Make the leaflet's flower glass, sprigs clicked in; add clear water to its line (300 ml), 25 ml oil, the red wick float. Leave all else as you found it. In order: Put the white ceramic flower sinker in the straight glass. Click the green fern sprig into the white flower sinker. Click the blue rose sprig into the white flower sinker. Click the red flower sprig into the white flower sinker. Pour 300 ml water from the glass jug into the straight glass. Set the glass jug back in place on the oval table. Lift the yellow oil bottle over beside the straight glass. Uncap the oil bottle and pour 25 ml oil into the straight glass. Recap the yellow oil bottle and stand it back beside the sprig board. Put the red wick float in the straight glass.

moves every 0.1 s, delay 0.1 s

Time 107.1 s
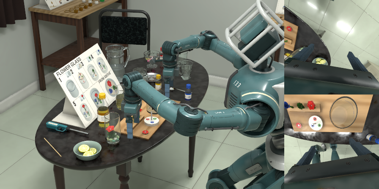C528 R531752736499600500521500598110e582708790 L490745638500600500478500402110e536701580

hold
B500499500
B501496499
B503492497
B504488496
B505484495
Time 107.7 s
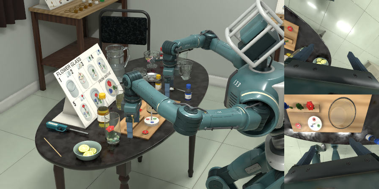C528 R531752737499600500522500598110e582708792 L490745640500600500478500402110e536701582

B507480494
B508477493
B509474492
B509471491
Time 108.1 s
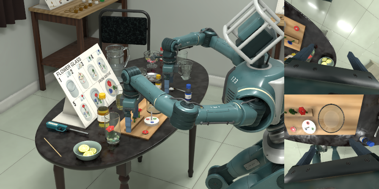C528 R532752748499600500523500597110e583708801 L489745651500600500476500403110e534701592

B510468490
B511465489
B512464489
B512463489
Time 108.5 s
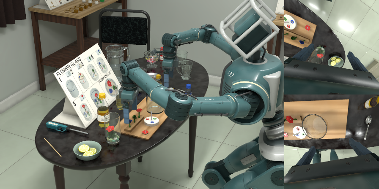C528 R533752764499600500526500597110e586708816 L487745669500600500474500404110e530701608

B513462488
B513460488
B513460488
B512461488
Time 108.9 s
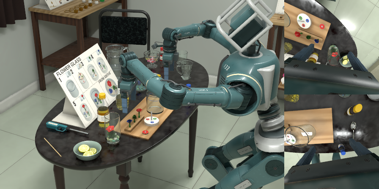C528 R534752785499600500529500596110e589708835 L485745691500600500470500405110e526701629

B513461488
B512462488
B512463489
B511466489
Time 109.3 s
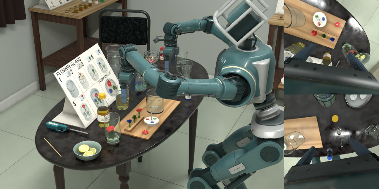C528 R537752805499600500533501595110e594708853 L485745713500600500467500406110e523701650

B511468490
B510471491
B509473492
B507476493
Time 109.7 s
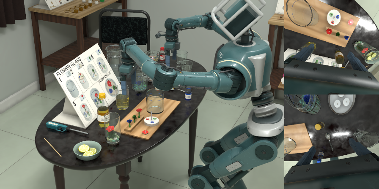C528 R539752822499600500535501593110e598708869 L484745732500600500464500407110e521701667

B506480494
B505484495
B505487496
B503491497
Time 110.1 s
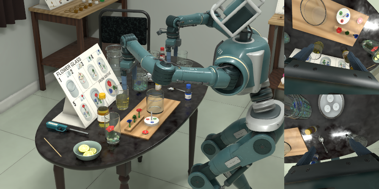C528 R542752833499600500537501593110e601708879 L485745744500600500462500407110e521701679

hold
hold
hold
hold
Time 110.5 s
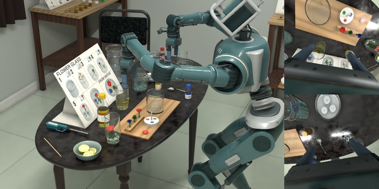C528 R542752836499600500538501593110e602708881 L485745747500600500462500408110e520701682

hold
hold
L507505494500491500460
L515511487500481500460
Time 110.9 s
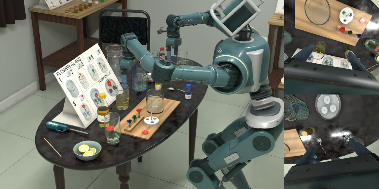C528 R542752836499600500538500593110e601708881 L485745747500600500463500407110e520701681

L520516481500473500460
L522517479500470500460
L523518479500469500460
L524518479500469500460
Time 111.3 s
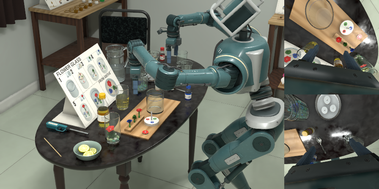C528 R542752836499600500538501593110e601708881 L494752739500600500501500400076e524704672

L524518478500468499460
L523517478501468499461e517506474
L523517478500468500500
L523516480500470500500
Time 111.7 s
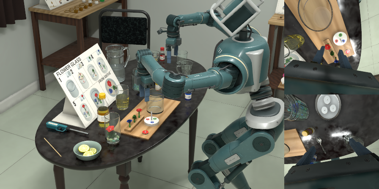C528 R542752836499600500538501593110e601708881 L503759730500600500546500411040e530707661

L520515483500474500500
L514511487500480500500
L508506493500489499500
hold
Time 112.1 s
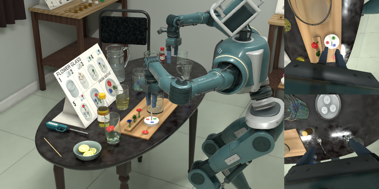C528 R542752836499600500538500593110e601708881 L511765723500600500573500432024e536711652

hold
L500500500500500500500
hold
L500501500
L499509502
L499518503
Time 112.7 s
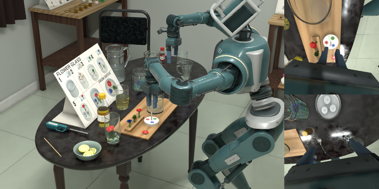C528 R542752836499600500538500593110e601708881 L511765723500600500574500433024e537711652

L499521503
L499519502
L499517501
L500515500
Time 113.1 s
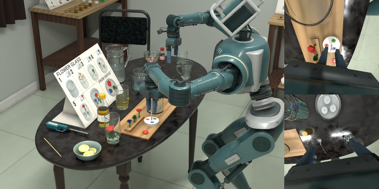C528 R542752836499600500538500593110e601708881 L511773724500600500574500433024e536713653

L500509500
hold
hold
L500500500500500500476
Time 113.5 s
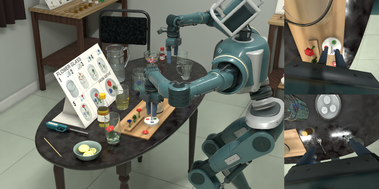C528 R542752836499600500538500593110e601708881 L511777724500600500574500433024e535714653

hold
hold
hold
hold
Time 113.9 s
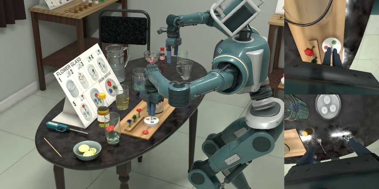C528 R542752836499600500538500593110e601708881 L511777724500600500574500433007e535714653

hold
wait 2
L500484500
L500468500500501500500e502488499
L500456501500505500500
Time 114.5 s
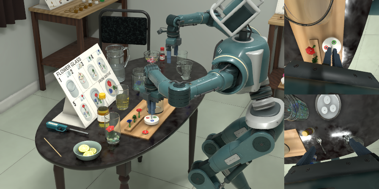C528 R542752836499600500538500593110e601708881 L511773724500600500574500433006e536714653

L501452502500510500500
L501452507500514500500
L502455514500517500500
L505468528500518500500
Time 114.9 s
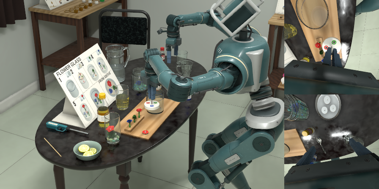C528 R542752836499600500538500593110e601708881 L511753726500600500562500422006e535708654

L507482541500517500500e479482532
L508493548500516500500e477483539
L507497548500515501500
L507499541500512500500
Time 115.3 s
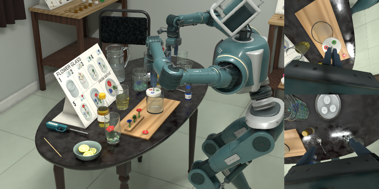C528 R542752836499600500538500593110e601708881 L514746743500600500541500409006e527701667

L505499532500509500500
L503499517501505500500
L501500506
hold
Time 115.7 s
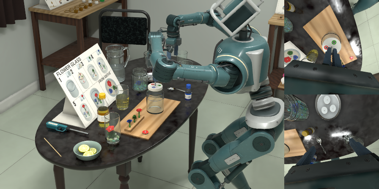C528 R542752836499600500538500593110e601708881 L516746754500600500531500405006e522698679

hold
L500509500
L499520501
L499529501
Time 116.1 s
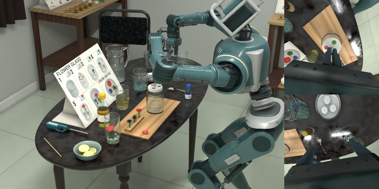C528 R542752836499600500538500593110e601708881 L516748754500600500531500405006e522699679

L500532500
L500534500e498511500
L500534500
L500533500
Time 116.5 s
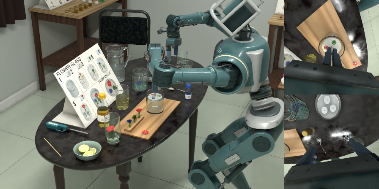C528 R542752836499600500538500593110e601708881 L516762754500600500531500405006e521704679

L500530499
L500523500
L500514500
L500506500
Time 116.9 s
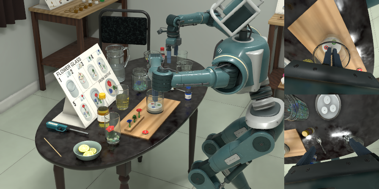C528 R542752836499600500538500593110e601708881 L516774754500600501531500405006e520710679

L500502500500500500514
hold
hold
hold
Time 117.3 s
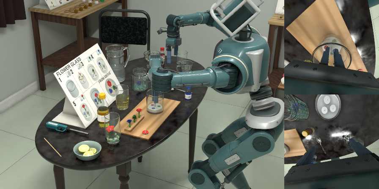C528 R542752836499600500538500593110e601708881 L516775754500600501531500405020e520711679

hold
hold
L500483500
L500466500
L500453500499498500500
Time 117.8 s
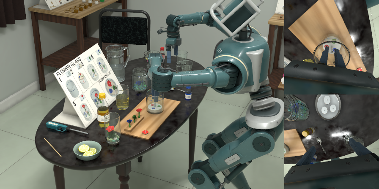C528 R542752836499600500538500593110e601708881 L516770754500600501531500405020e520710679

L499453498499494500518e504477502
L495463494498484501500e505479499
L490481487496474502500
L484500478495468503500
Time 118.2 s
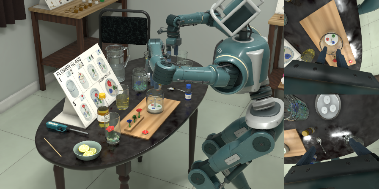C528 R542752836499600500538500593110e601708881 L515753752499600498546499411034e521701678

L479513472495467503500
L477518470496467503500
L476519470495467503500
L476519469495467503500
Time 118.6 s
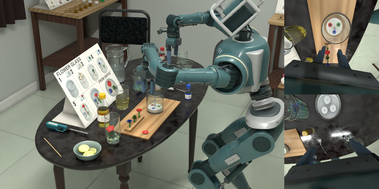C528 R542752836499600500538500593110e601708881 L506758741497600490582497443038e523702674

L477519469495467503500e504505490
L478519470496467503500e504504491
L478517472496469503500
L481515475496473502500
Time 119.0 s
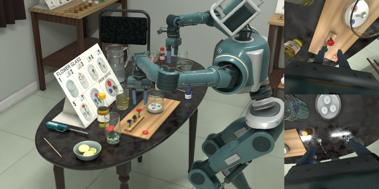C528 R542752836499600500538500593110e601708881 L496766729500599483599498488038e525705669

L486512481497479502500
L492507489498488501500
hold
hold
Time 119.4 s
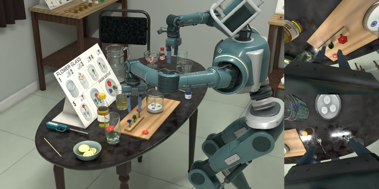C528 R542752836499600500538500593110e601708881 L490770722503598480599500514038e525707668

hold
hold
L500505499
L499510498
L499514498
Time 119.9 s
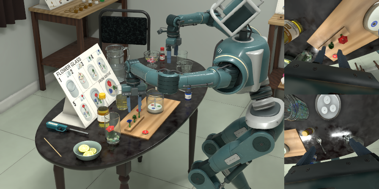C528 R542752836499600500538500593110e601708881 L490771722503598479599500513038e525708668

L499515499500500501497
L500516499
L500514499500500500497
L500509500
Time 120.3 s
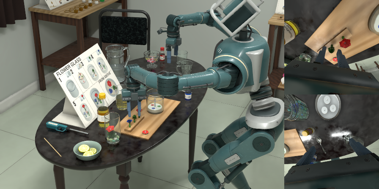C528 R542752836499600500538500593110e601708881 L490777721503598479599500513035e525710668

L500504500500500500497
hold
L500500500500500500497
hold
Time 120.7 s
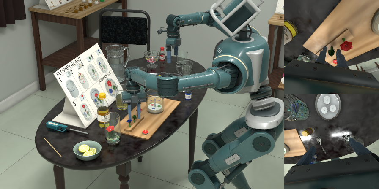C528 R542752836499600500538500593110e601708881 L490780721503598479599500513031e525711668

L500499500500500500497
hold
L500500500500500500497
L500494500
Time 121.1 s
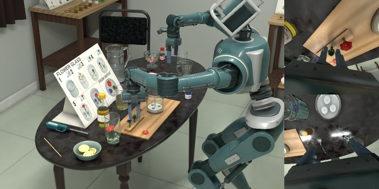C528 R542752836499600500538500593110e601708881 L490780721503598479599500513026e525711668

L500482501500499500500
L504471505500492500500
L511466512500481500500
L516466517500473500500e499483507
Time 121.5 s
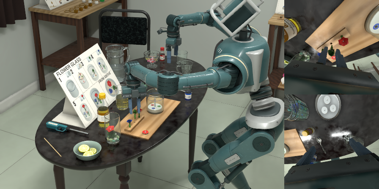C528 R542752836499600500538500593110e601708881 L491771722504598480598500522026e525709668

L518467520500470500500
L519469520500468499500
L520469521500467499500
L520472521500468500500
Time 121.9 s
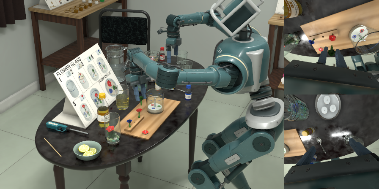C528 R542752836499600500538500593110e601708881 L499757730513598484579500562026e525702671

L521476523500468500500
L521484525500467500500
L523491527500467500500e500490506
L525498529501467500500e499491508
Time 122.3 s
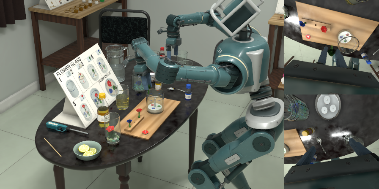C528 R542752836499600500538500593110e601708881 L508748740519598491542500591026e524698674

L526504530501468499500e498494508
L523507528500470499500
L519507523500475500500
L513505516500483500500
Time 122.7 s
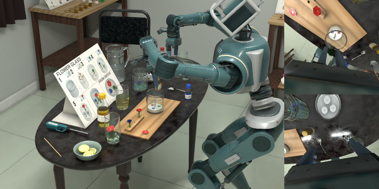C528 R542752836499600500538500593110e601708881 L519750752521598500498500600026e523695678

L506502507
hold
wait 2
L500500500
L499505499
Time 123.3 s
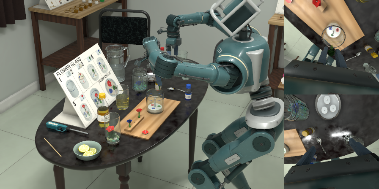C528 R542752836499600500538500593110e601708881 L521751755521598502488500599026e523694679

L498514499
L498522499
L499527499
L500529499
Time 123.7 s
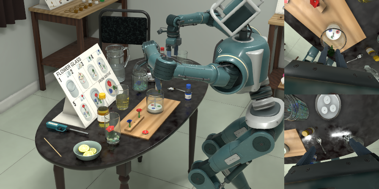C528 R542752836499600500538500593110e601708881 L521757755521598502488500599026e522697679

L500530500
L499527500
L500524500
L500517500
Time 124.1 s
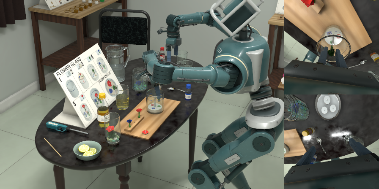C528 R542752836499600500538500593110e601708881 L521769754521598502488500599026e521702680

hold
hold
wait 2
L500500500
L500501500
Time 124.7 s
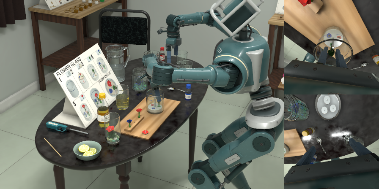C528 R542752836499600500538500593110e601708881 L521772754521598502488500599026e520704680

L500503500e500498502
L500504500
L500504500
L500505500
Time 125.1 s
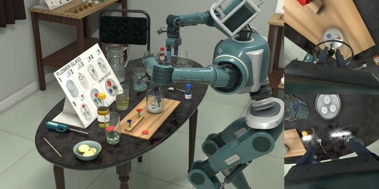C528 R542752836499600500538500593110e601708881 L521774754521598502488500599026e520703680

L500506500
L500505500
L500504500
L500504500
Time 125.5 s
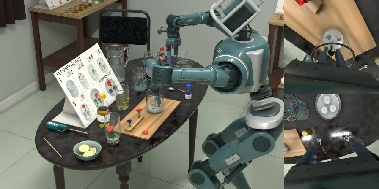C528 R542752836499600500538500593110e601708881 L521776754521598502488500599026e520704681

L500504500
hold
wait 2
L500500500500500500505
hold
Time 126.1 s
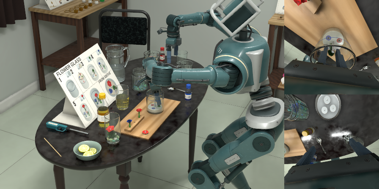C528 R542752836499600500538500593110e601708881 L521777754521598502488500599026e520705681

hold
hold
L500493500
L500480500
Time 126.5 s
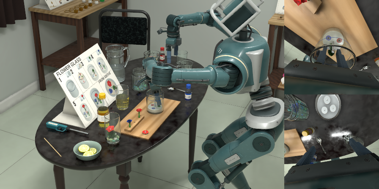C528 R542752836499600500538500593110e601708881 L521777754521598502488500599031e520705681

L499477500500500502500
L499487500500500506500
L499497500499500510482
L501501500498499515500
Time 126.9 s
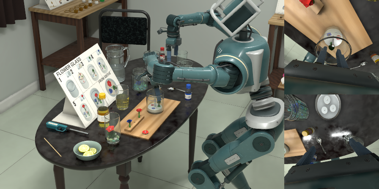C528 R542752836499600500538500593110e601708881 L520770754517599502488500599031e521702680

L502502500498500514500
L501503500499500508500
L500506500
L500508500
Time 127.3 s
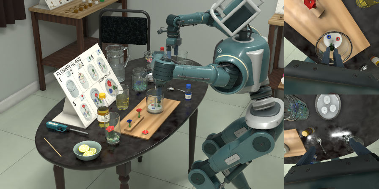C528 R542752836499600500538500593110e601708881 L521771754500600500488500599013e521699681

L500509500
L500510500
L500512500
L500514499
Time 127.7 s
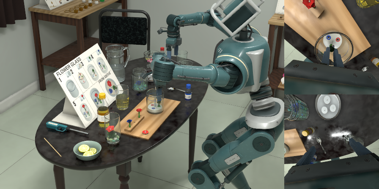C528 R542752836499600500538501593110e601708881 L521772755499600501488499599013e521700681

L500515499e499502503
L500515499e499502503
Le498505502
hold
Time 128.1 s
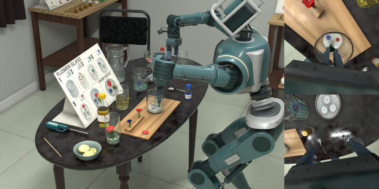C528 R542752836499600500538501593110e601708881 L521773755499600500488499599013e521699681

hold
L500498499
L500481499
L499462499500501499500
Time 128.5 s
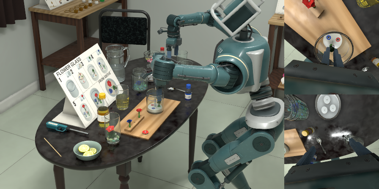C528 R542753836499600500538500593110e602708881 L521772754500600500488500599013e521699681

L496452496500504499525
L486462483499512498500
L476477469498521497500
L470488461498527496500e510506476
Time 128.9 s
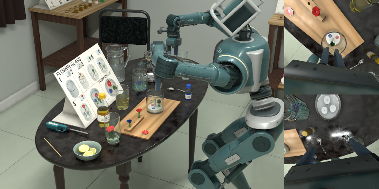C528 R542752836499600500538501593110e601708881 L518756752501600499496501600023e524694677

L469494460497529495500e509507479
L468501460497530495500e506510484
L469510460497531495500e504512487
L470518462497531495500e502512491
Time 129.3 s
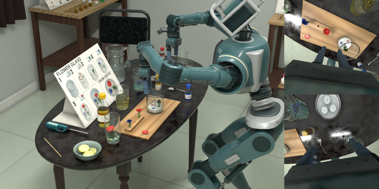C528 R542752836499600500538501593110e602708881 L505753735507600494536503593038e528698668

L471524464497530496500
L472528465497529496500
L474529466497528496500
L478525472498525496500
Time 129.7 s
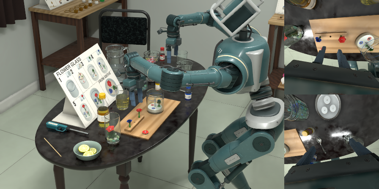C528 R542752836499600500538500593110e601708881 L492762720510599487572502569038e528703664

L483519479499519497500
L490511488499511499500
hold
hold
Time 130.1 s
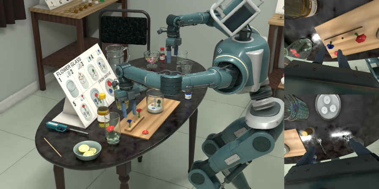C528 R542752836499600500538500593110e601708881 L485770711510598482588499547038e528707664

hold
hold
L499505499
L499511498
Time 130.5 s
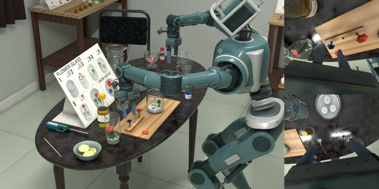C528 R542752836499600500538500593110e601708881 L485770711510598482588500547038e528707664

L499515498
L500515499500500500497
L500515499
L500514500500500500497
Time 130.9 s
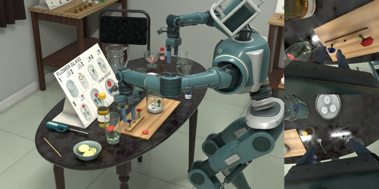C528 R542752836499600500538500593110e601708881 L484776710510598481588500547035e527709664

L500509500
L500504500500500500497
hold
L500500500500500500497
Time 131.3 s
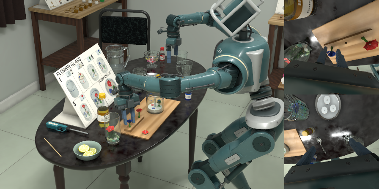C528 R542752836499600500538500593110e601708881 L484780710510598481588500547029e527710664

hold
L500500500500500500497
hold
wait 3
L500487501500501500500
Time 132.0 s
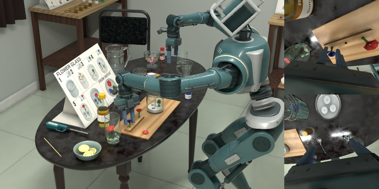C528 R542752836499600500538500593110e601708881 L484780710510598482588500547026e527710664

L502474503500502500500e502487500
L508466511500508500500
L514464519500514500500
L518462525500519500500
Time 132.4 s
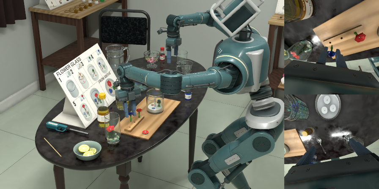C528 R542752836499600500538500593110e601708881 L487769713508598481592500540026e528706664

L520463527500520500500
L521465529500521500500
L522468531500522500500
L524476535500523499500
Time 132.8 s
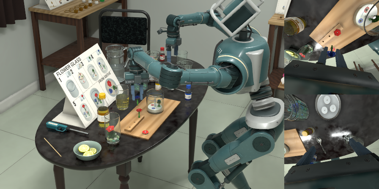C528 R542752836499600500538500593110e601708881 L495754724502598479599501511026e527700667

L527485538500524499500
L529496540500523500500e491489526
L528504539500521500500e491491526
L524508534500517499500e492493525
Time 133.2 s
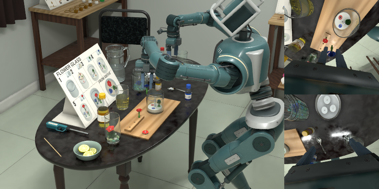C528 R542752836499600500538500593110e601708881 L507749740495598479597501477026e524695676

L518507526501513499500e494497520
L510504514501508500500e497499511
L504502505e498502505
hold
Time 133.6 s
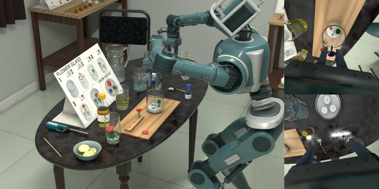C528 R542752836499600500538500593110e601708881 L514751749492598481592500461026e522693684

hold
hold
hold
L500509501
L501518502
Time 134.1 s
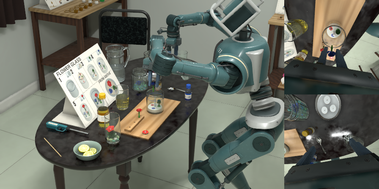C528 R542752836499600500538500593110e601708881 L514751749492598481592500461026e522694684

L501526501
L500528501
L500530500
L500529500
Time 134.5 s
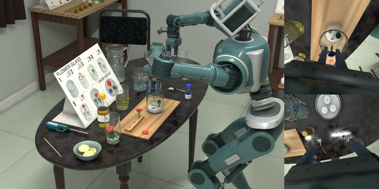C528 R542752836499600500538500593110e601708881 L514762750492598481592500461026e520698685

L500525500
L500521500
L500512500e499502503
hold
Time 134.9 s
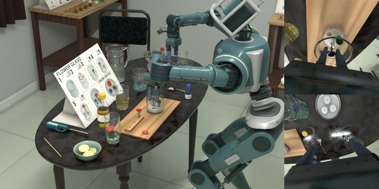C528 R542752836499600500538500593110e601708881 L514772750492598481592500461026e519703686

hold
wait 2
L500500500
L500502500
L500503500
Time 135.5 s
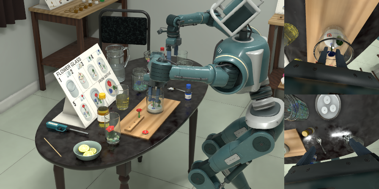C528 R542752836499600500538500593110e601708881 L514773750492598481592500461026e519703686

L500504500
L500505500
L500506500
L500505500
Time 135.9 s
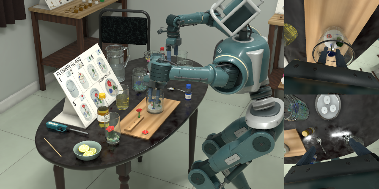C528 R542752836499600500538500593110e601708881 L514774750492598481592500461026e518703686

L500505500
L500505500
L500504500
L500502500
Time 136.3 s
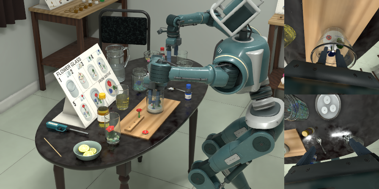C528 R542752836499600500538500593110e601708881 L514777750492598481592500461026e518704687

L500501500
hold
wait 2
L500500500500500500505
hold
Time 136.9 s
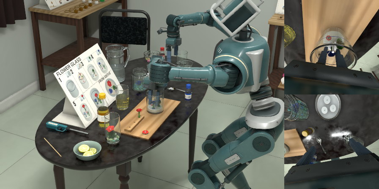C528 R542752836499600500538500593110e601708881 L514777750492598481592500461026e518705687

hold
hold
L500492500
L500480500
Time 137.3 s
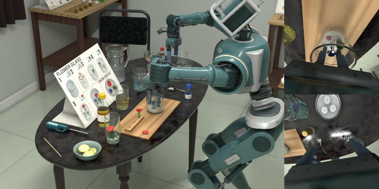C528 R542752836499600500538500593110e601708881 L514777750492598481592500461031e518705687

L500477501502500499500
L501487501505500498500
L501498500509500496482
L500502499514500494500
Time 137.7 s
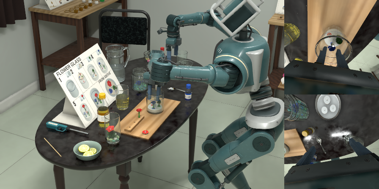C528 R542752836499600500538500593110e601708881 L514770750493599485592500461031e519702684

L499502499513500495500
L499503499507500497500
L500506500
L500508500
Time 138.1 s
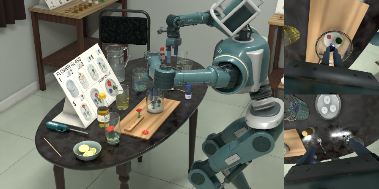C528 R542752836499600500538500593110e601708881 L514771750500600500592500461013e522706675

L500509500
L500510500
L500512500
L500514499
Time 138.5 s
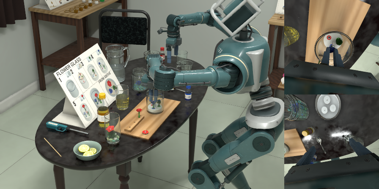C528 R542752836499600500538501593110e601708881 L514772750500600500592501461013e522707675

L500515499
hold
hold
L500500499
L500485499e502490500
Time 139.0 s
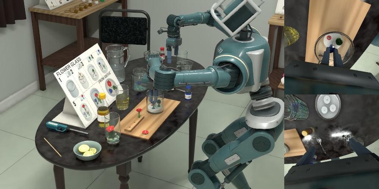C528 R542752836499600500538501593110e601708881 L514772750500600500592500461013e521707675

L500467500
L499455498500502501525
L489459489498509502500
L479469480496517504500
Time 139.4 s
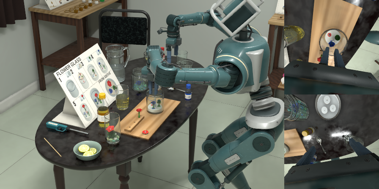C528 R542752836499600500538500593110e601708881 L513759749499600500591500458022e523702675

L475489476494523505500
L474508475493527506500
L476526478493528506500
L479535481494527505500e503512490
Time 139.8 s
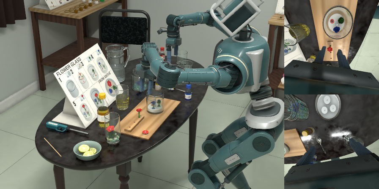C528 R542752836499600500538501593110e601708881 L502756739490599493571502430038e525701670

L484533485494522505500
L488525489495517504500
L494514494498510502500
L498505498
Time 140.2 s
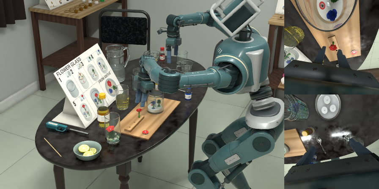C528 R542752836499600500538500593110e601708881 L496769734482598490547500412038e526706667

hold
hold
L500505499
L500510497
L500514496
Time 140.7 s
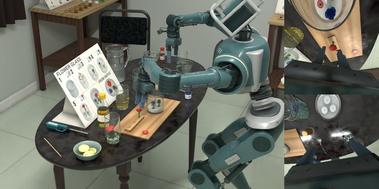C528 R542752836499600500538500593110e601708881 L496770733482598491547500411038e526707666

L500515497500500500497
L500516499
L500515500500500500497
L500509500
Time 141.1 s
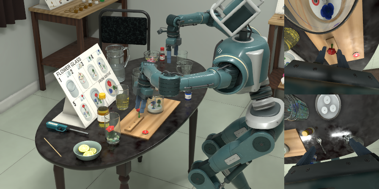C528 R542752836499600500538500593110e601708881 L496776732482598491547500411035e526709666

L500504500500500500497
hold
L500500500500500500497
hold
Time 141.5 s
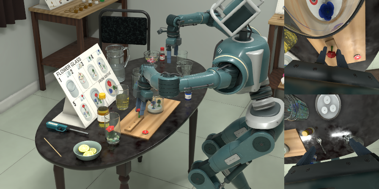C528 R542752836499600500538500593110e601708881 L496779732482598491547500411030e526710666

L500499500500500500497
hold
L500500500
L500498500
L501487501500501500500
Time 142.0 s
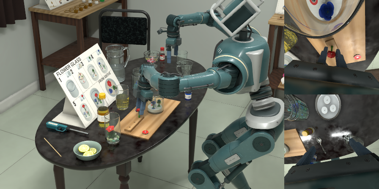C528 R542752836499600500538500593110e601708881 L496779732482598491546500411026e526710666

L501474503500504501500
L504466508500515501500
L508465513500526500500e503485500
L509465516500532500500
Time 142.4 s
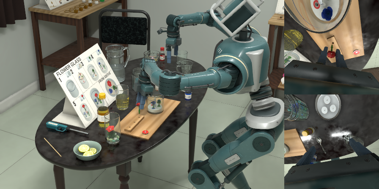C528 R542752836499600500538500593110e601708881 L497769734480598492538500407026e527707665

L510466517499534500500
L510467517499534500500
L511469518500534500500
L512475520500534500500
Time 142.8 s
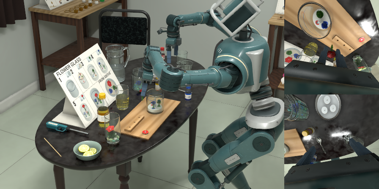C528 R542752836499600500538500593110e601708881 L501755740479598502491500400026e528702666

L514483523500534500500
L516494526500534499500e495494511
L518503528500534499500
L517507525500529500500
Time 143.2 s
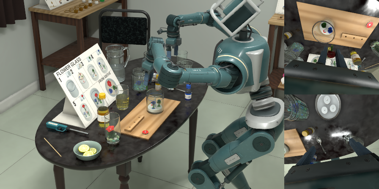C528 R542752836499600500538500593110e601708881 L507747750483598512444500417026e526699669

L514508521500523500500
L508505512500513500500
hold
hold
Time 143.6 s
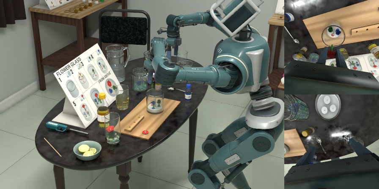C528 R542752836499600500538500593110e601708881 L513750758488598516420500440026e524700674

hold
hold
L501510499
L501519498
L501526498
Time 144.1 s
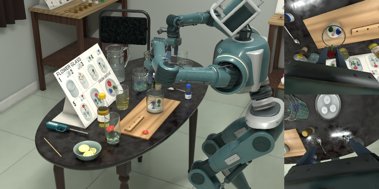C528 R542752836499600500538500593110e601708881 L513751758488598517420500441026e524701674

L500528499
L500529500
L500529500
L500526500e498508502
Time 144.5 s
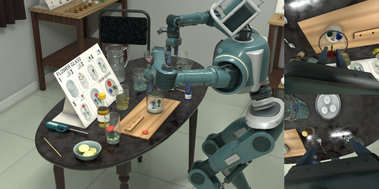C528 R542752836499600500538500593110e601708881 L513763758488598517420500441026e523706673

L500521500e499504500
L500511500e499503502
hold
hold
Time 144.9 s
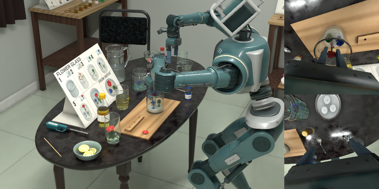C528 R542752836499600500538500593110e601708881 L513772758488598517420500440026e522708674

hold
hold
L500501500
L500503500
L500504500
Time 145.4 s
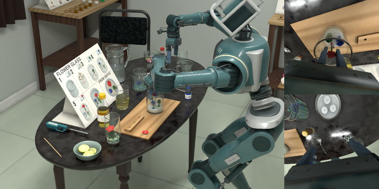C528 R542752836499600500538500593110e601708881 L513772758488598517420500440026e522708674

L500505500
L500505500
L500505500
L500504500
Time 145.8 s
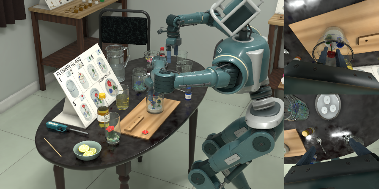C528 R542752836499600500538500593110e601708881 L513774758488598517420500440026e522709674

L500505500
L500504500
L500503500
L500502500
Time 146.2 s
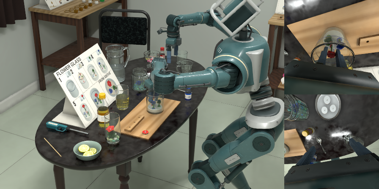C528 R542752836499600500538500593110e601708881 L513776758488598517420500440026e522710674

hold
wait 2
L500500500500500500504
hold
hold
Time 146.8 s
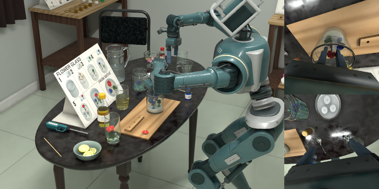C528 R542752836499600500538500593110e601708881 L513776758488598517420500440026e522711674

hold
L500493500
L500480500
L500477499498500499500
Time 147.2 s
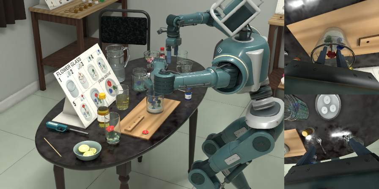C528 R542752836499600500538500593110e601708881 L513775758488598517420500440030e522710674

L501487499496500497500
L501498500492500494483
L499501501488500491500
L499502501488500491500
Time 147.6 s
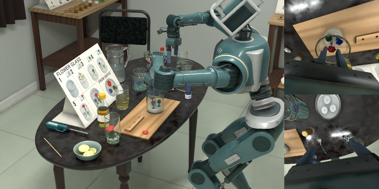C528 R542752836499600500538500593110e601708881 L514769758492599511420500440024e521707677

L499503500
L500505499
L500508500
L500509500
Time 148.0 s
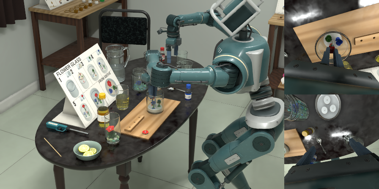C528 R542752836499600500538500593110e601708881 L513770758500600500420500440013e519707683

L500510500
L500512499
L500514499e499503503
L501515499e499503503
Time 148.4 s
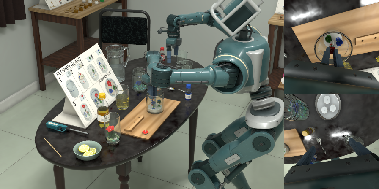C528 R542752836499600500538501593110e601708881 L513771758499600501420500440013e519707683

hold
hold
L501497499
L500479499499499499500
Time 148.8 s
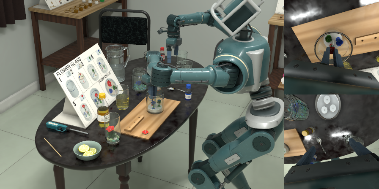C528 R542752836499600500538501593110e601708881 L513771758499600501420499440013e519707683

L498461503501493501500
L498455505503486504540
L497468508504478506540e505479501
L495482511505471508540e503484503
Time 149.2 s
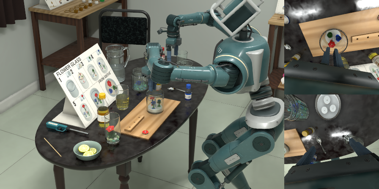C528 R542752836499600500538500593110e602708881 L513759759497600502426499433016e520702683

L495490512507467508540e502489504
L495492513509467508540e501493503
L495493512511467508540e501494503
L494493512512468508540
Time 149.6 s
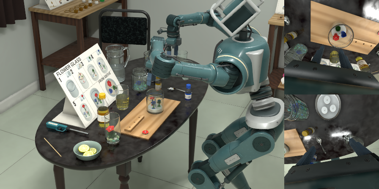C528 R542752836499600500538500593110e601708881 L511753764484598507463500407052e521696684

L494493512513468507540
L493493513515468506540
L493493514516469506500
L492493515517470505500
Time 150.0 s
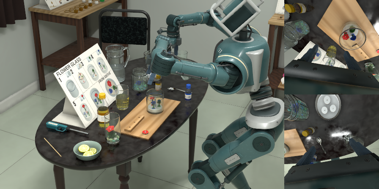C528 R542752836499600500538500593110e601708881 L508750769469594514508518402088e521694686

L491492516519471504500
L490492517521471504500e499498508
L487491520522472503500
L483490524523473502500
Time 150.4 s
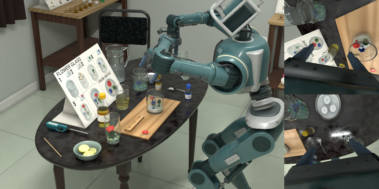C528 R542752836499600500538500593110e601708881 L504747776455586522545544422110e520694689

L479490527524474501500
L477490530525475500500
L477491533526477499500
L480493534527478498500
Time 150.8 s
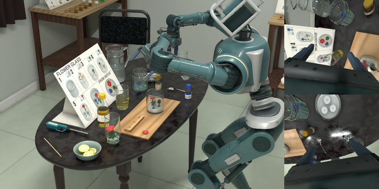C528 R542752836499600500538500593110e601708881 L496742787443577531567564464110e518696696

L483496536529479497500
L485499537529480496500
L487501538530482495500
L490503538530483494500e497521524
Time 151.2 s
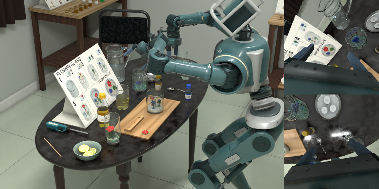C528 R542752836499600500538500593110e601708881 L489740803436565541575565513110e516703705

L491504539531485492500
L492504540531487491500
L492505540532488489500
L492505539531490488500
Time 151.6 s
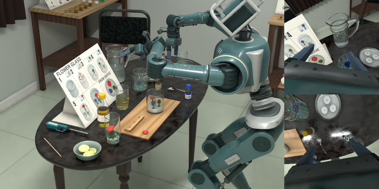C528 R542752836499600500538500593110e601708881 L485742819432553552573541555110e515713716

L493505533527492489500
L495503526521494491500
L498501514512497495500
L499501505
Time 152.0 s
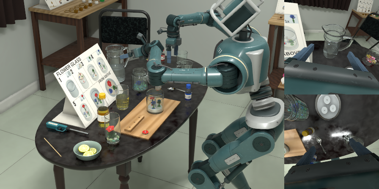C528 R542752836499600500538500593110e601708881 L482743833433542561569504572110e517725724

L500500500
hold
hold
hold
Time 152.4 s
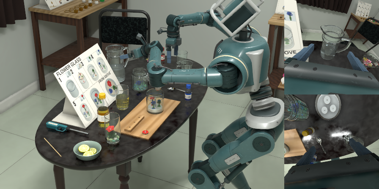C528 R542752836499600500538500593110e601708881 L482744835433541562568500573110e517727725

L493506506
L485511512
L481516516
L480515516e506502517
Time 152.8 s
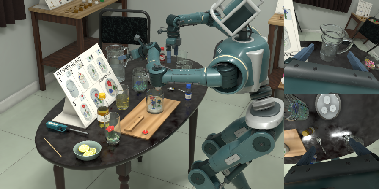C528 R542752836499600500538500593110e601708881 L478747838433541562568500573110e518728728

L481514515
L484510513
L491506508
hold
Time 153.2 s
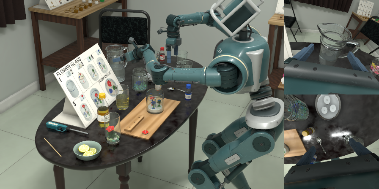C528 R542752836499600500538500593110e601708881 L471752844433541562568500573110e521729735

L500500500
hold
L499501501
L493504506
L487508513
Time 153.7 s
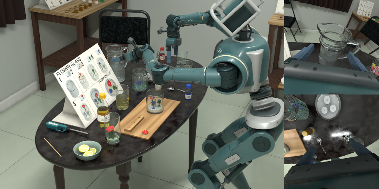C528 R542752836499600500538500593110e601708881 L471752845433541562568500573110e521729736

L484511516
L484510515
L486509513
L488507511
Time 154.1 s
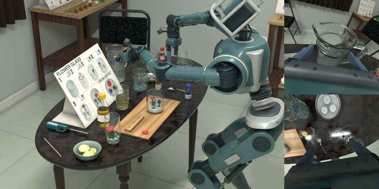C528 R542752836499600500538500593110e601708881 L465756851433541563568500573110e526730745

L493504507
hold
hold
hold
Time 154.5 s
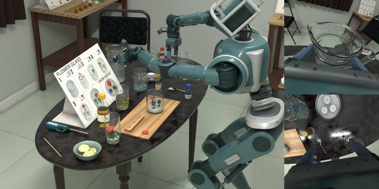C528 R542752836499600500538500593110e601708881 L461758854433541563568500573110e531730752

hold
L500500500500500500472
hold
hold
hold
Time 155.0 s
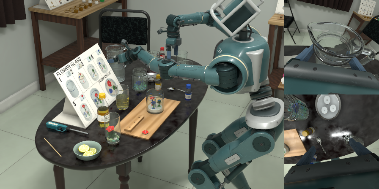C528 R542752836499600500538500593110e601708881 L461758854433541563568500573097e531730752

hold
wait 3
L500496500
L500491500
L500483500
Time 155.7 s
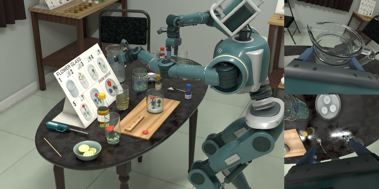C528 R542753836499600500538500593110e601708881 L461758854433541562568500573094e531730752

L500476500
L501477501
L501484500
hold
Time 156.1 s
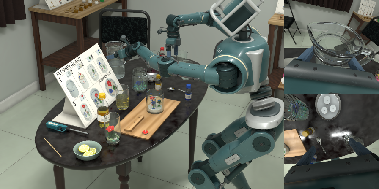C528 R542752836499600500538500593110e601708881 L461752854434542562568500573094e530727751

hold
hold
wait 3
L501495499
hold
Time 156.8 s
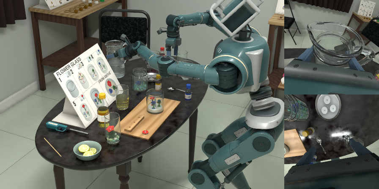C528 R542753836499600500538500593110e601708881 L461751854433541562568500573094e529726751

L501495499
hold
hold
L505480495501504501500
L510464490501509501500
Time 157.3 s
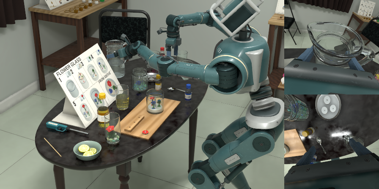C528 R542753836499600500538500593110e601708881 L461751854434541562568500573094e529726751

L514451487502511501500
L515450486502512501500
L516449486502513501500
L517450483501513501500
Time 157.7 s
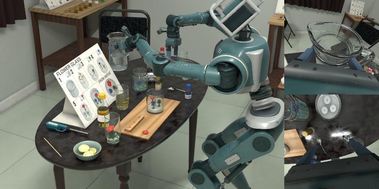C528 R542753836499600500538501593110e601708881 L466735849443541571578500562094e522719738

L521455478501514501500e489480466
L524462473502515501500
L527473467503515499500
L530481464503515496500
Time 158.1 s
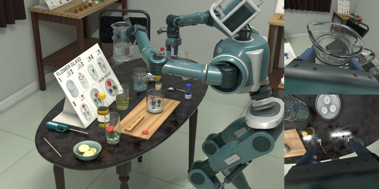C528 R542752836499600500538501593110e602708881 L474718840459542581589500545094e517712724

L532490462503515493500
L533495460503515491500
L534499458503515490500
L534500458503515490500
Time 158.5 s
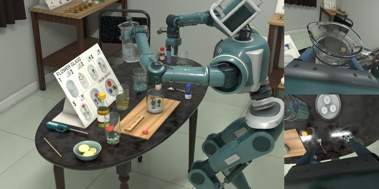C528 R542753836499600500538501593110e602708881 L487715824482543589596490525094e514715705

L534500458502515490500
L534500458502514489500
L535499457501514489500
L535500456500514489500
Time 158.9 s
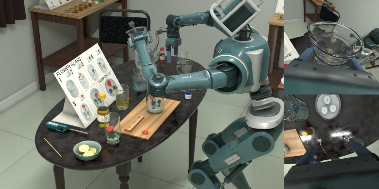C528 R542753836499600500538501593110e602708881 L501716806507543590597476504094e516722690

L534499456499515489500
L534500457499515488500
L534500457499514488500
L534500456498514488500
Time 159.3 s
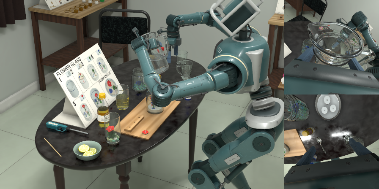C528 R542753836499600500538501593110e602708881 L514717788532542585591462485094e520727677

L534500455497515489500
L534500455496515489500
L534501455495515489500
L533502454495514489500e516499476
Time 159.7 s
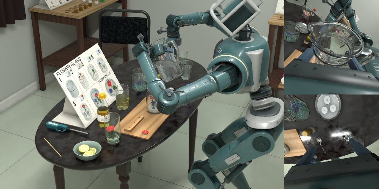C528 R542753836499600500538501593110e602708881 L528719769554541574581450469094e526730667

L530507455495513489500e519500474
L526515456495512490500e521501474
L520525461496509493500e524501473
L514534466497506494500
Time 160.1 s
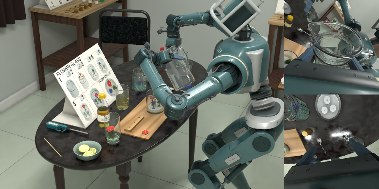C528 R542752836499600500538501593110e602708881 L540723750571539559568439459094e534730656

L508539471
L503542475498502496500
L501538480
L501529485
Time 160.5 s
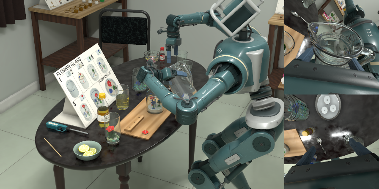C528 R542752836499600500538500593110e601708881 L543740738575537555564436457094e544730646

L501515491
L501504496
hold
hold
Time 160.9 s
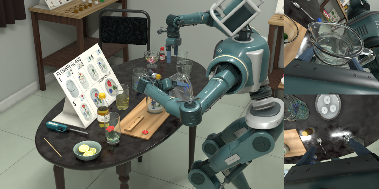C528 R542752836499600500538500593110e601708881 L543749734575537554563435457094e547730644

L497500504494500492500
L494503508489500486500
L492506509487500484500
L492507508487500485500
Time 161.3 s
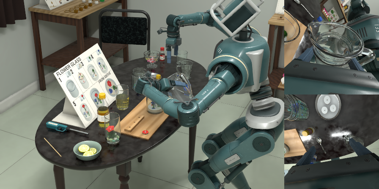C528 R542752836499600500538500593110e601708881 L542750735579534551557427462094e544733647

L493503506488500485500
L495497505488499486500
L497493504490499488500
L498491502492500490500
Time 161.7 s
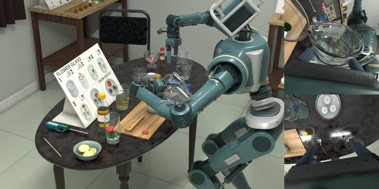C528 R542752836499600500538500593110e601708881 L539752738585527546541412477094e538737653

L499492501494500492500
L500494501496500495500
L500496500498499496500
hold
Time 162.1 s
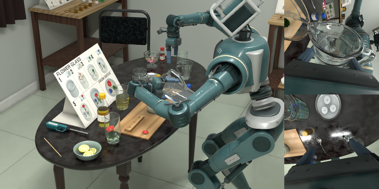C528 R542752836499600500538500593110e601708881 L538750739587524544533407484094e537738655

hold
hold
hold
L500497500
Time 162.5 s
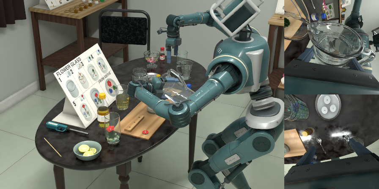C528 R542752836499600500538500593110e601708881 L538750739587523544533407484094e537738655

L500496500498500497500
hold
L500496501498500496500
L500496501497500496500
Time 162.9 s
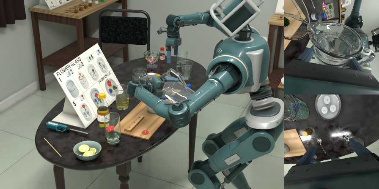C528 R542752836499600500538500593110e601708881 L538749739587523544532406485094e537738655

hold
hold
L500497500499500497500
hold
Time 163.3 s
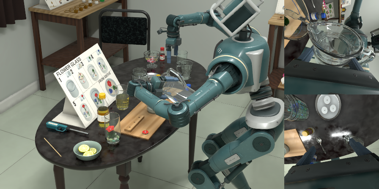C528 R542752836499600500538500593110e601708881 L538749739587522544530406487094e536738656

hold
hold
hold
L500497500498500497500
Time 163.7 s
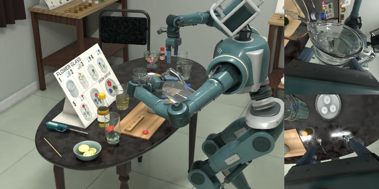C528 R542752836499600500538500593110e601708881 L538749739587521544530405487094e536738656

hold
L500496500498500497500
L500496500498500497500
L500496500498500496500
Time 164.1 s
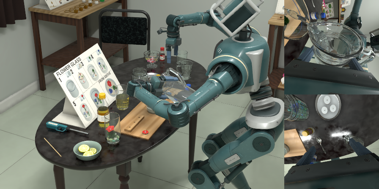C528 R542752836499600500538500593110e601708881 L538748739588521543529405488094e536738656

hold
hold
hold
hold
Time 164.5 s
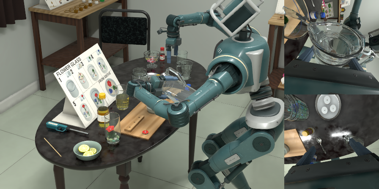C528 R542752836499600500538500593110e601708881 L538748739588520543527404489094e536738656

L500497501498500497500
hold
hold
L500497500498500497500
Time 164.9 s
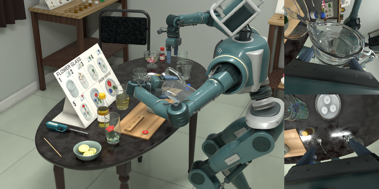C528 R542752836499600500538500593110e601708881 L538748740588520543526404490094e536738656

L500496500
hold
hold
hold
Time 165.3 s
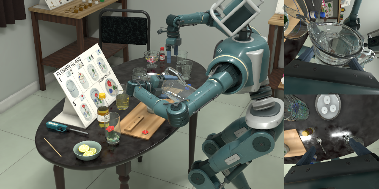C528 R542752836499600500538500593110e601708881 L538747740588519543525404491094e535738657

hold
hold
L500499500
hold
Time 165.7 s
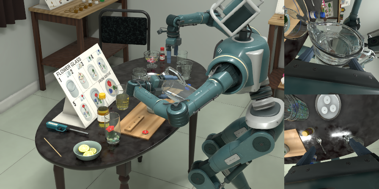C528 R542752836499600500538500593110e601708881 L538747740588519543525404491094e535738657

hold
hold
L500497500
L500497500498500497500
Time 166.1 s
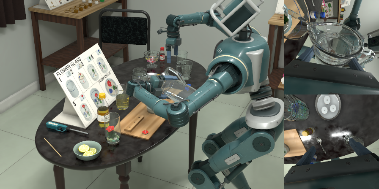C528 R542752836499600500538500593110e601708881 L538748740588519543525404491094e535738657

L500496500
L500496500498500497500
L500496500498500497500
L500497500498500496500
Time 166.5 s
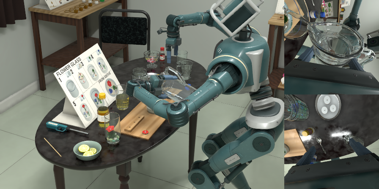C528 R542752836499600500538500593110e601708881 L537747740589519542524403492094e535738657

L500498500498500497500e499497500
L500498500
hold
hold
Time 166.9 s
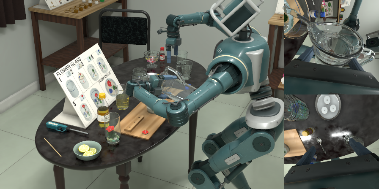C528 R542752836499600500538500593110e601708881 L537747740589518542523403493094e535738657

hold
L500497501499500497500
L500496501498500497500
hold
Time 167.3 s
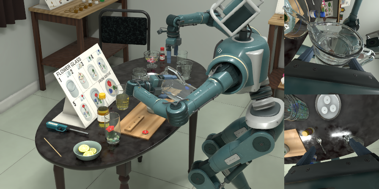C528 R542752836499600500538500593110e601708881 L537747740589518542522403493094e535738657

hold
hold
L500498500498500497500
L500497500
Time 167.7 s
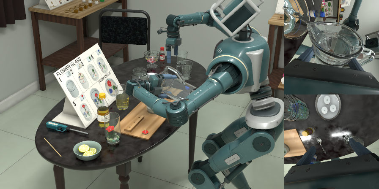C528 R542752836499600500538500593110e601708881 L537746740589518542522403494094e535738657

hold
L500497500499500498500
hold
hold
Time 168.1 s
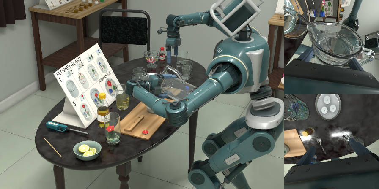C528 R542752836499600500538500593110e601708881 L537746740589517542521402495094e534738657

hold
L500498500498500497500
L500497501
hold
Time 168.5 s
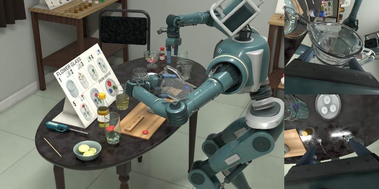C528 R542752836499600500538500593110e601708881 L537746740589517542520402496094e534738658

L500497500499500498500
L500498500
hold
hold
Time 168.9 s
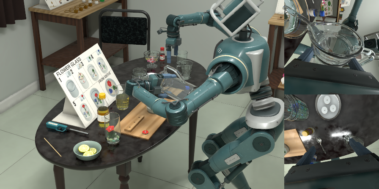C528 R542752836499600500538500593110e601708881 L537746740590516541519402497094e534738658

hold
hold
hold
hold
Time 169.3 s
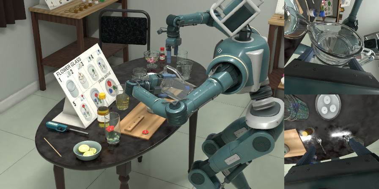C528 R542752836499600500538500593110e601708881 L537746740590516541519402497094e534738658

hold
hold
hold
hold
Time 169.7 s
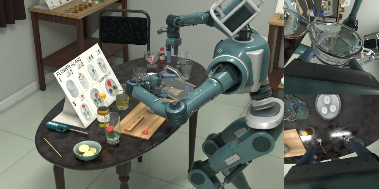C528 R542752836499600500538500593110e601708881 L537746740590516541519402497094e534738658

L500499499500500499500
L502503498504500503500
L504507497507500508500
L504506497506500507500
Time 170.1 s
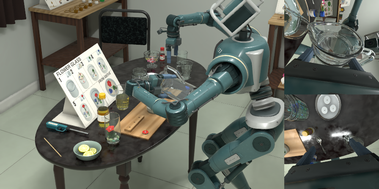C528 R542752836499600500538500593110e601708881 L537747740589517542522403494094e535738657

L502502498503500503500
L500500499
hold
L500498500
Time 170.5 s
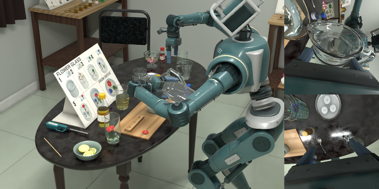C528 R542752836499600500538500593110e601708881 L538749739587522544530406487094e536737655

hold
hold
hold
hold
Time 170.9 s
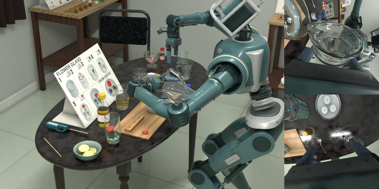C528 R542752836499600500538500593110e601708881 L538749739587522543530406487094e536738655

hold
hold
hold
hold
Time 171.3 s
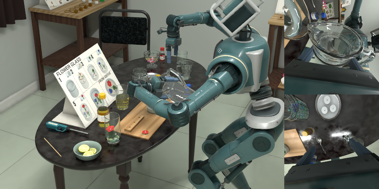C528 R542752836499600500538500593110e601708881 L538749739587522543530406487094e536738655

hold
hold
hold
hold
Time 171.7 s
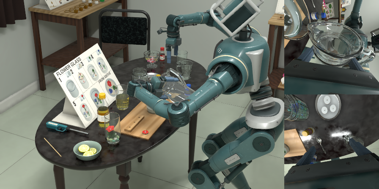C528 R542752836499600500538500593110e601708881 L538749739587522543530406487094e536738655

hold
hold
hold
hold
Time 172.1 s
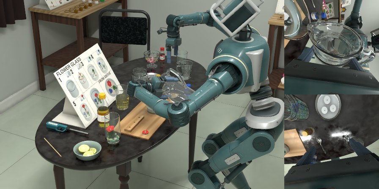C528 R542752836499600500538500593110e601708881 L538749739587522543530406487094e536738655

hold
hold
hold
hold
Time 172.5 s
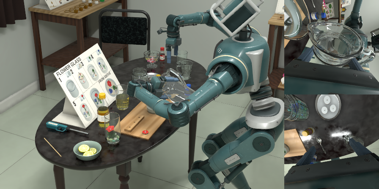C528 R542752836499600500538500593110e601708881 L538749739587522543530406487094e536738655

hold
hold
hold
hold
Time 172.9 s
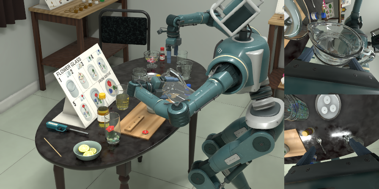C528 R542752836499600500538500593110e601708881 L538749739587522543530406487094e536738655

hold
hold
hold
hold
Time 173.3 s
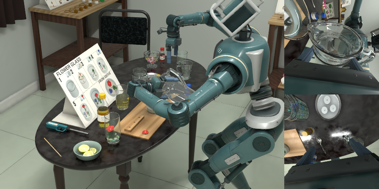C528 R542752836499600500538500593110e601708881 L538749739587522543530406487094e536738655

hold
hold
hold
L501503499504500503500
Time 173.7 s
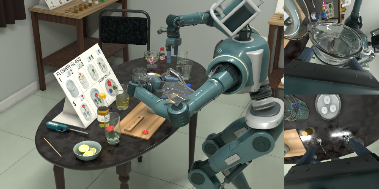C528 R542752836499600500538500593110e601708881 L538749739587522543530406487094e536738655

L503507498508500508500
L504507496510500511500
L505503495511501511500
L507496493511501512500
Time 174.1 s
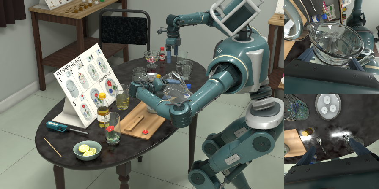C528 R542752836499600500538500593110e601708881 L539752738584527546541412477094e538737653

L508489493511500512500
L508484494510500511500
L507480498509500510500
L504469507506500505500
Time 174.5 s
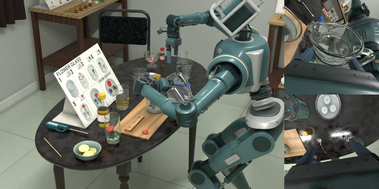C528 R542752836499600500538500593110e601708881 L542749736578535552557427462094e544733647

L501458516502500501500
L497454523500499499500
L494456526501498500500e478498519
L489461531502495501500
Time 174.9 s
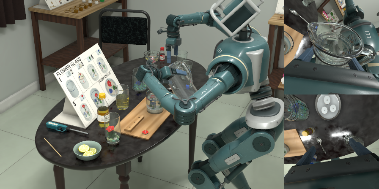C528 R542752836499600500538500593110e601708881 L543734741576537554562433459094e540731650

L484467536503492503500
L478476540504490504500
L473483543505488506500
L470490544505486507500
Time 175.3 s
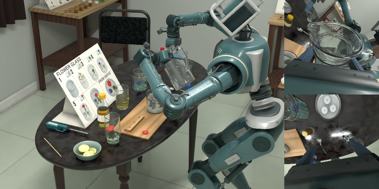C528 R542752836499600500538500593110e601708881 L537721756568538562569439462094e530730660

L468493544505486507500
L467495543504485508500
L466496543504485508500
L466495543504485509500
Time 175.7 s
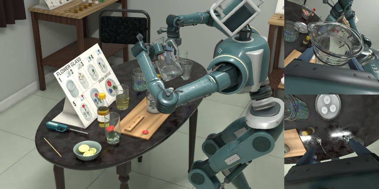C528 R542752836499600500538500593110e601708881 L524718775549541577583450474094e524729671

L466495542503486509500
L467494542502486509500e489489525
L467495542502485509500e490489526
L466495541502485510500e491487527
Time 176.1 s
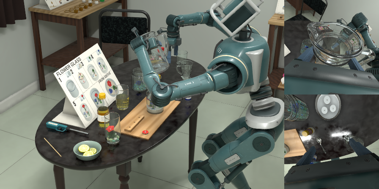C528 R542753836499600500538500593110e601708881 L511717793526543587593464490094e519726682

L466494541501485510500e492485529
L466493541501485510500e493485532
L467493540500486510500e495486533
L466494539499486511500e497485535
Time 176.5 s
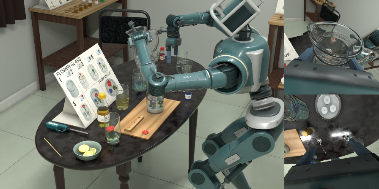C528 R542752836499600500538500593110e601708881 L497716812501543590597478510094e515720695

L466494539499486511500e499484538
L466497539499485509500e502485538
L467500538499485508500e504486542
L468508536499484506500
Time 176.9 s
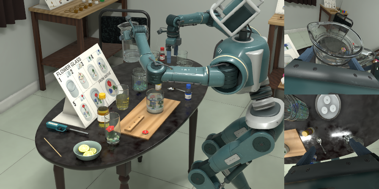C528 R542752836499600500538500593110e601708881 L483715829476543587595492530094e515714712

L471517532499484504500
L474528527499484502500
L478534522500485501500
L481540517500486501500
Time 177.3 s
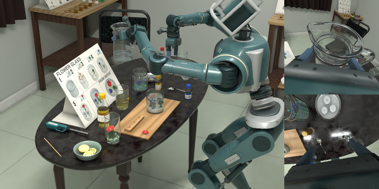C528 R542753836499600500538500593110e601708881 L471723844455543578586498551094e518713730

L483543514500487501500
L485544512499488501500
L487544511499489501500
L491539507499492501500
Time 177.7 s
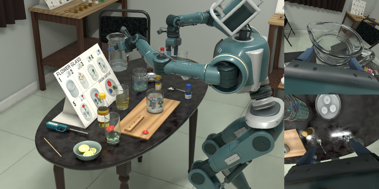C528 R542753836499600500538500593110e601708881 L464741851440543568574499567094e524721744

L495533503500495500500
L498523499
L500514499
L500505499499500501500
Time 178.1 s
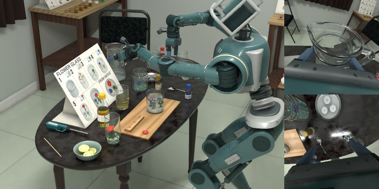C528 R542753836499600500538500593110e601708881 L462756854435543562569498573094e530728752

L500501500501500503516
hold
hold
hold
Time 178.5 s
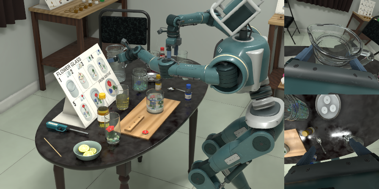C528 R542752836499600500538500593110e602708881 L461757854433540563569500573108e530729752

hold
hold
hold
hold
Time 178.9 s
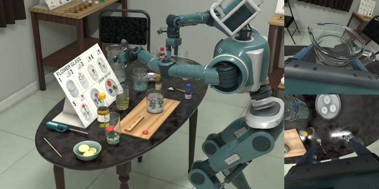C528 R542752836499600500538500593110e602708881 L461758854434541563569500573110e530729752

hold
L499501500
hold
hold
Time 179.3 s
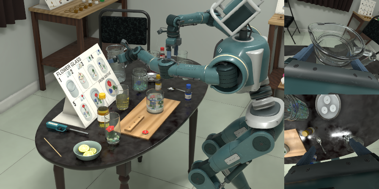C528 R542752836499600500538500593110e602708881 L461758854433541563568500573110e531729752

hold
L509494492
L518489484
L523485477
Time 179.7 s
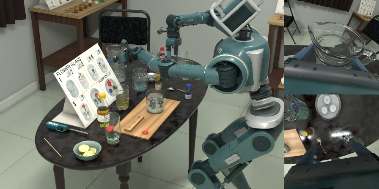C528 R542753836499600500538501593110e602708881 L463758853434541563569500573110e529729749

L524485477
L525484477
L524483478
L519475482
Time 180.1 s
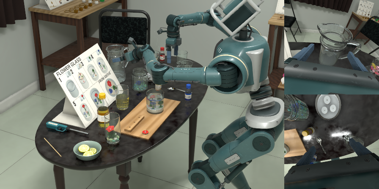C528 R542752836499600500538501593110e602708881 L473751843433541563569500573110e521729734

L514467488
L507466494
L503471498e498480497
L500483500e499486499
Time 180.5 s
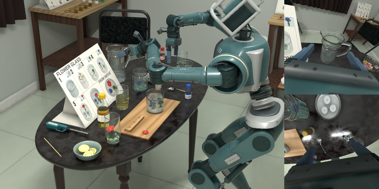C528 R542752836499600500538501593110e602708881 L479739837434541563569500573110e518724728

Le500495500
hold
L500499500
hold
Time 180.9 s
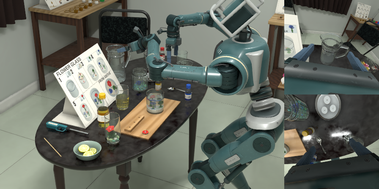C528 R542752836499600500538500593110e601708881 L479735837434541563569500573110e518720728

B500500506
B500500518
B500500531
B500500543
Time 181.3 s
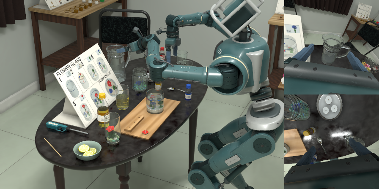C528 R540752834499600500536501593110e599709880 L477735834432541561567500574110e518720726

B500500553
B500500562
B500500570
B500500575
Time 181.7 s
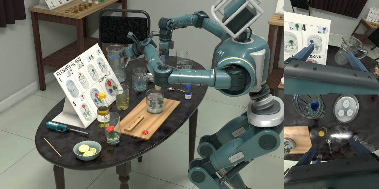C528 R529752821499600500521500598110e580709875 L467735811424541550555500583110e524720710

B500500578
B500500579
B500500578
B500499575
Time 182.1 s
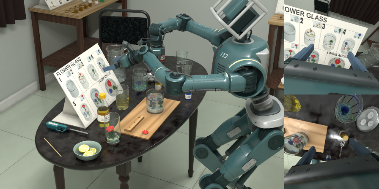C528 R517752797500600500499500600110e554709862 L458735774415541532535500594110e536720688

B500499569
B500500561
B500500551
B500500541
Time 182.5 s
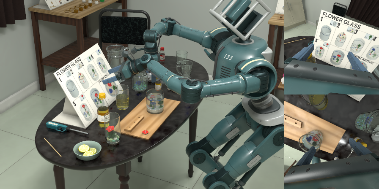C528 R510752774500600500479500598110e534709845 L457735740410541514515500599110e552720671

B500500529
B500500517
hold
hold
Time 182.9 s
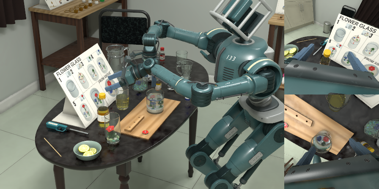C528 R509752763500600500469500595110e525709836 L460735724409541505506500600110e560720665

hold
hold
R499500500499511500460 L500482500500500500470
R499499499497522500460 L500464500
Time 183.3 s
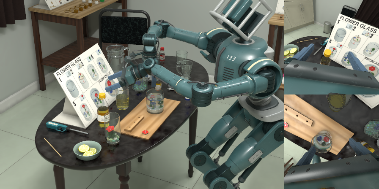C528 R509752764500600499469500595110e525709836 L460735724409541505506500600110e560720665

R499498499496529499460 L500450501
R498498499495533498460 L500447500
R497499499495534498460 L500445500
R498499499495534498462 L501445500
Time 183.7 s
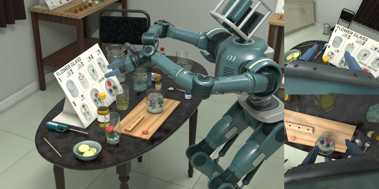C528 R508752763500600494508506600083e526709838 L459717724409541505506500600082e559711667

R498498499495534497500 L501452500
R498498499495534496500e504497507 L500463500
R498499499495534496500 L499480500
R498498499495534495500 L500493500
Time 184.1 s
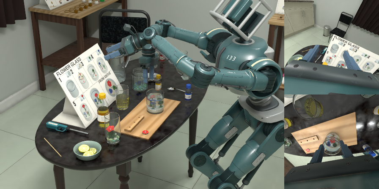C528 R507751763500599487555511583047e528709841 L460697724409541505506500600080e560700671

R498498499495535494500
R497498499495535494500
R498498499495534494500
R498498499495533493500
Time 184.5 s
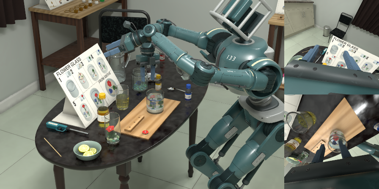C528 R506750762499598480589510545045e529709844 L460695724409541505506500600080e560699672

R498499499495533492500
R497499499495534492500
R497498499495534492500e504496505
R497498499495533491500
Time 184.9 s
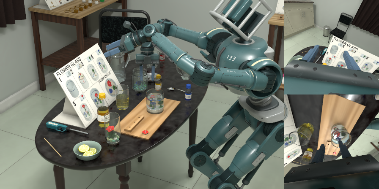C528 R505750762498596473600501497045e531710847 L460695724409541505506500600080e560699672

R498498499495533491500
R498498499495533490500
R498497499494533490500
R498498499494533489500
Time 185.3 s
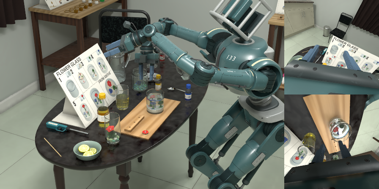C528 R504749762496594467586486451045e533709849 L460695724409541505506500600080e560699672

R498498499494532488500
R497498499494532488500
R497498499494532488500
R498499499494531487500
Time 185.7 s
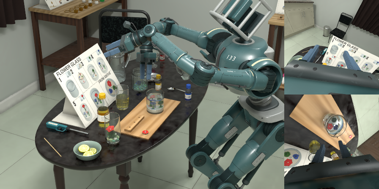C528 R503748761495592460550468420045e534710851 L460695724409541505506500600080e560699672

R498498499493531486500e505498506
R497498499493532486500
R497498499494531486500
R497498500494531485500
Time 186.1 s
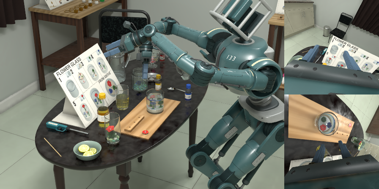C528 R502747761493588454503454411045e536710854 L460695724409541505506500600080e560699672

R498498499493531485500
R498498499492531484500
R497498499492530484500
R497498500493529484500
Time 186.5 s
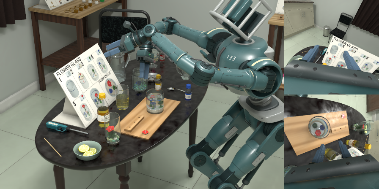C528 R501746760490585449455450426045e538711856 L460695724409541505506500600080e560699672

R498498499494525486500
R498498499495519489500
R499499500497511493500
hold
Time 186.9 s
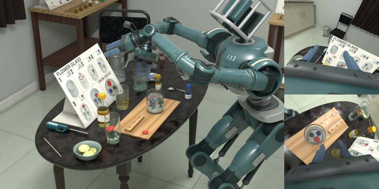C528 R500745760488582444423457453045e539711858 L460695724409541505506500600080e560699672

hold
hold
L500500501
L501501503500502500500
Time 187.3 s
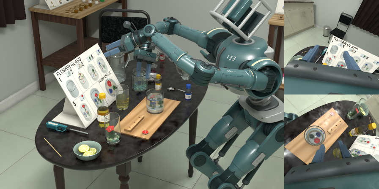C528 R500745760488582444420459456045e539711858 L460695724409541505506500600080e560699672

L501503508500505499500e502498498
Re501497501 L502506513500508499500e501498498
L504507519499512499500e501501497
L507509525499516499500e501502496
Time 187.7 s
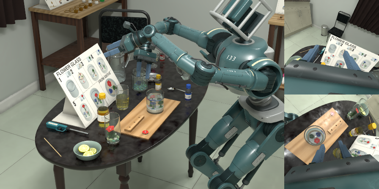C528 R500745760488582444420459456045e539711858 L460696727410542511512500599080e560699671

L509509529500518499500e501503496
L513508534501521500500e501503495
L516507536502523501500e501505494
L519504537504524503500e501506493
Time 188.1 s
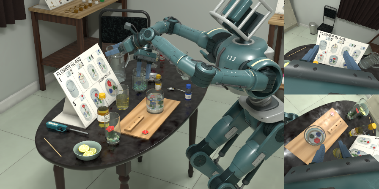C528 R500745760488582444420459456045e539711858 L464700739416543534537500593080e561700669

L521500537506524505500e501506493
L524496536508524507500e502505492
L524491532510522509500e502506492
L524486527512519511500e502507492
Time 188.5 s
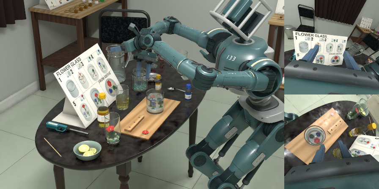C528 R500745760488582444420459456045e539710858 L473700754431533564567497574080e561702666

L522482521514515512500e502508492
L518479513516511512500e502508492
L512477505518506512500e503508491
L506479496518500511500e503509491
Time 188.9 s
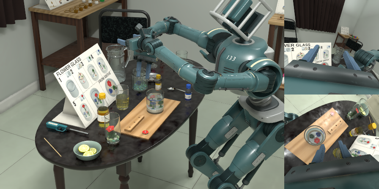C528 R500745760488582444420459456045e539711858 L483693763444508582582496557080e562705663

L499482487517494509500
L493488480515489507500e503510491
L488495474512485505500e503509492
L482506467509481501500e504509491
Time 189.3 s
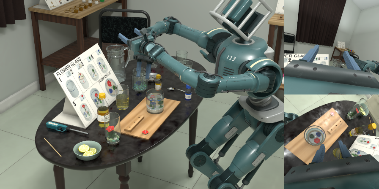C528 R500745760488582444420459456045e539710858 L483685759440480577579493560080e564708659

L480515464506479498500e503508493
L481522464503478494500e504507492
L483532464499479491500e504508492
L486538464495480489500e503506494
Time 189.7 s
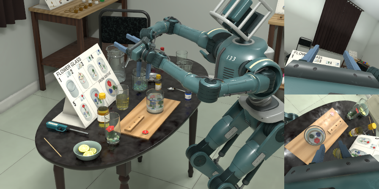C528 R500745760488582444420459456045e539711858 L475690745419476554558485580080e565711656

L489543466493481487500e503505495
L494544470491483485500e503504495
L498544473490486485500e503503495
L502542476490488485500e503504495
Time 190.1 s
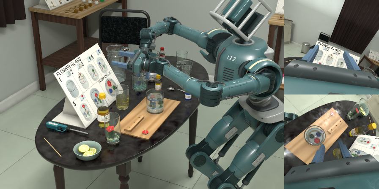C528 R500745760488582444420459456045e539711858 L470708730405496531531485594080e567714653

L504540480491490485500e502503497
L506533484492493487500e503501496
L507528487493495489500e503501496
L506521490494497491500e502502497
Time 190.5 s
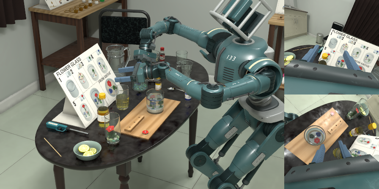C528 R500746760488582444420459456045e539711858 L471725722403519516515494599080e568715651

L504515494496498494500
L502508497498499497500
hold
hold
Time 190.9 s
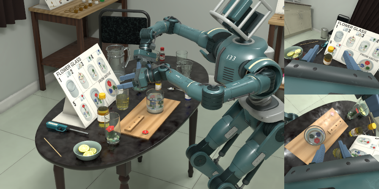C528 R500745760488582444420459456045e539710858 L473731718405529511511500599080e568716650

hold
hold
L500499500
hold
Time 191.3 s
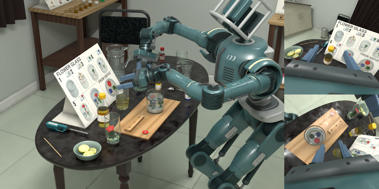C528 R500745760488582444420459456045e539710858 L473731718405529511511500599080e568716650

L500499501
hold
hold
hold
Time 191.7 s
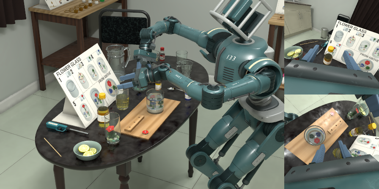C528 R500745760488582444420459456045e539710858 L473731719405529511511500599080e568716650

L500513500
L500527500
L500538500
L500541500
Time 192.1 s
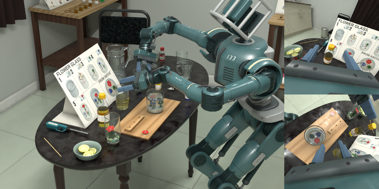C528 R500745760488582444420459456045e539710858 L473737719405529511511500599080e568719650

L500543500
L500543500
L500535500499500500500
L500527500
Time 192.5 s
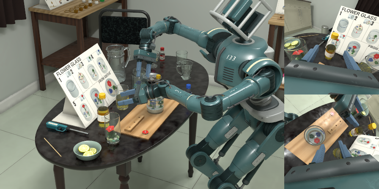C528 R500745760488582444420459456045e539710858 L473754719405529511511499599080e568730651

L500514500
hold
hold
L490504502
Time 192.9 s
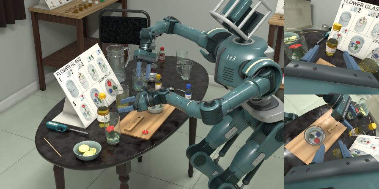C528 R500745760488582444420459456045e539710858 L473761719405529511511500599080e569734652

L479508504
L472512506
L471512506
L473511504
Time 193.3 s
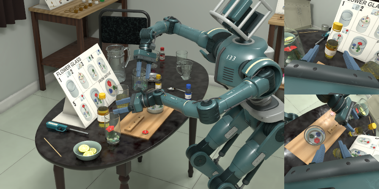C528 R500745760488582444420459456045e539710858 L466764720405529511511500599080e566736657

L477508503
L486504502
hold
hold
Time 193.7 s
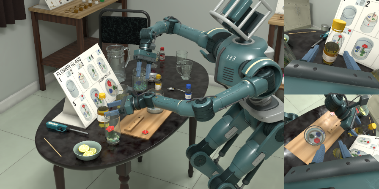C528 R500745760488582444420459456045e539710858 L456768722405529511511500599080e562737665

L500500499
L498501499
L490503500
L481506501
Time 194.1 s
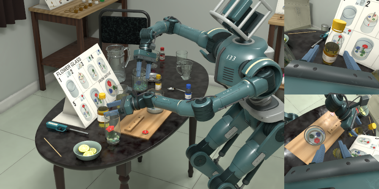C528 R500745760488582444420459456045e539710858 L456768722405529511511500599080e562737665

L478507503
L481506502
L489503501
L496501500
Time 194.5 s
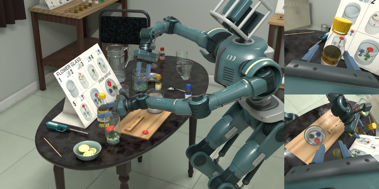C528 R500745760488582444420459456045e539710858 L448770723405529511511500599080e559738673

hold
L500500500500500500492
hold
L500500500500500500492
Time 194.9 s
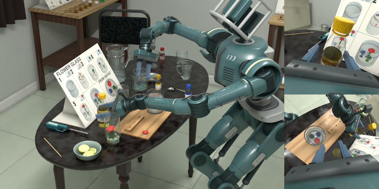C528 R500745760488582444420459456045e539710858 L447771723405529511511500599076e559738674

L500500500500500500492
L500500500500500500492
L500500500500500500492
L500500500500500500492
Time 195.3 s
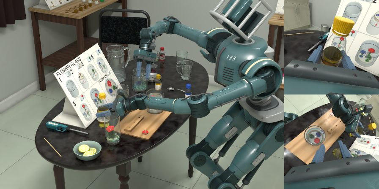C528 R500745760488582444420459456045e539710858 L447771723405529511511500599060e559738674

L500500500500500500492
hold
hold
hold
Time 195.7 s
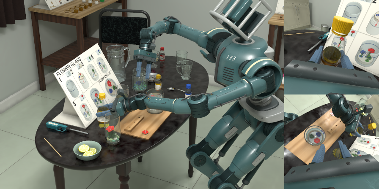C528 R500745760488582444420459456045e539710858 L447771723405529511511500599054e559738674

L500500500500500500492
hold
hold
L501489500
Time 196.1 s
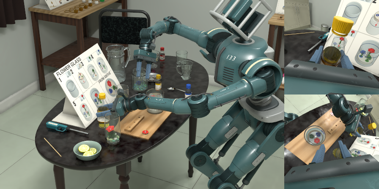C528 R500745760488582444420459456045e539710858 L447771723405529511511500599053e559738674

L503477500
L515473501
R501498499 L530477503500501500500
R506489495 L542484502499502500500
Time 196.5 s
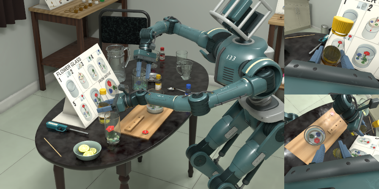C528 R500745760488582444420459456045e539710858 L450764723405529511511500599053e559734670

R511477490 L547488502496503501500
R516468487 L549490503489503502500
R518465485500501500500 L549490503482503503500
R519462484 L549490503479503503500e508479483
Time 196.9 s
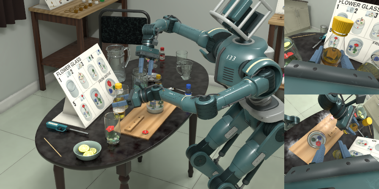C528 R504737757488582444420459456045e538707856 L469758724405529512515508599053e565730657

R519463483 L549490502478502503500
R518469481 L549490502478502504500
R515478478500501499500 L547490502478502504500
R508496480 L540491501481502503500
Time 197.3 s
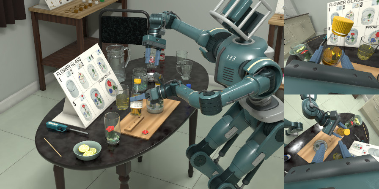C528 R512722749487582444420459457045e535700850 L490754724404527507517538591053e567723651

R501511484e495497491 L531494501486502502500
R498512492 L517497501492501502500
L506498501
R500500500
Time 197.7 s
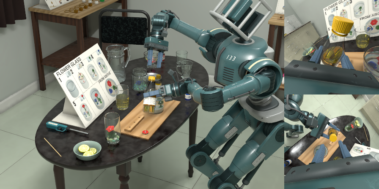C528 R514723743488582444419459458045e533697845 L503752724403524504517557580053e568718650

hold
R500502499
R498509493
R495517487
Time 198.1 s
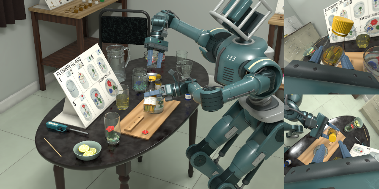C528 R514723742488582444419459458045e533697845 L503752725403524504517557580053e568718651

R494521485
R496519487
R497517489
R497514490
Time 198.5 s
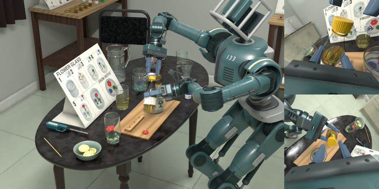C528 R512731737488582444419460458045e530699841 L503752725403524504517557580053e568718651

R498508494
R500502498
hold
R500500501500500500476
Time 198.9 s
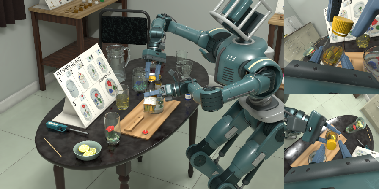C528 R511735734488582444419459458045e528700838 L503752725403524504517557580053e568718651

hold
R500500500
hold
hold
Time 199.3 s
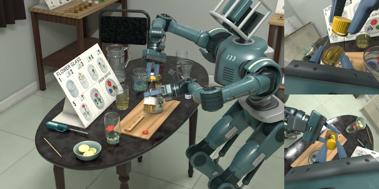C528 R511735734488582444419459458030e528700839 L503752725403524504517557580053e568718651

hold
R500500500502481513500
R500500500505462526500
R501500501506453532500
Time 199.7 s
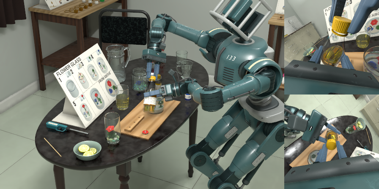C528 R511735734488582444426455450030e528701839 L503752724403523503516557580053e568718651

R501500500507452532500e499503500 L500500500500501499500
R501500500507452532500
R501500500507452532500
R501501501507453531500 L499499499
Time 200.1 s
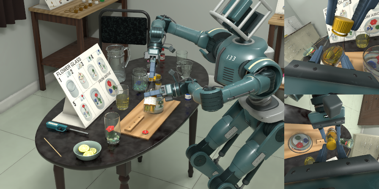C528 R511735734488582444499443418030e528703838 L503752725403524504517557580053e568718651

R501501501507453531500e499504500
R500501501507453532500
R500501502507453532500
R500501502508453532500e500501501
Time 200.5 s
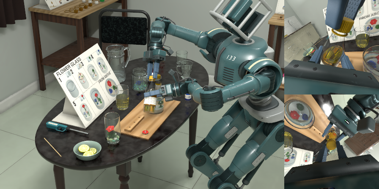C528 R511734734488581443573468439030e527705838 L503752725403524504518558580053e568718651

R500501502508454532500
R500501502508454532500
R499502502508453532500
R498502502508453532500
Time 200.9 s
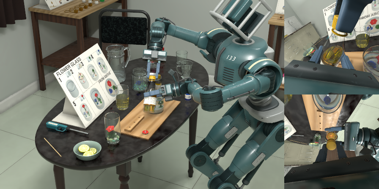C528 R511734734488581443599515500030e527706838 L503752725403524504518558580053e568718651

R498501503508454532500
R498501503507454532500e500501500
R498501502507454532500
R498501502507454533500
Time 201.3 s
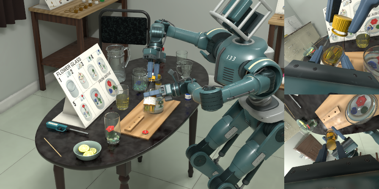C528 R512734734489581443561551561030e526708838 L503752725403524504518558580053e568718651

R498501502507455533500
R498500502507454533500
R498500501507457531500e500498499
R498500501504473520500
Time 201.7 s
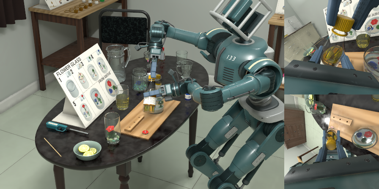C528 R512734734489582443483555582030e526710837 L503752725403524504517558580053e568718651

R498500501502490508500
hold
hold
R499500501503482514500
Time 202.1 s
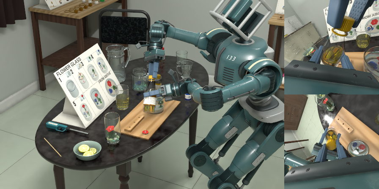C528 R511734735489582444454546576030e526709837 L503752724403524504517557580053e568718651

R500500501505467525500
R501498502504474519500
R502495503
R501495503500498501500
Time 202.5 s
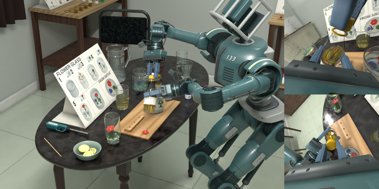C528 R512734735488582444424528558030e526710837 L503752725403524504517557580053e568718651

hold
hold
hold
R501495503
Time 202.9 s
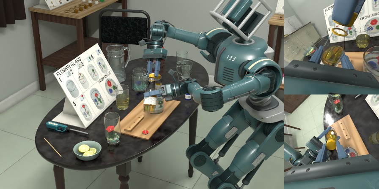C528 R512733736488582444423528557030e526709838 L503752725403524504517557580053e568718651

R502490507
R503486510
R503485510 L500500501499500500500
R502488508 L501504502494500501500
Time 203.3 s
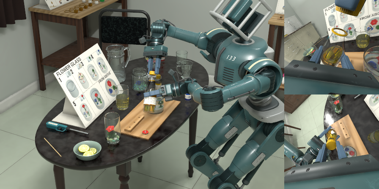C528 R512729738488582444423528557030e527708840 L503752725403524504517557580053e568718651

R501492505 L501508504488500503500
L501509505484500503500
L501508505484500503500
L501507505484500503500
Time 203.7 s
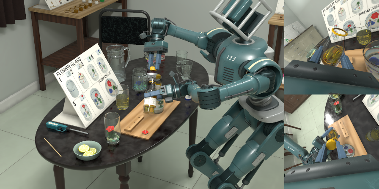C528 R513726741488582444423528557030e528707841 L503754726402521501516569571053e565718655

L501508504484500503500
L501507504484500503500
L501506504484500504500
L501504505484500503500
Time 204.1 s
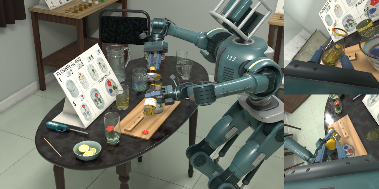C528 R513726740488582444423528557030e528707841 L504758728401516496512584553053e561717661

L501502504484500503500
L500500503486500503500
L500499502488499502500
L500499501493499501500
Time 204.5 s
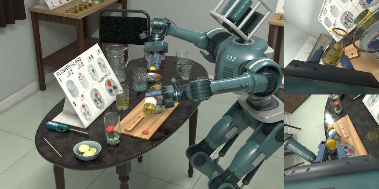C528 R513726740488582444423528557030e528707841 L504759729401510494507594533053e559716668

hold
hold
hold
hold
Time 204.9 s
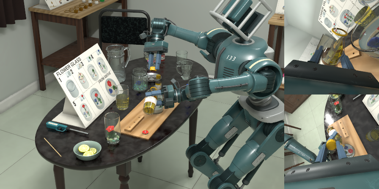C528 R513726740488582444423528557030e528707841 L504759730401508492506596527053e558715670

hold
L501500500
hold
hold
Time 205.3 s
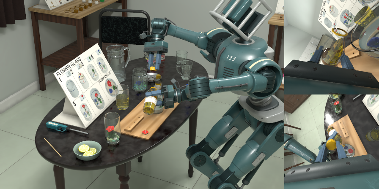C528 R513726740488582444423528557030e528707841 L504759730401508492506596527053e558715669

hold
L500495500493500502500
L499491500487500503500
L499492500489500502500
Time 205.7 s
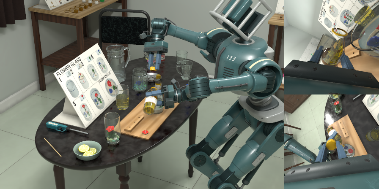C528 R513726740488582444423528557030e528707841 L504758729401507492505597524053e558714670

L500496500495500501500
hold
L500499500
hold
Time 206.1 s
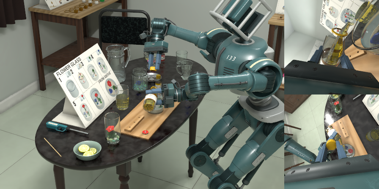C528 R513726740488582444423528557030e528707841 L504756730400504492503599514053e557712672

hold
L500499500499500500500
hold
hold
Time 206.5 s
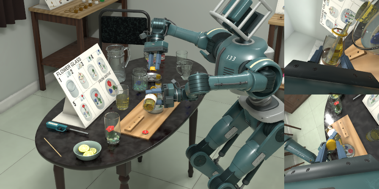C528 R513726740488582444423528557030e528707841 L504756729400504492503599514053e558711672

L500499500499500500500
hold
hold
hold
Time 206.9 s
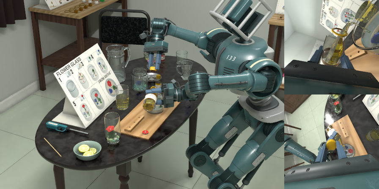C528 R513726740488582444423528557030e528707841 L504756729400504491503599512053e558711672

hold
L501499500499500500500
hold
L500499500
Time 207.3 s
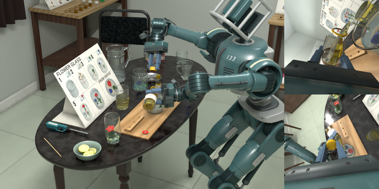C528 R513726740488582444423528557030e528707841 L504756729400504492503599512053e557711672

hold
hold
L500499500499500501500
hold
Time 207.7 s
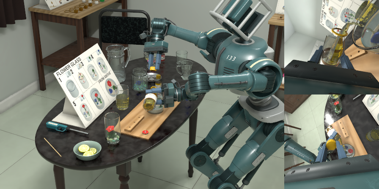C528 R513726740488582444423528557030e528707841 L504756729400504492503599512053e557711672

hold
hold
L500499500
hold
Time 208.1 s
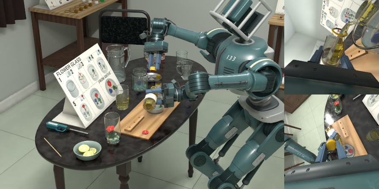C528 R513726740488582444423528557030e528707841 L504756729400503492502599511053e557711672

hold
hold
hold
hold
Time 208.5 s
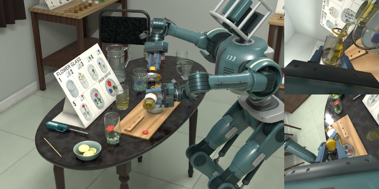C528 R513726740488582444423528557030e528707841 L504756729400503491502599511053e557711672

hold
hold
hold
hold
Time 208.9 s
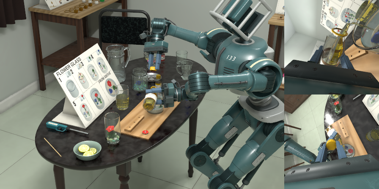C528 R513726740488582444423528557030e528707841 L504756729400503491502599511053e557711672

hold
hold
hold
hold
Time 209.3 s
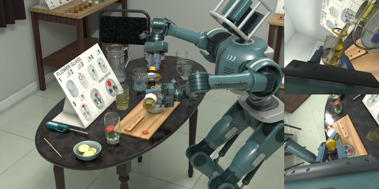C528 R513726740488582444423528557030e528707841 L504756729400503491502599511053e557711672

hold
hold
hold
hold
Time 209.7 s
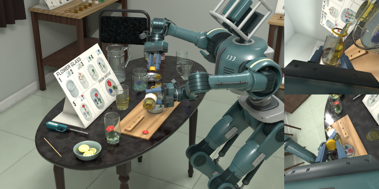C528 R513726740488582444423528557030e528707841 L504756729400503491502599511053e557711672

hold
hold
L500499500499500500500
hold
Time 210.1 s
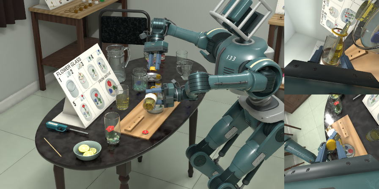C528 R513726740488582444423528557030e528707841 L504756729400503491502599511053e557711672

hold
hold
hold
L500501500501500500500
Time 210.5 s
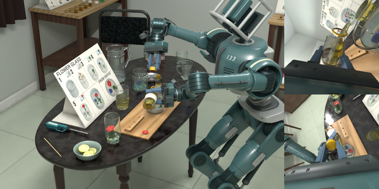C528 R513726740488582444423528557030e528707841 L504755729400503491502599510053e557710672

L500505499508500499500
L500510499514500497500
L500509499512500497500
L500505499507500499500
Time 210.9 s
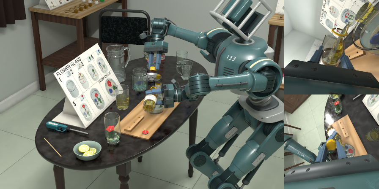C528 R513726740488582444423528557030e528707841 L504758729401506492504598521053e558713670

hold
hold
hold
hold
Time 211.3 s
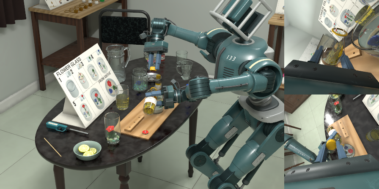C528 R513726740488582444423528557030e528707841 L504759729401508492505596527053e558715669

hold
hold
hold
L500500500
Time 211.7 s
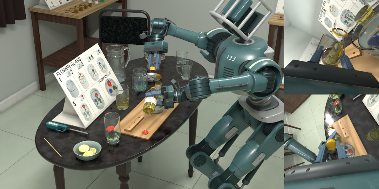C528 R513726740488582444423528557030e528707841 L504759729401508492505596527053e558715669

hold
hold
hold
hold
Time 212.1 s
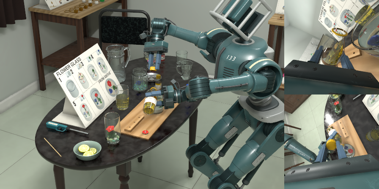C528 R513726740488582444423528557030e528707841 L504759729401508492505596527053e558715669

hold
hold
hold
hold
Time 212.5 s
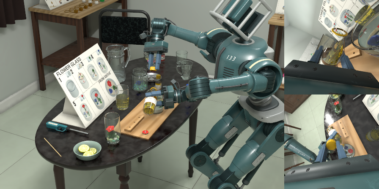C528 R513726740488582444423528557030e528707841 L504759729401508492505596527053e558715669

L500500499506500499500
L500500498513500497500
L499499497516501497500
L499497496516501497500
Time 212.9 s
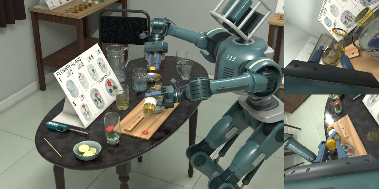C528 R513726740488582444423528557030e528707841 L504759729401511493508593535053e559716667

L500495495516500497500
L500493495516500497500
L499492496516500497500
L499492496516500497500
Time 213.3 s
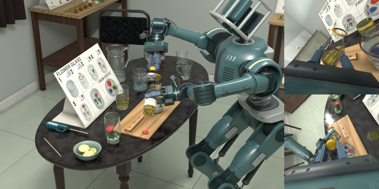C528 R513726740488582444423528557030e528707841 L504757727401517497512582556053e562717660

R500504498 L499491496516500497500
R499508495 L500490496516500497500
R499511492 L500491496513500497500
R498510492 L500493497510500498500
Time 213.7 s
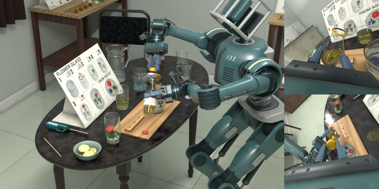C528 R513727739488582444423528557030e528708840 L503754725402522502516565574053e566718653

R498508494 L500495499506500499500
R499506496
R500504498
hold
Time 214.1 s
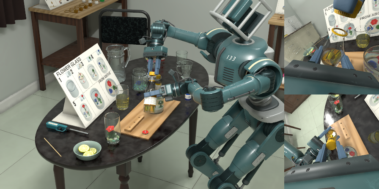C528 R512731737488582444423528557030e526709839 L503752724403524504517557580053e568718651

R500500500
hold
hold
R500501500
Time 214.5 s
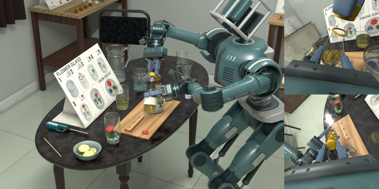C528 R512731737488582444423528557030e526709838 L503752724403524504517558580053e568718651

R500502499
R499504497
R499505496
R499504497
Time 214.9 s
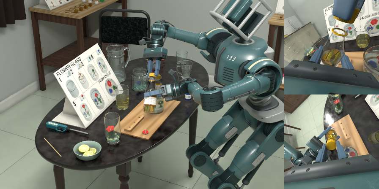C528 R512732736488582444423528557030e526710838 L503752724403524504517558580053e568718651

hold
hold
hold
hold
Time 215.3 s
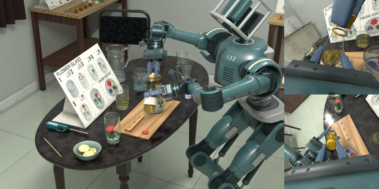C528 R512733735488582444423528557030e526710838 L503752724403524504517558580053e568718651

R500502500
R500503498
R500503498
R500502498500503498500
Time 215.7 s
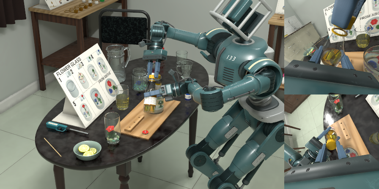C528 R512734735488582444423528557030e526710837 L503752725403524504517558580053e568718651

R500501499497519487500e501496501
R500500499495537476500
R500500499494545470500
R500500499494547469500
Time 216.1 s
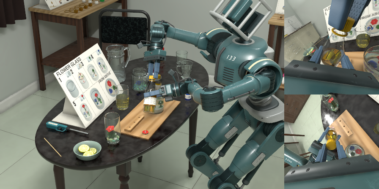C528 R512734734488582444446543573030e526709837 L503752724403524504517557580053e568718650

R499500499494547469500
R499499499494548468500
R499500499494548468500e501493499
R499500499494548469500
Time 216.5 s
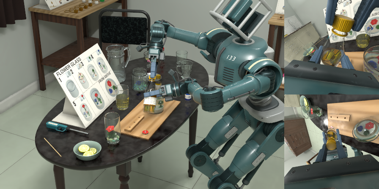C528 R512734734489582444525557578030e526709837 L503752724403524504517557580053e568718651

R499500499494547469500
R499500499494547468500
R498500500494547468500
R498500500494548469500
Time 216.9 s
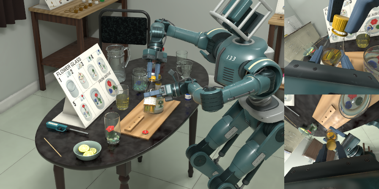C528 R512734733488582443588535532030e526707837 L503752724403524504517557580053e568718651

R498500500494548469500e501494499
R499501500494547469500
R499501501494547468500
R499501501494547468500
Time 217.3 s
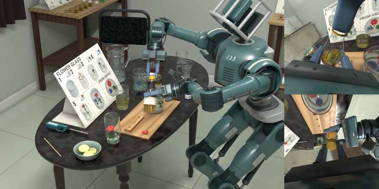C528 R511734733488582443593490465030e527705837 L503752724403524504517557580053e568718651

R499501501494547468500e502493501
R499501501494547469500
R500501501494547468500
R500501501494546469500
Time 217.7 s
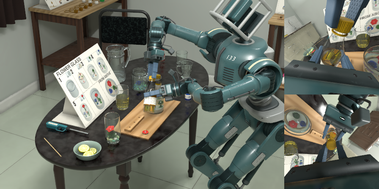C528 R511734734488582443538451421030e527703838 L503752725403524504517558580053e568718651

R500501500495542472500
R500501500496537475500
R500501500496531479500
R500500501497525484500
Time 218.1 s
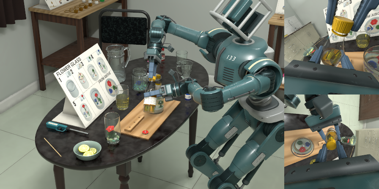C528 R511735734488582444466444425030e528702838 L503752724403524504517557580053e568718650

R500500501498519488500e502494501
R500500500498515491500
R500500500498511493500
R500500500499508495500
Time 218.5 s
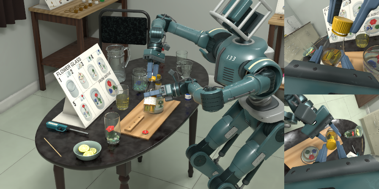C528 R511735734488582444436450441030e528701839 L503752725403525505518557580053e568718650

hold
hold
hold
R500500500499503498514
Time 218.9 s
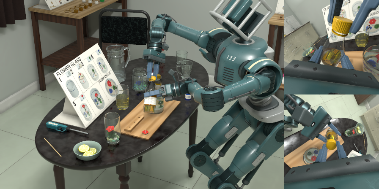C528 R511735734488582444432452445030e528701839 L503752725403525506520557580053e569718650

hold
hold
hold
R500500500
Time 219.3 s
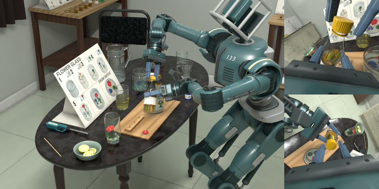C528 R511735734488582444430453447044e528701839 L503752725403524504517558580053e568718651

R500496503
R501490507
R503481512
R504475517
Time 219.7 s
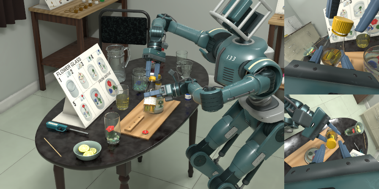C528 R511733736488582444430453447044e529700840 L503752724403524504517558580053e568718651

R504475518 L488502500505499499500
R504478515500499500500 L472506499512499498500e499507502
R502485510 L458509498518498497500
R501490506 L451510498522498496500
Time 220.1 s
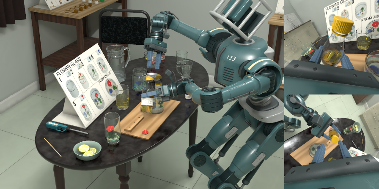C528 R513723742488582444430453447044e532698845 L498753725403525505517551585053e568720651

R501496503 L448510498524498496500
L447509497524497497500
R500500500 L448509497521497497500
L448509497518497497500
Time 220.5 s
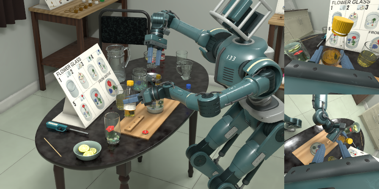C528 R513721744488582444430453446044e533698846 L476757724405529510516519597053e566727654

L448510497512497499500
L449512497506497500500
L460517497502498500500
L475522498
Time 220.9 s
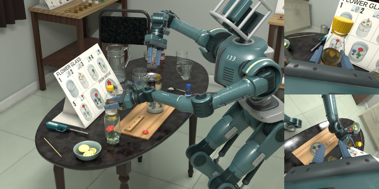C528 R513721744488582444430453446044e533698845 L454762723405529511512501599053e560733666

L489522499
L496516500
L500508501
L500503500500500500527
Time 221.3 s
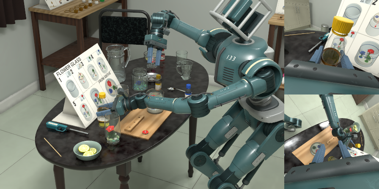C528 R513721744488582444430453446044e533698845 L447770723405529510511500599053e559738674

hold
hold
hold
hold
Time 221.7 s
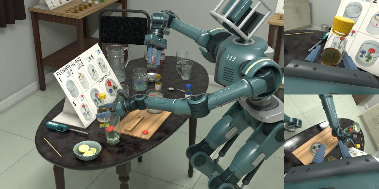C528 R513721744488582444430453446044e533698845 L447771723405529510511500599073e559738674

hold
hold
hold
hold
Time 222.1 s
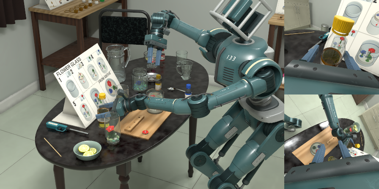C528 R513721744488582444430453446044e533698846 L447771723405529510511500599080e559738674

hold
hold
hold
hold
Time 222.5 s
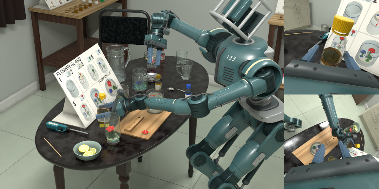C528 R513721744488582444430453446044e533698846 L447771723405529510511500599080e559738674

hold
hold
L514496499
L528491498
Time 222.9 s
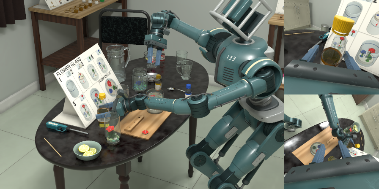C528 R513721744488582444430453446044e533698846 L447771723405529510511500599080e559738674

L536488496
L537487497
L537480497
L536472496
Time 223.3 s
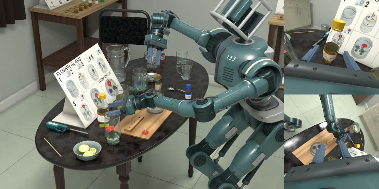C528 R513721744488582444430453446044e533698846 L461767721405529510511500599080e564737661

L534465493
R500502498501500500495 L532463489
R498513490504501499500 L528469476
R495527480508502498500 L524479463
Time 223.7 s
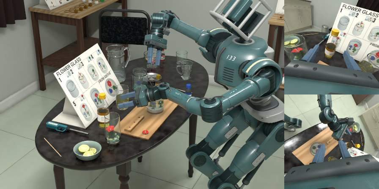C528 R513721744488582444430453446039e533697845 L475753718405529510511500599080e569730650

R493537472511502497500 L520487453e534484464
R493541469512502497500 L518491450e537489467
R493542468513502497500 L517494449e540491469
R493542468513502497500e487500450 L516495450
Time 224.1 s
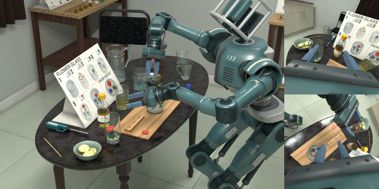C528 R510735733490589456427464442039e526697831 L484747700405529510511500599080e583724635

R493542468512502497500 L516495450
R493540469512502498500 L516494450
R493542469512502497500 L517496450
R493542468513502497500 L517495449
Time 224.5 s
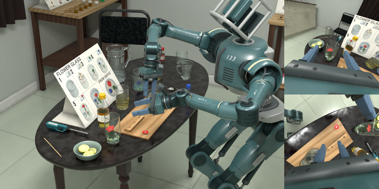C528 R507753720494596474424479439039e521698809 L491745679405529510511500599080e600721625

R493541468512502497500 L516494450
R493539469512501498500 L516495451
R494534473510501498500 L514495458
R496526479508501498500 L510496468
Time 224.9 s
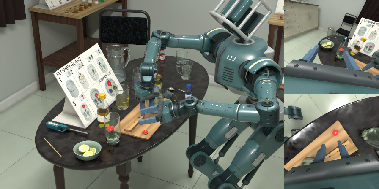C528 R504770707498600493422494438039e522707783 L497742658405529511511500599080e617718620

R497514489 L505498482
R499505496 L502500494
hold
hold
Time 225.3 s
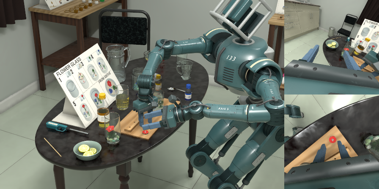C528 R503778701500600500421500438039e526712772 L500741649405529511511500599080e623716619

R497507499
R496515498
R497518499
R499515500500500500497
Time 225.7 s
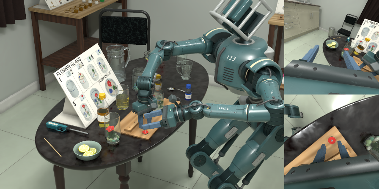C528 R502781701500600500421500438039e526714771 L500741649405529510511500599080e623716619

R500512500
R500511500500500500497
R500506500
R500502500500500500497
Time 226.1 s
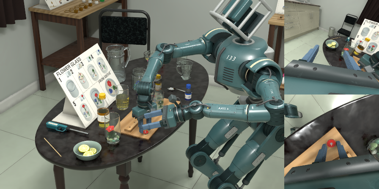C528 R502786701500600500421500438033e526717770 L500741649405529510511500599080e623716619

hold
R500500500500500500497
hold
R500500500500500500497
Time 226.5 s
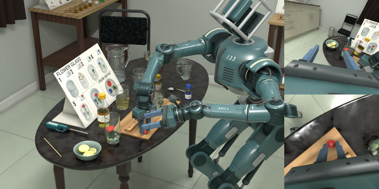C528 R502787701500600500421500438027e526717770 L500741649405529510511500599080e623716619

hold
R500500500500500500497
hold
hold
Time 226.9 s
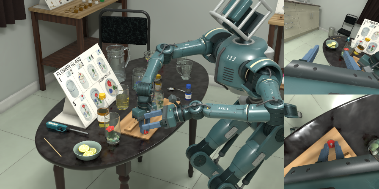C528 R502787701500600500421500438021e526717770 L500741649405529510511500599080e623716619

hold
hold
R500500500500500500518
hold
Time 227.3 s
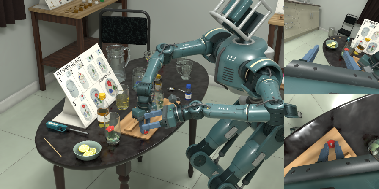C528 R502787701500600500421500438021e526717770 L500741649405529510511500599080e623716619

hold
hold
hold
R501501499
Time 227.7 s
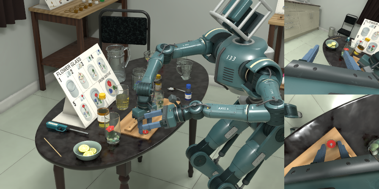C528 R502787701500600500421500438039e526717770 L500741649405529510511500599080e623716619

R502502499
R501503499
R500503500
R500502500
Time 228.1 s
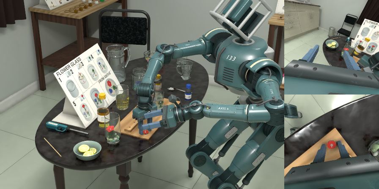C528 R503788700500600500421500438039e526718770 L500741649405529510511500599080e623716619

hold
R500500500500500500497
hold
R500500500500500500497
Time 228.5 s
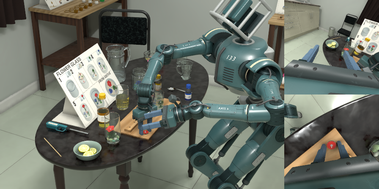C528 R503788700500600500421500438036e526718770 L500741649405529510511500599080e623716619

hold
R500500500500500500497
hold
R500500500500500500497
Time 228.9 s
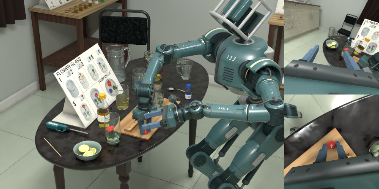C528 R503788700500600500421500438030e526718770 L500741649405529510511500599080e623716619

hold
hold
hold
R502484503
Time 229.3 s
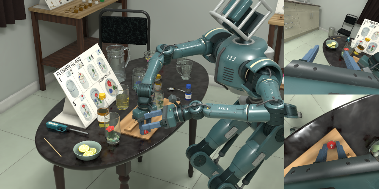C528 R503788700500600500421500438029e526718770 L500741649405529510511500599080e623716619

R504470508
R509465521
R516471534
R519473541
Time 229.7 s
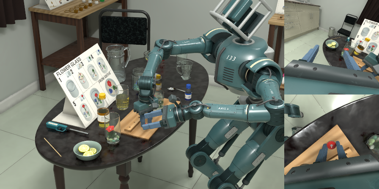C528 R505778704500600500421500438029e524711776 L500741649405529510511500599080e623716619

R520474542
R520474542501500500500
R519475543
R517476544
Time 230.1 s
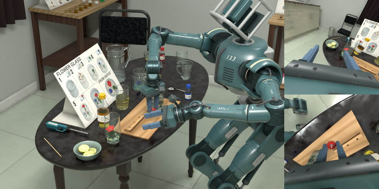C528 R513767721499600499421499438029e521702796 L500741649405529510511500599080e623716619

R514479545
R506484548
R498491549
R493497544
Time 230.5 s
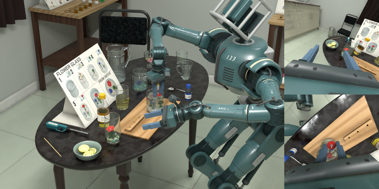C528 R518758740499600499421499438029e522697815 L500741649405529510511500599080e623716619

R493500534e508501531
R495500518
R498499506
hold
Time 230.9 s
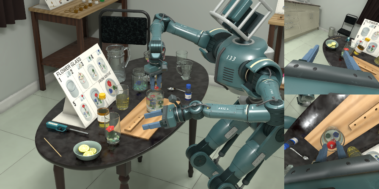C528 R516757755499600500421499438029e525697829 L500741649405529510511500599080e623716619

hold
R498508499
R497516497
R498520498
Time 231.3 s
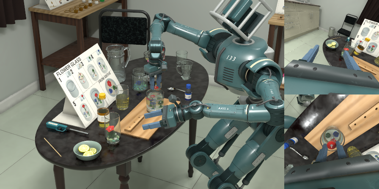C528 R516758755500600500421500438029e525697829 L500741649405529510511500599080e623716619

R499519499
R500515500
R500510500
R500505500
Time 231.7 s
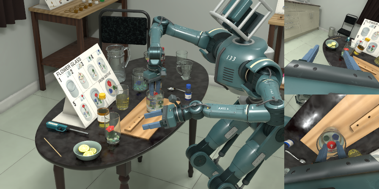C528 R515766754500600500421500438029e524701828 L500741649405529510511500599080e623716619

R500502500500500500511
hold
hold
hold
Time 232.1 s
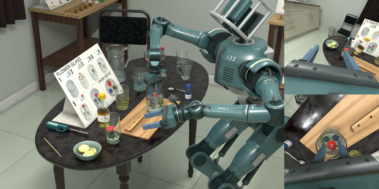C528 R515767754500600500421500438040e524702828 L500741649405529510511500599080e623716619

hold
hold
R500495500
R500488500
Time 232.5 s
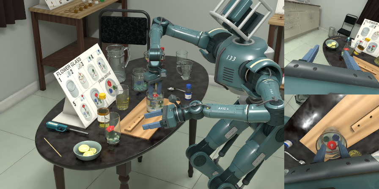C528 R515767754500600500421500438040e524701828 L500741649405529510511500599080e623716619

R500477500
R503468500
R512461500
R522459500
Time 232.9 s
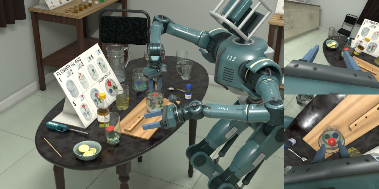C528 R516758754500600500421500438040e525698828 L500741649405529510511500599080e623716619

R530460500e509477502
R532462500e510476502
R529468501
R522475501
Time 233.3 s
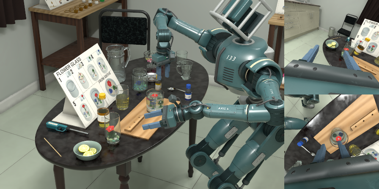C528 R527742754499600500421499439040e529689829 L500741649405529510511500599080e623716619

R512486500
hold
hold
R500501500
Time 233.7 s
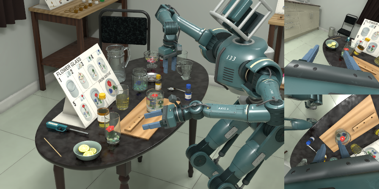C528 R533735754500600500421500439040e530685829 L500741649405529510511500599080e623716619

hold
hold
hold
hold
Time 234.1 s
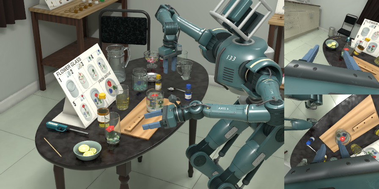C528 R533735754500600500421500439040e530685829 L500741649405529510511500599080e623716619

hold
hold
hold
hold
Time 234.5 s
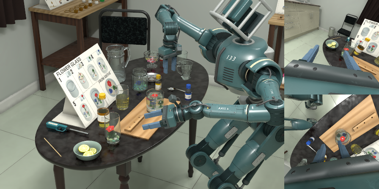C528 R533735754500600500421500439040e530685829 L500741649405529510511500599080e623716619

hold
hold
hold
hold
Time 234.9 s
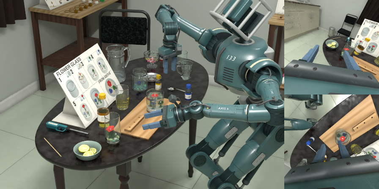C528 R533735754500600500421500439040e530685829 L500741649405529510511500599080e623716619

hold
hold
hold
hold
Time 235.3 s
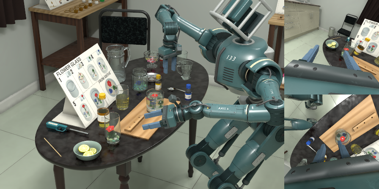C528 R533735754500600500421500439040e530685829 L500741649405529510511500599080e623716619

done
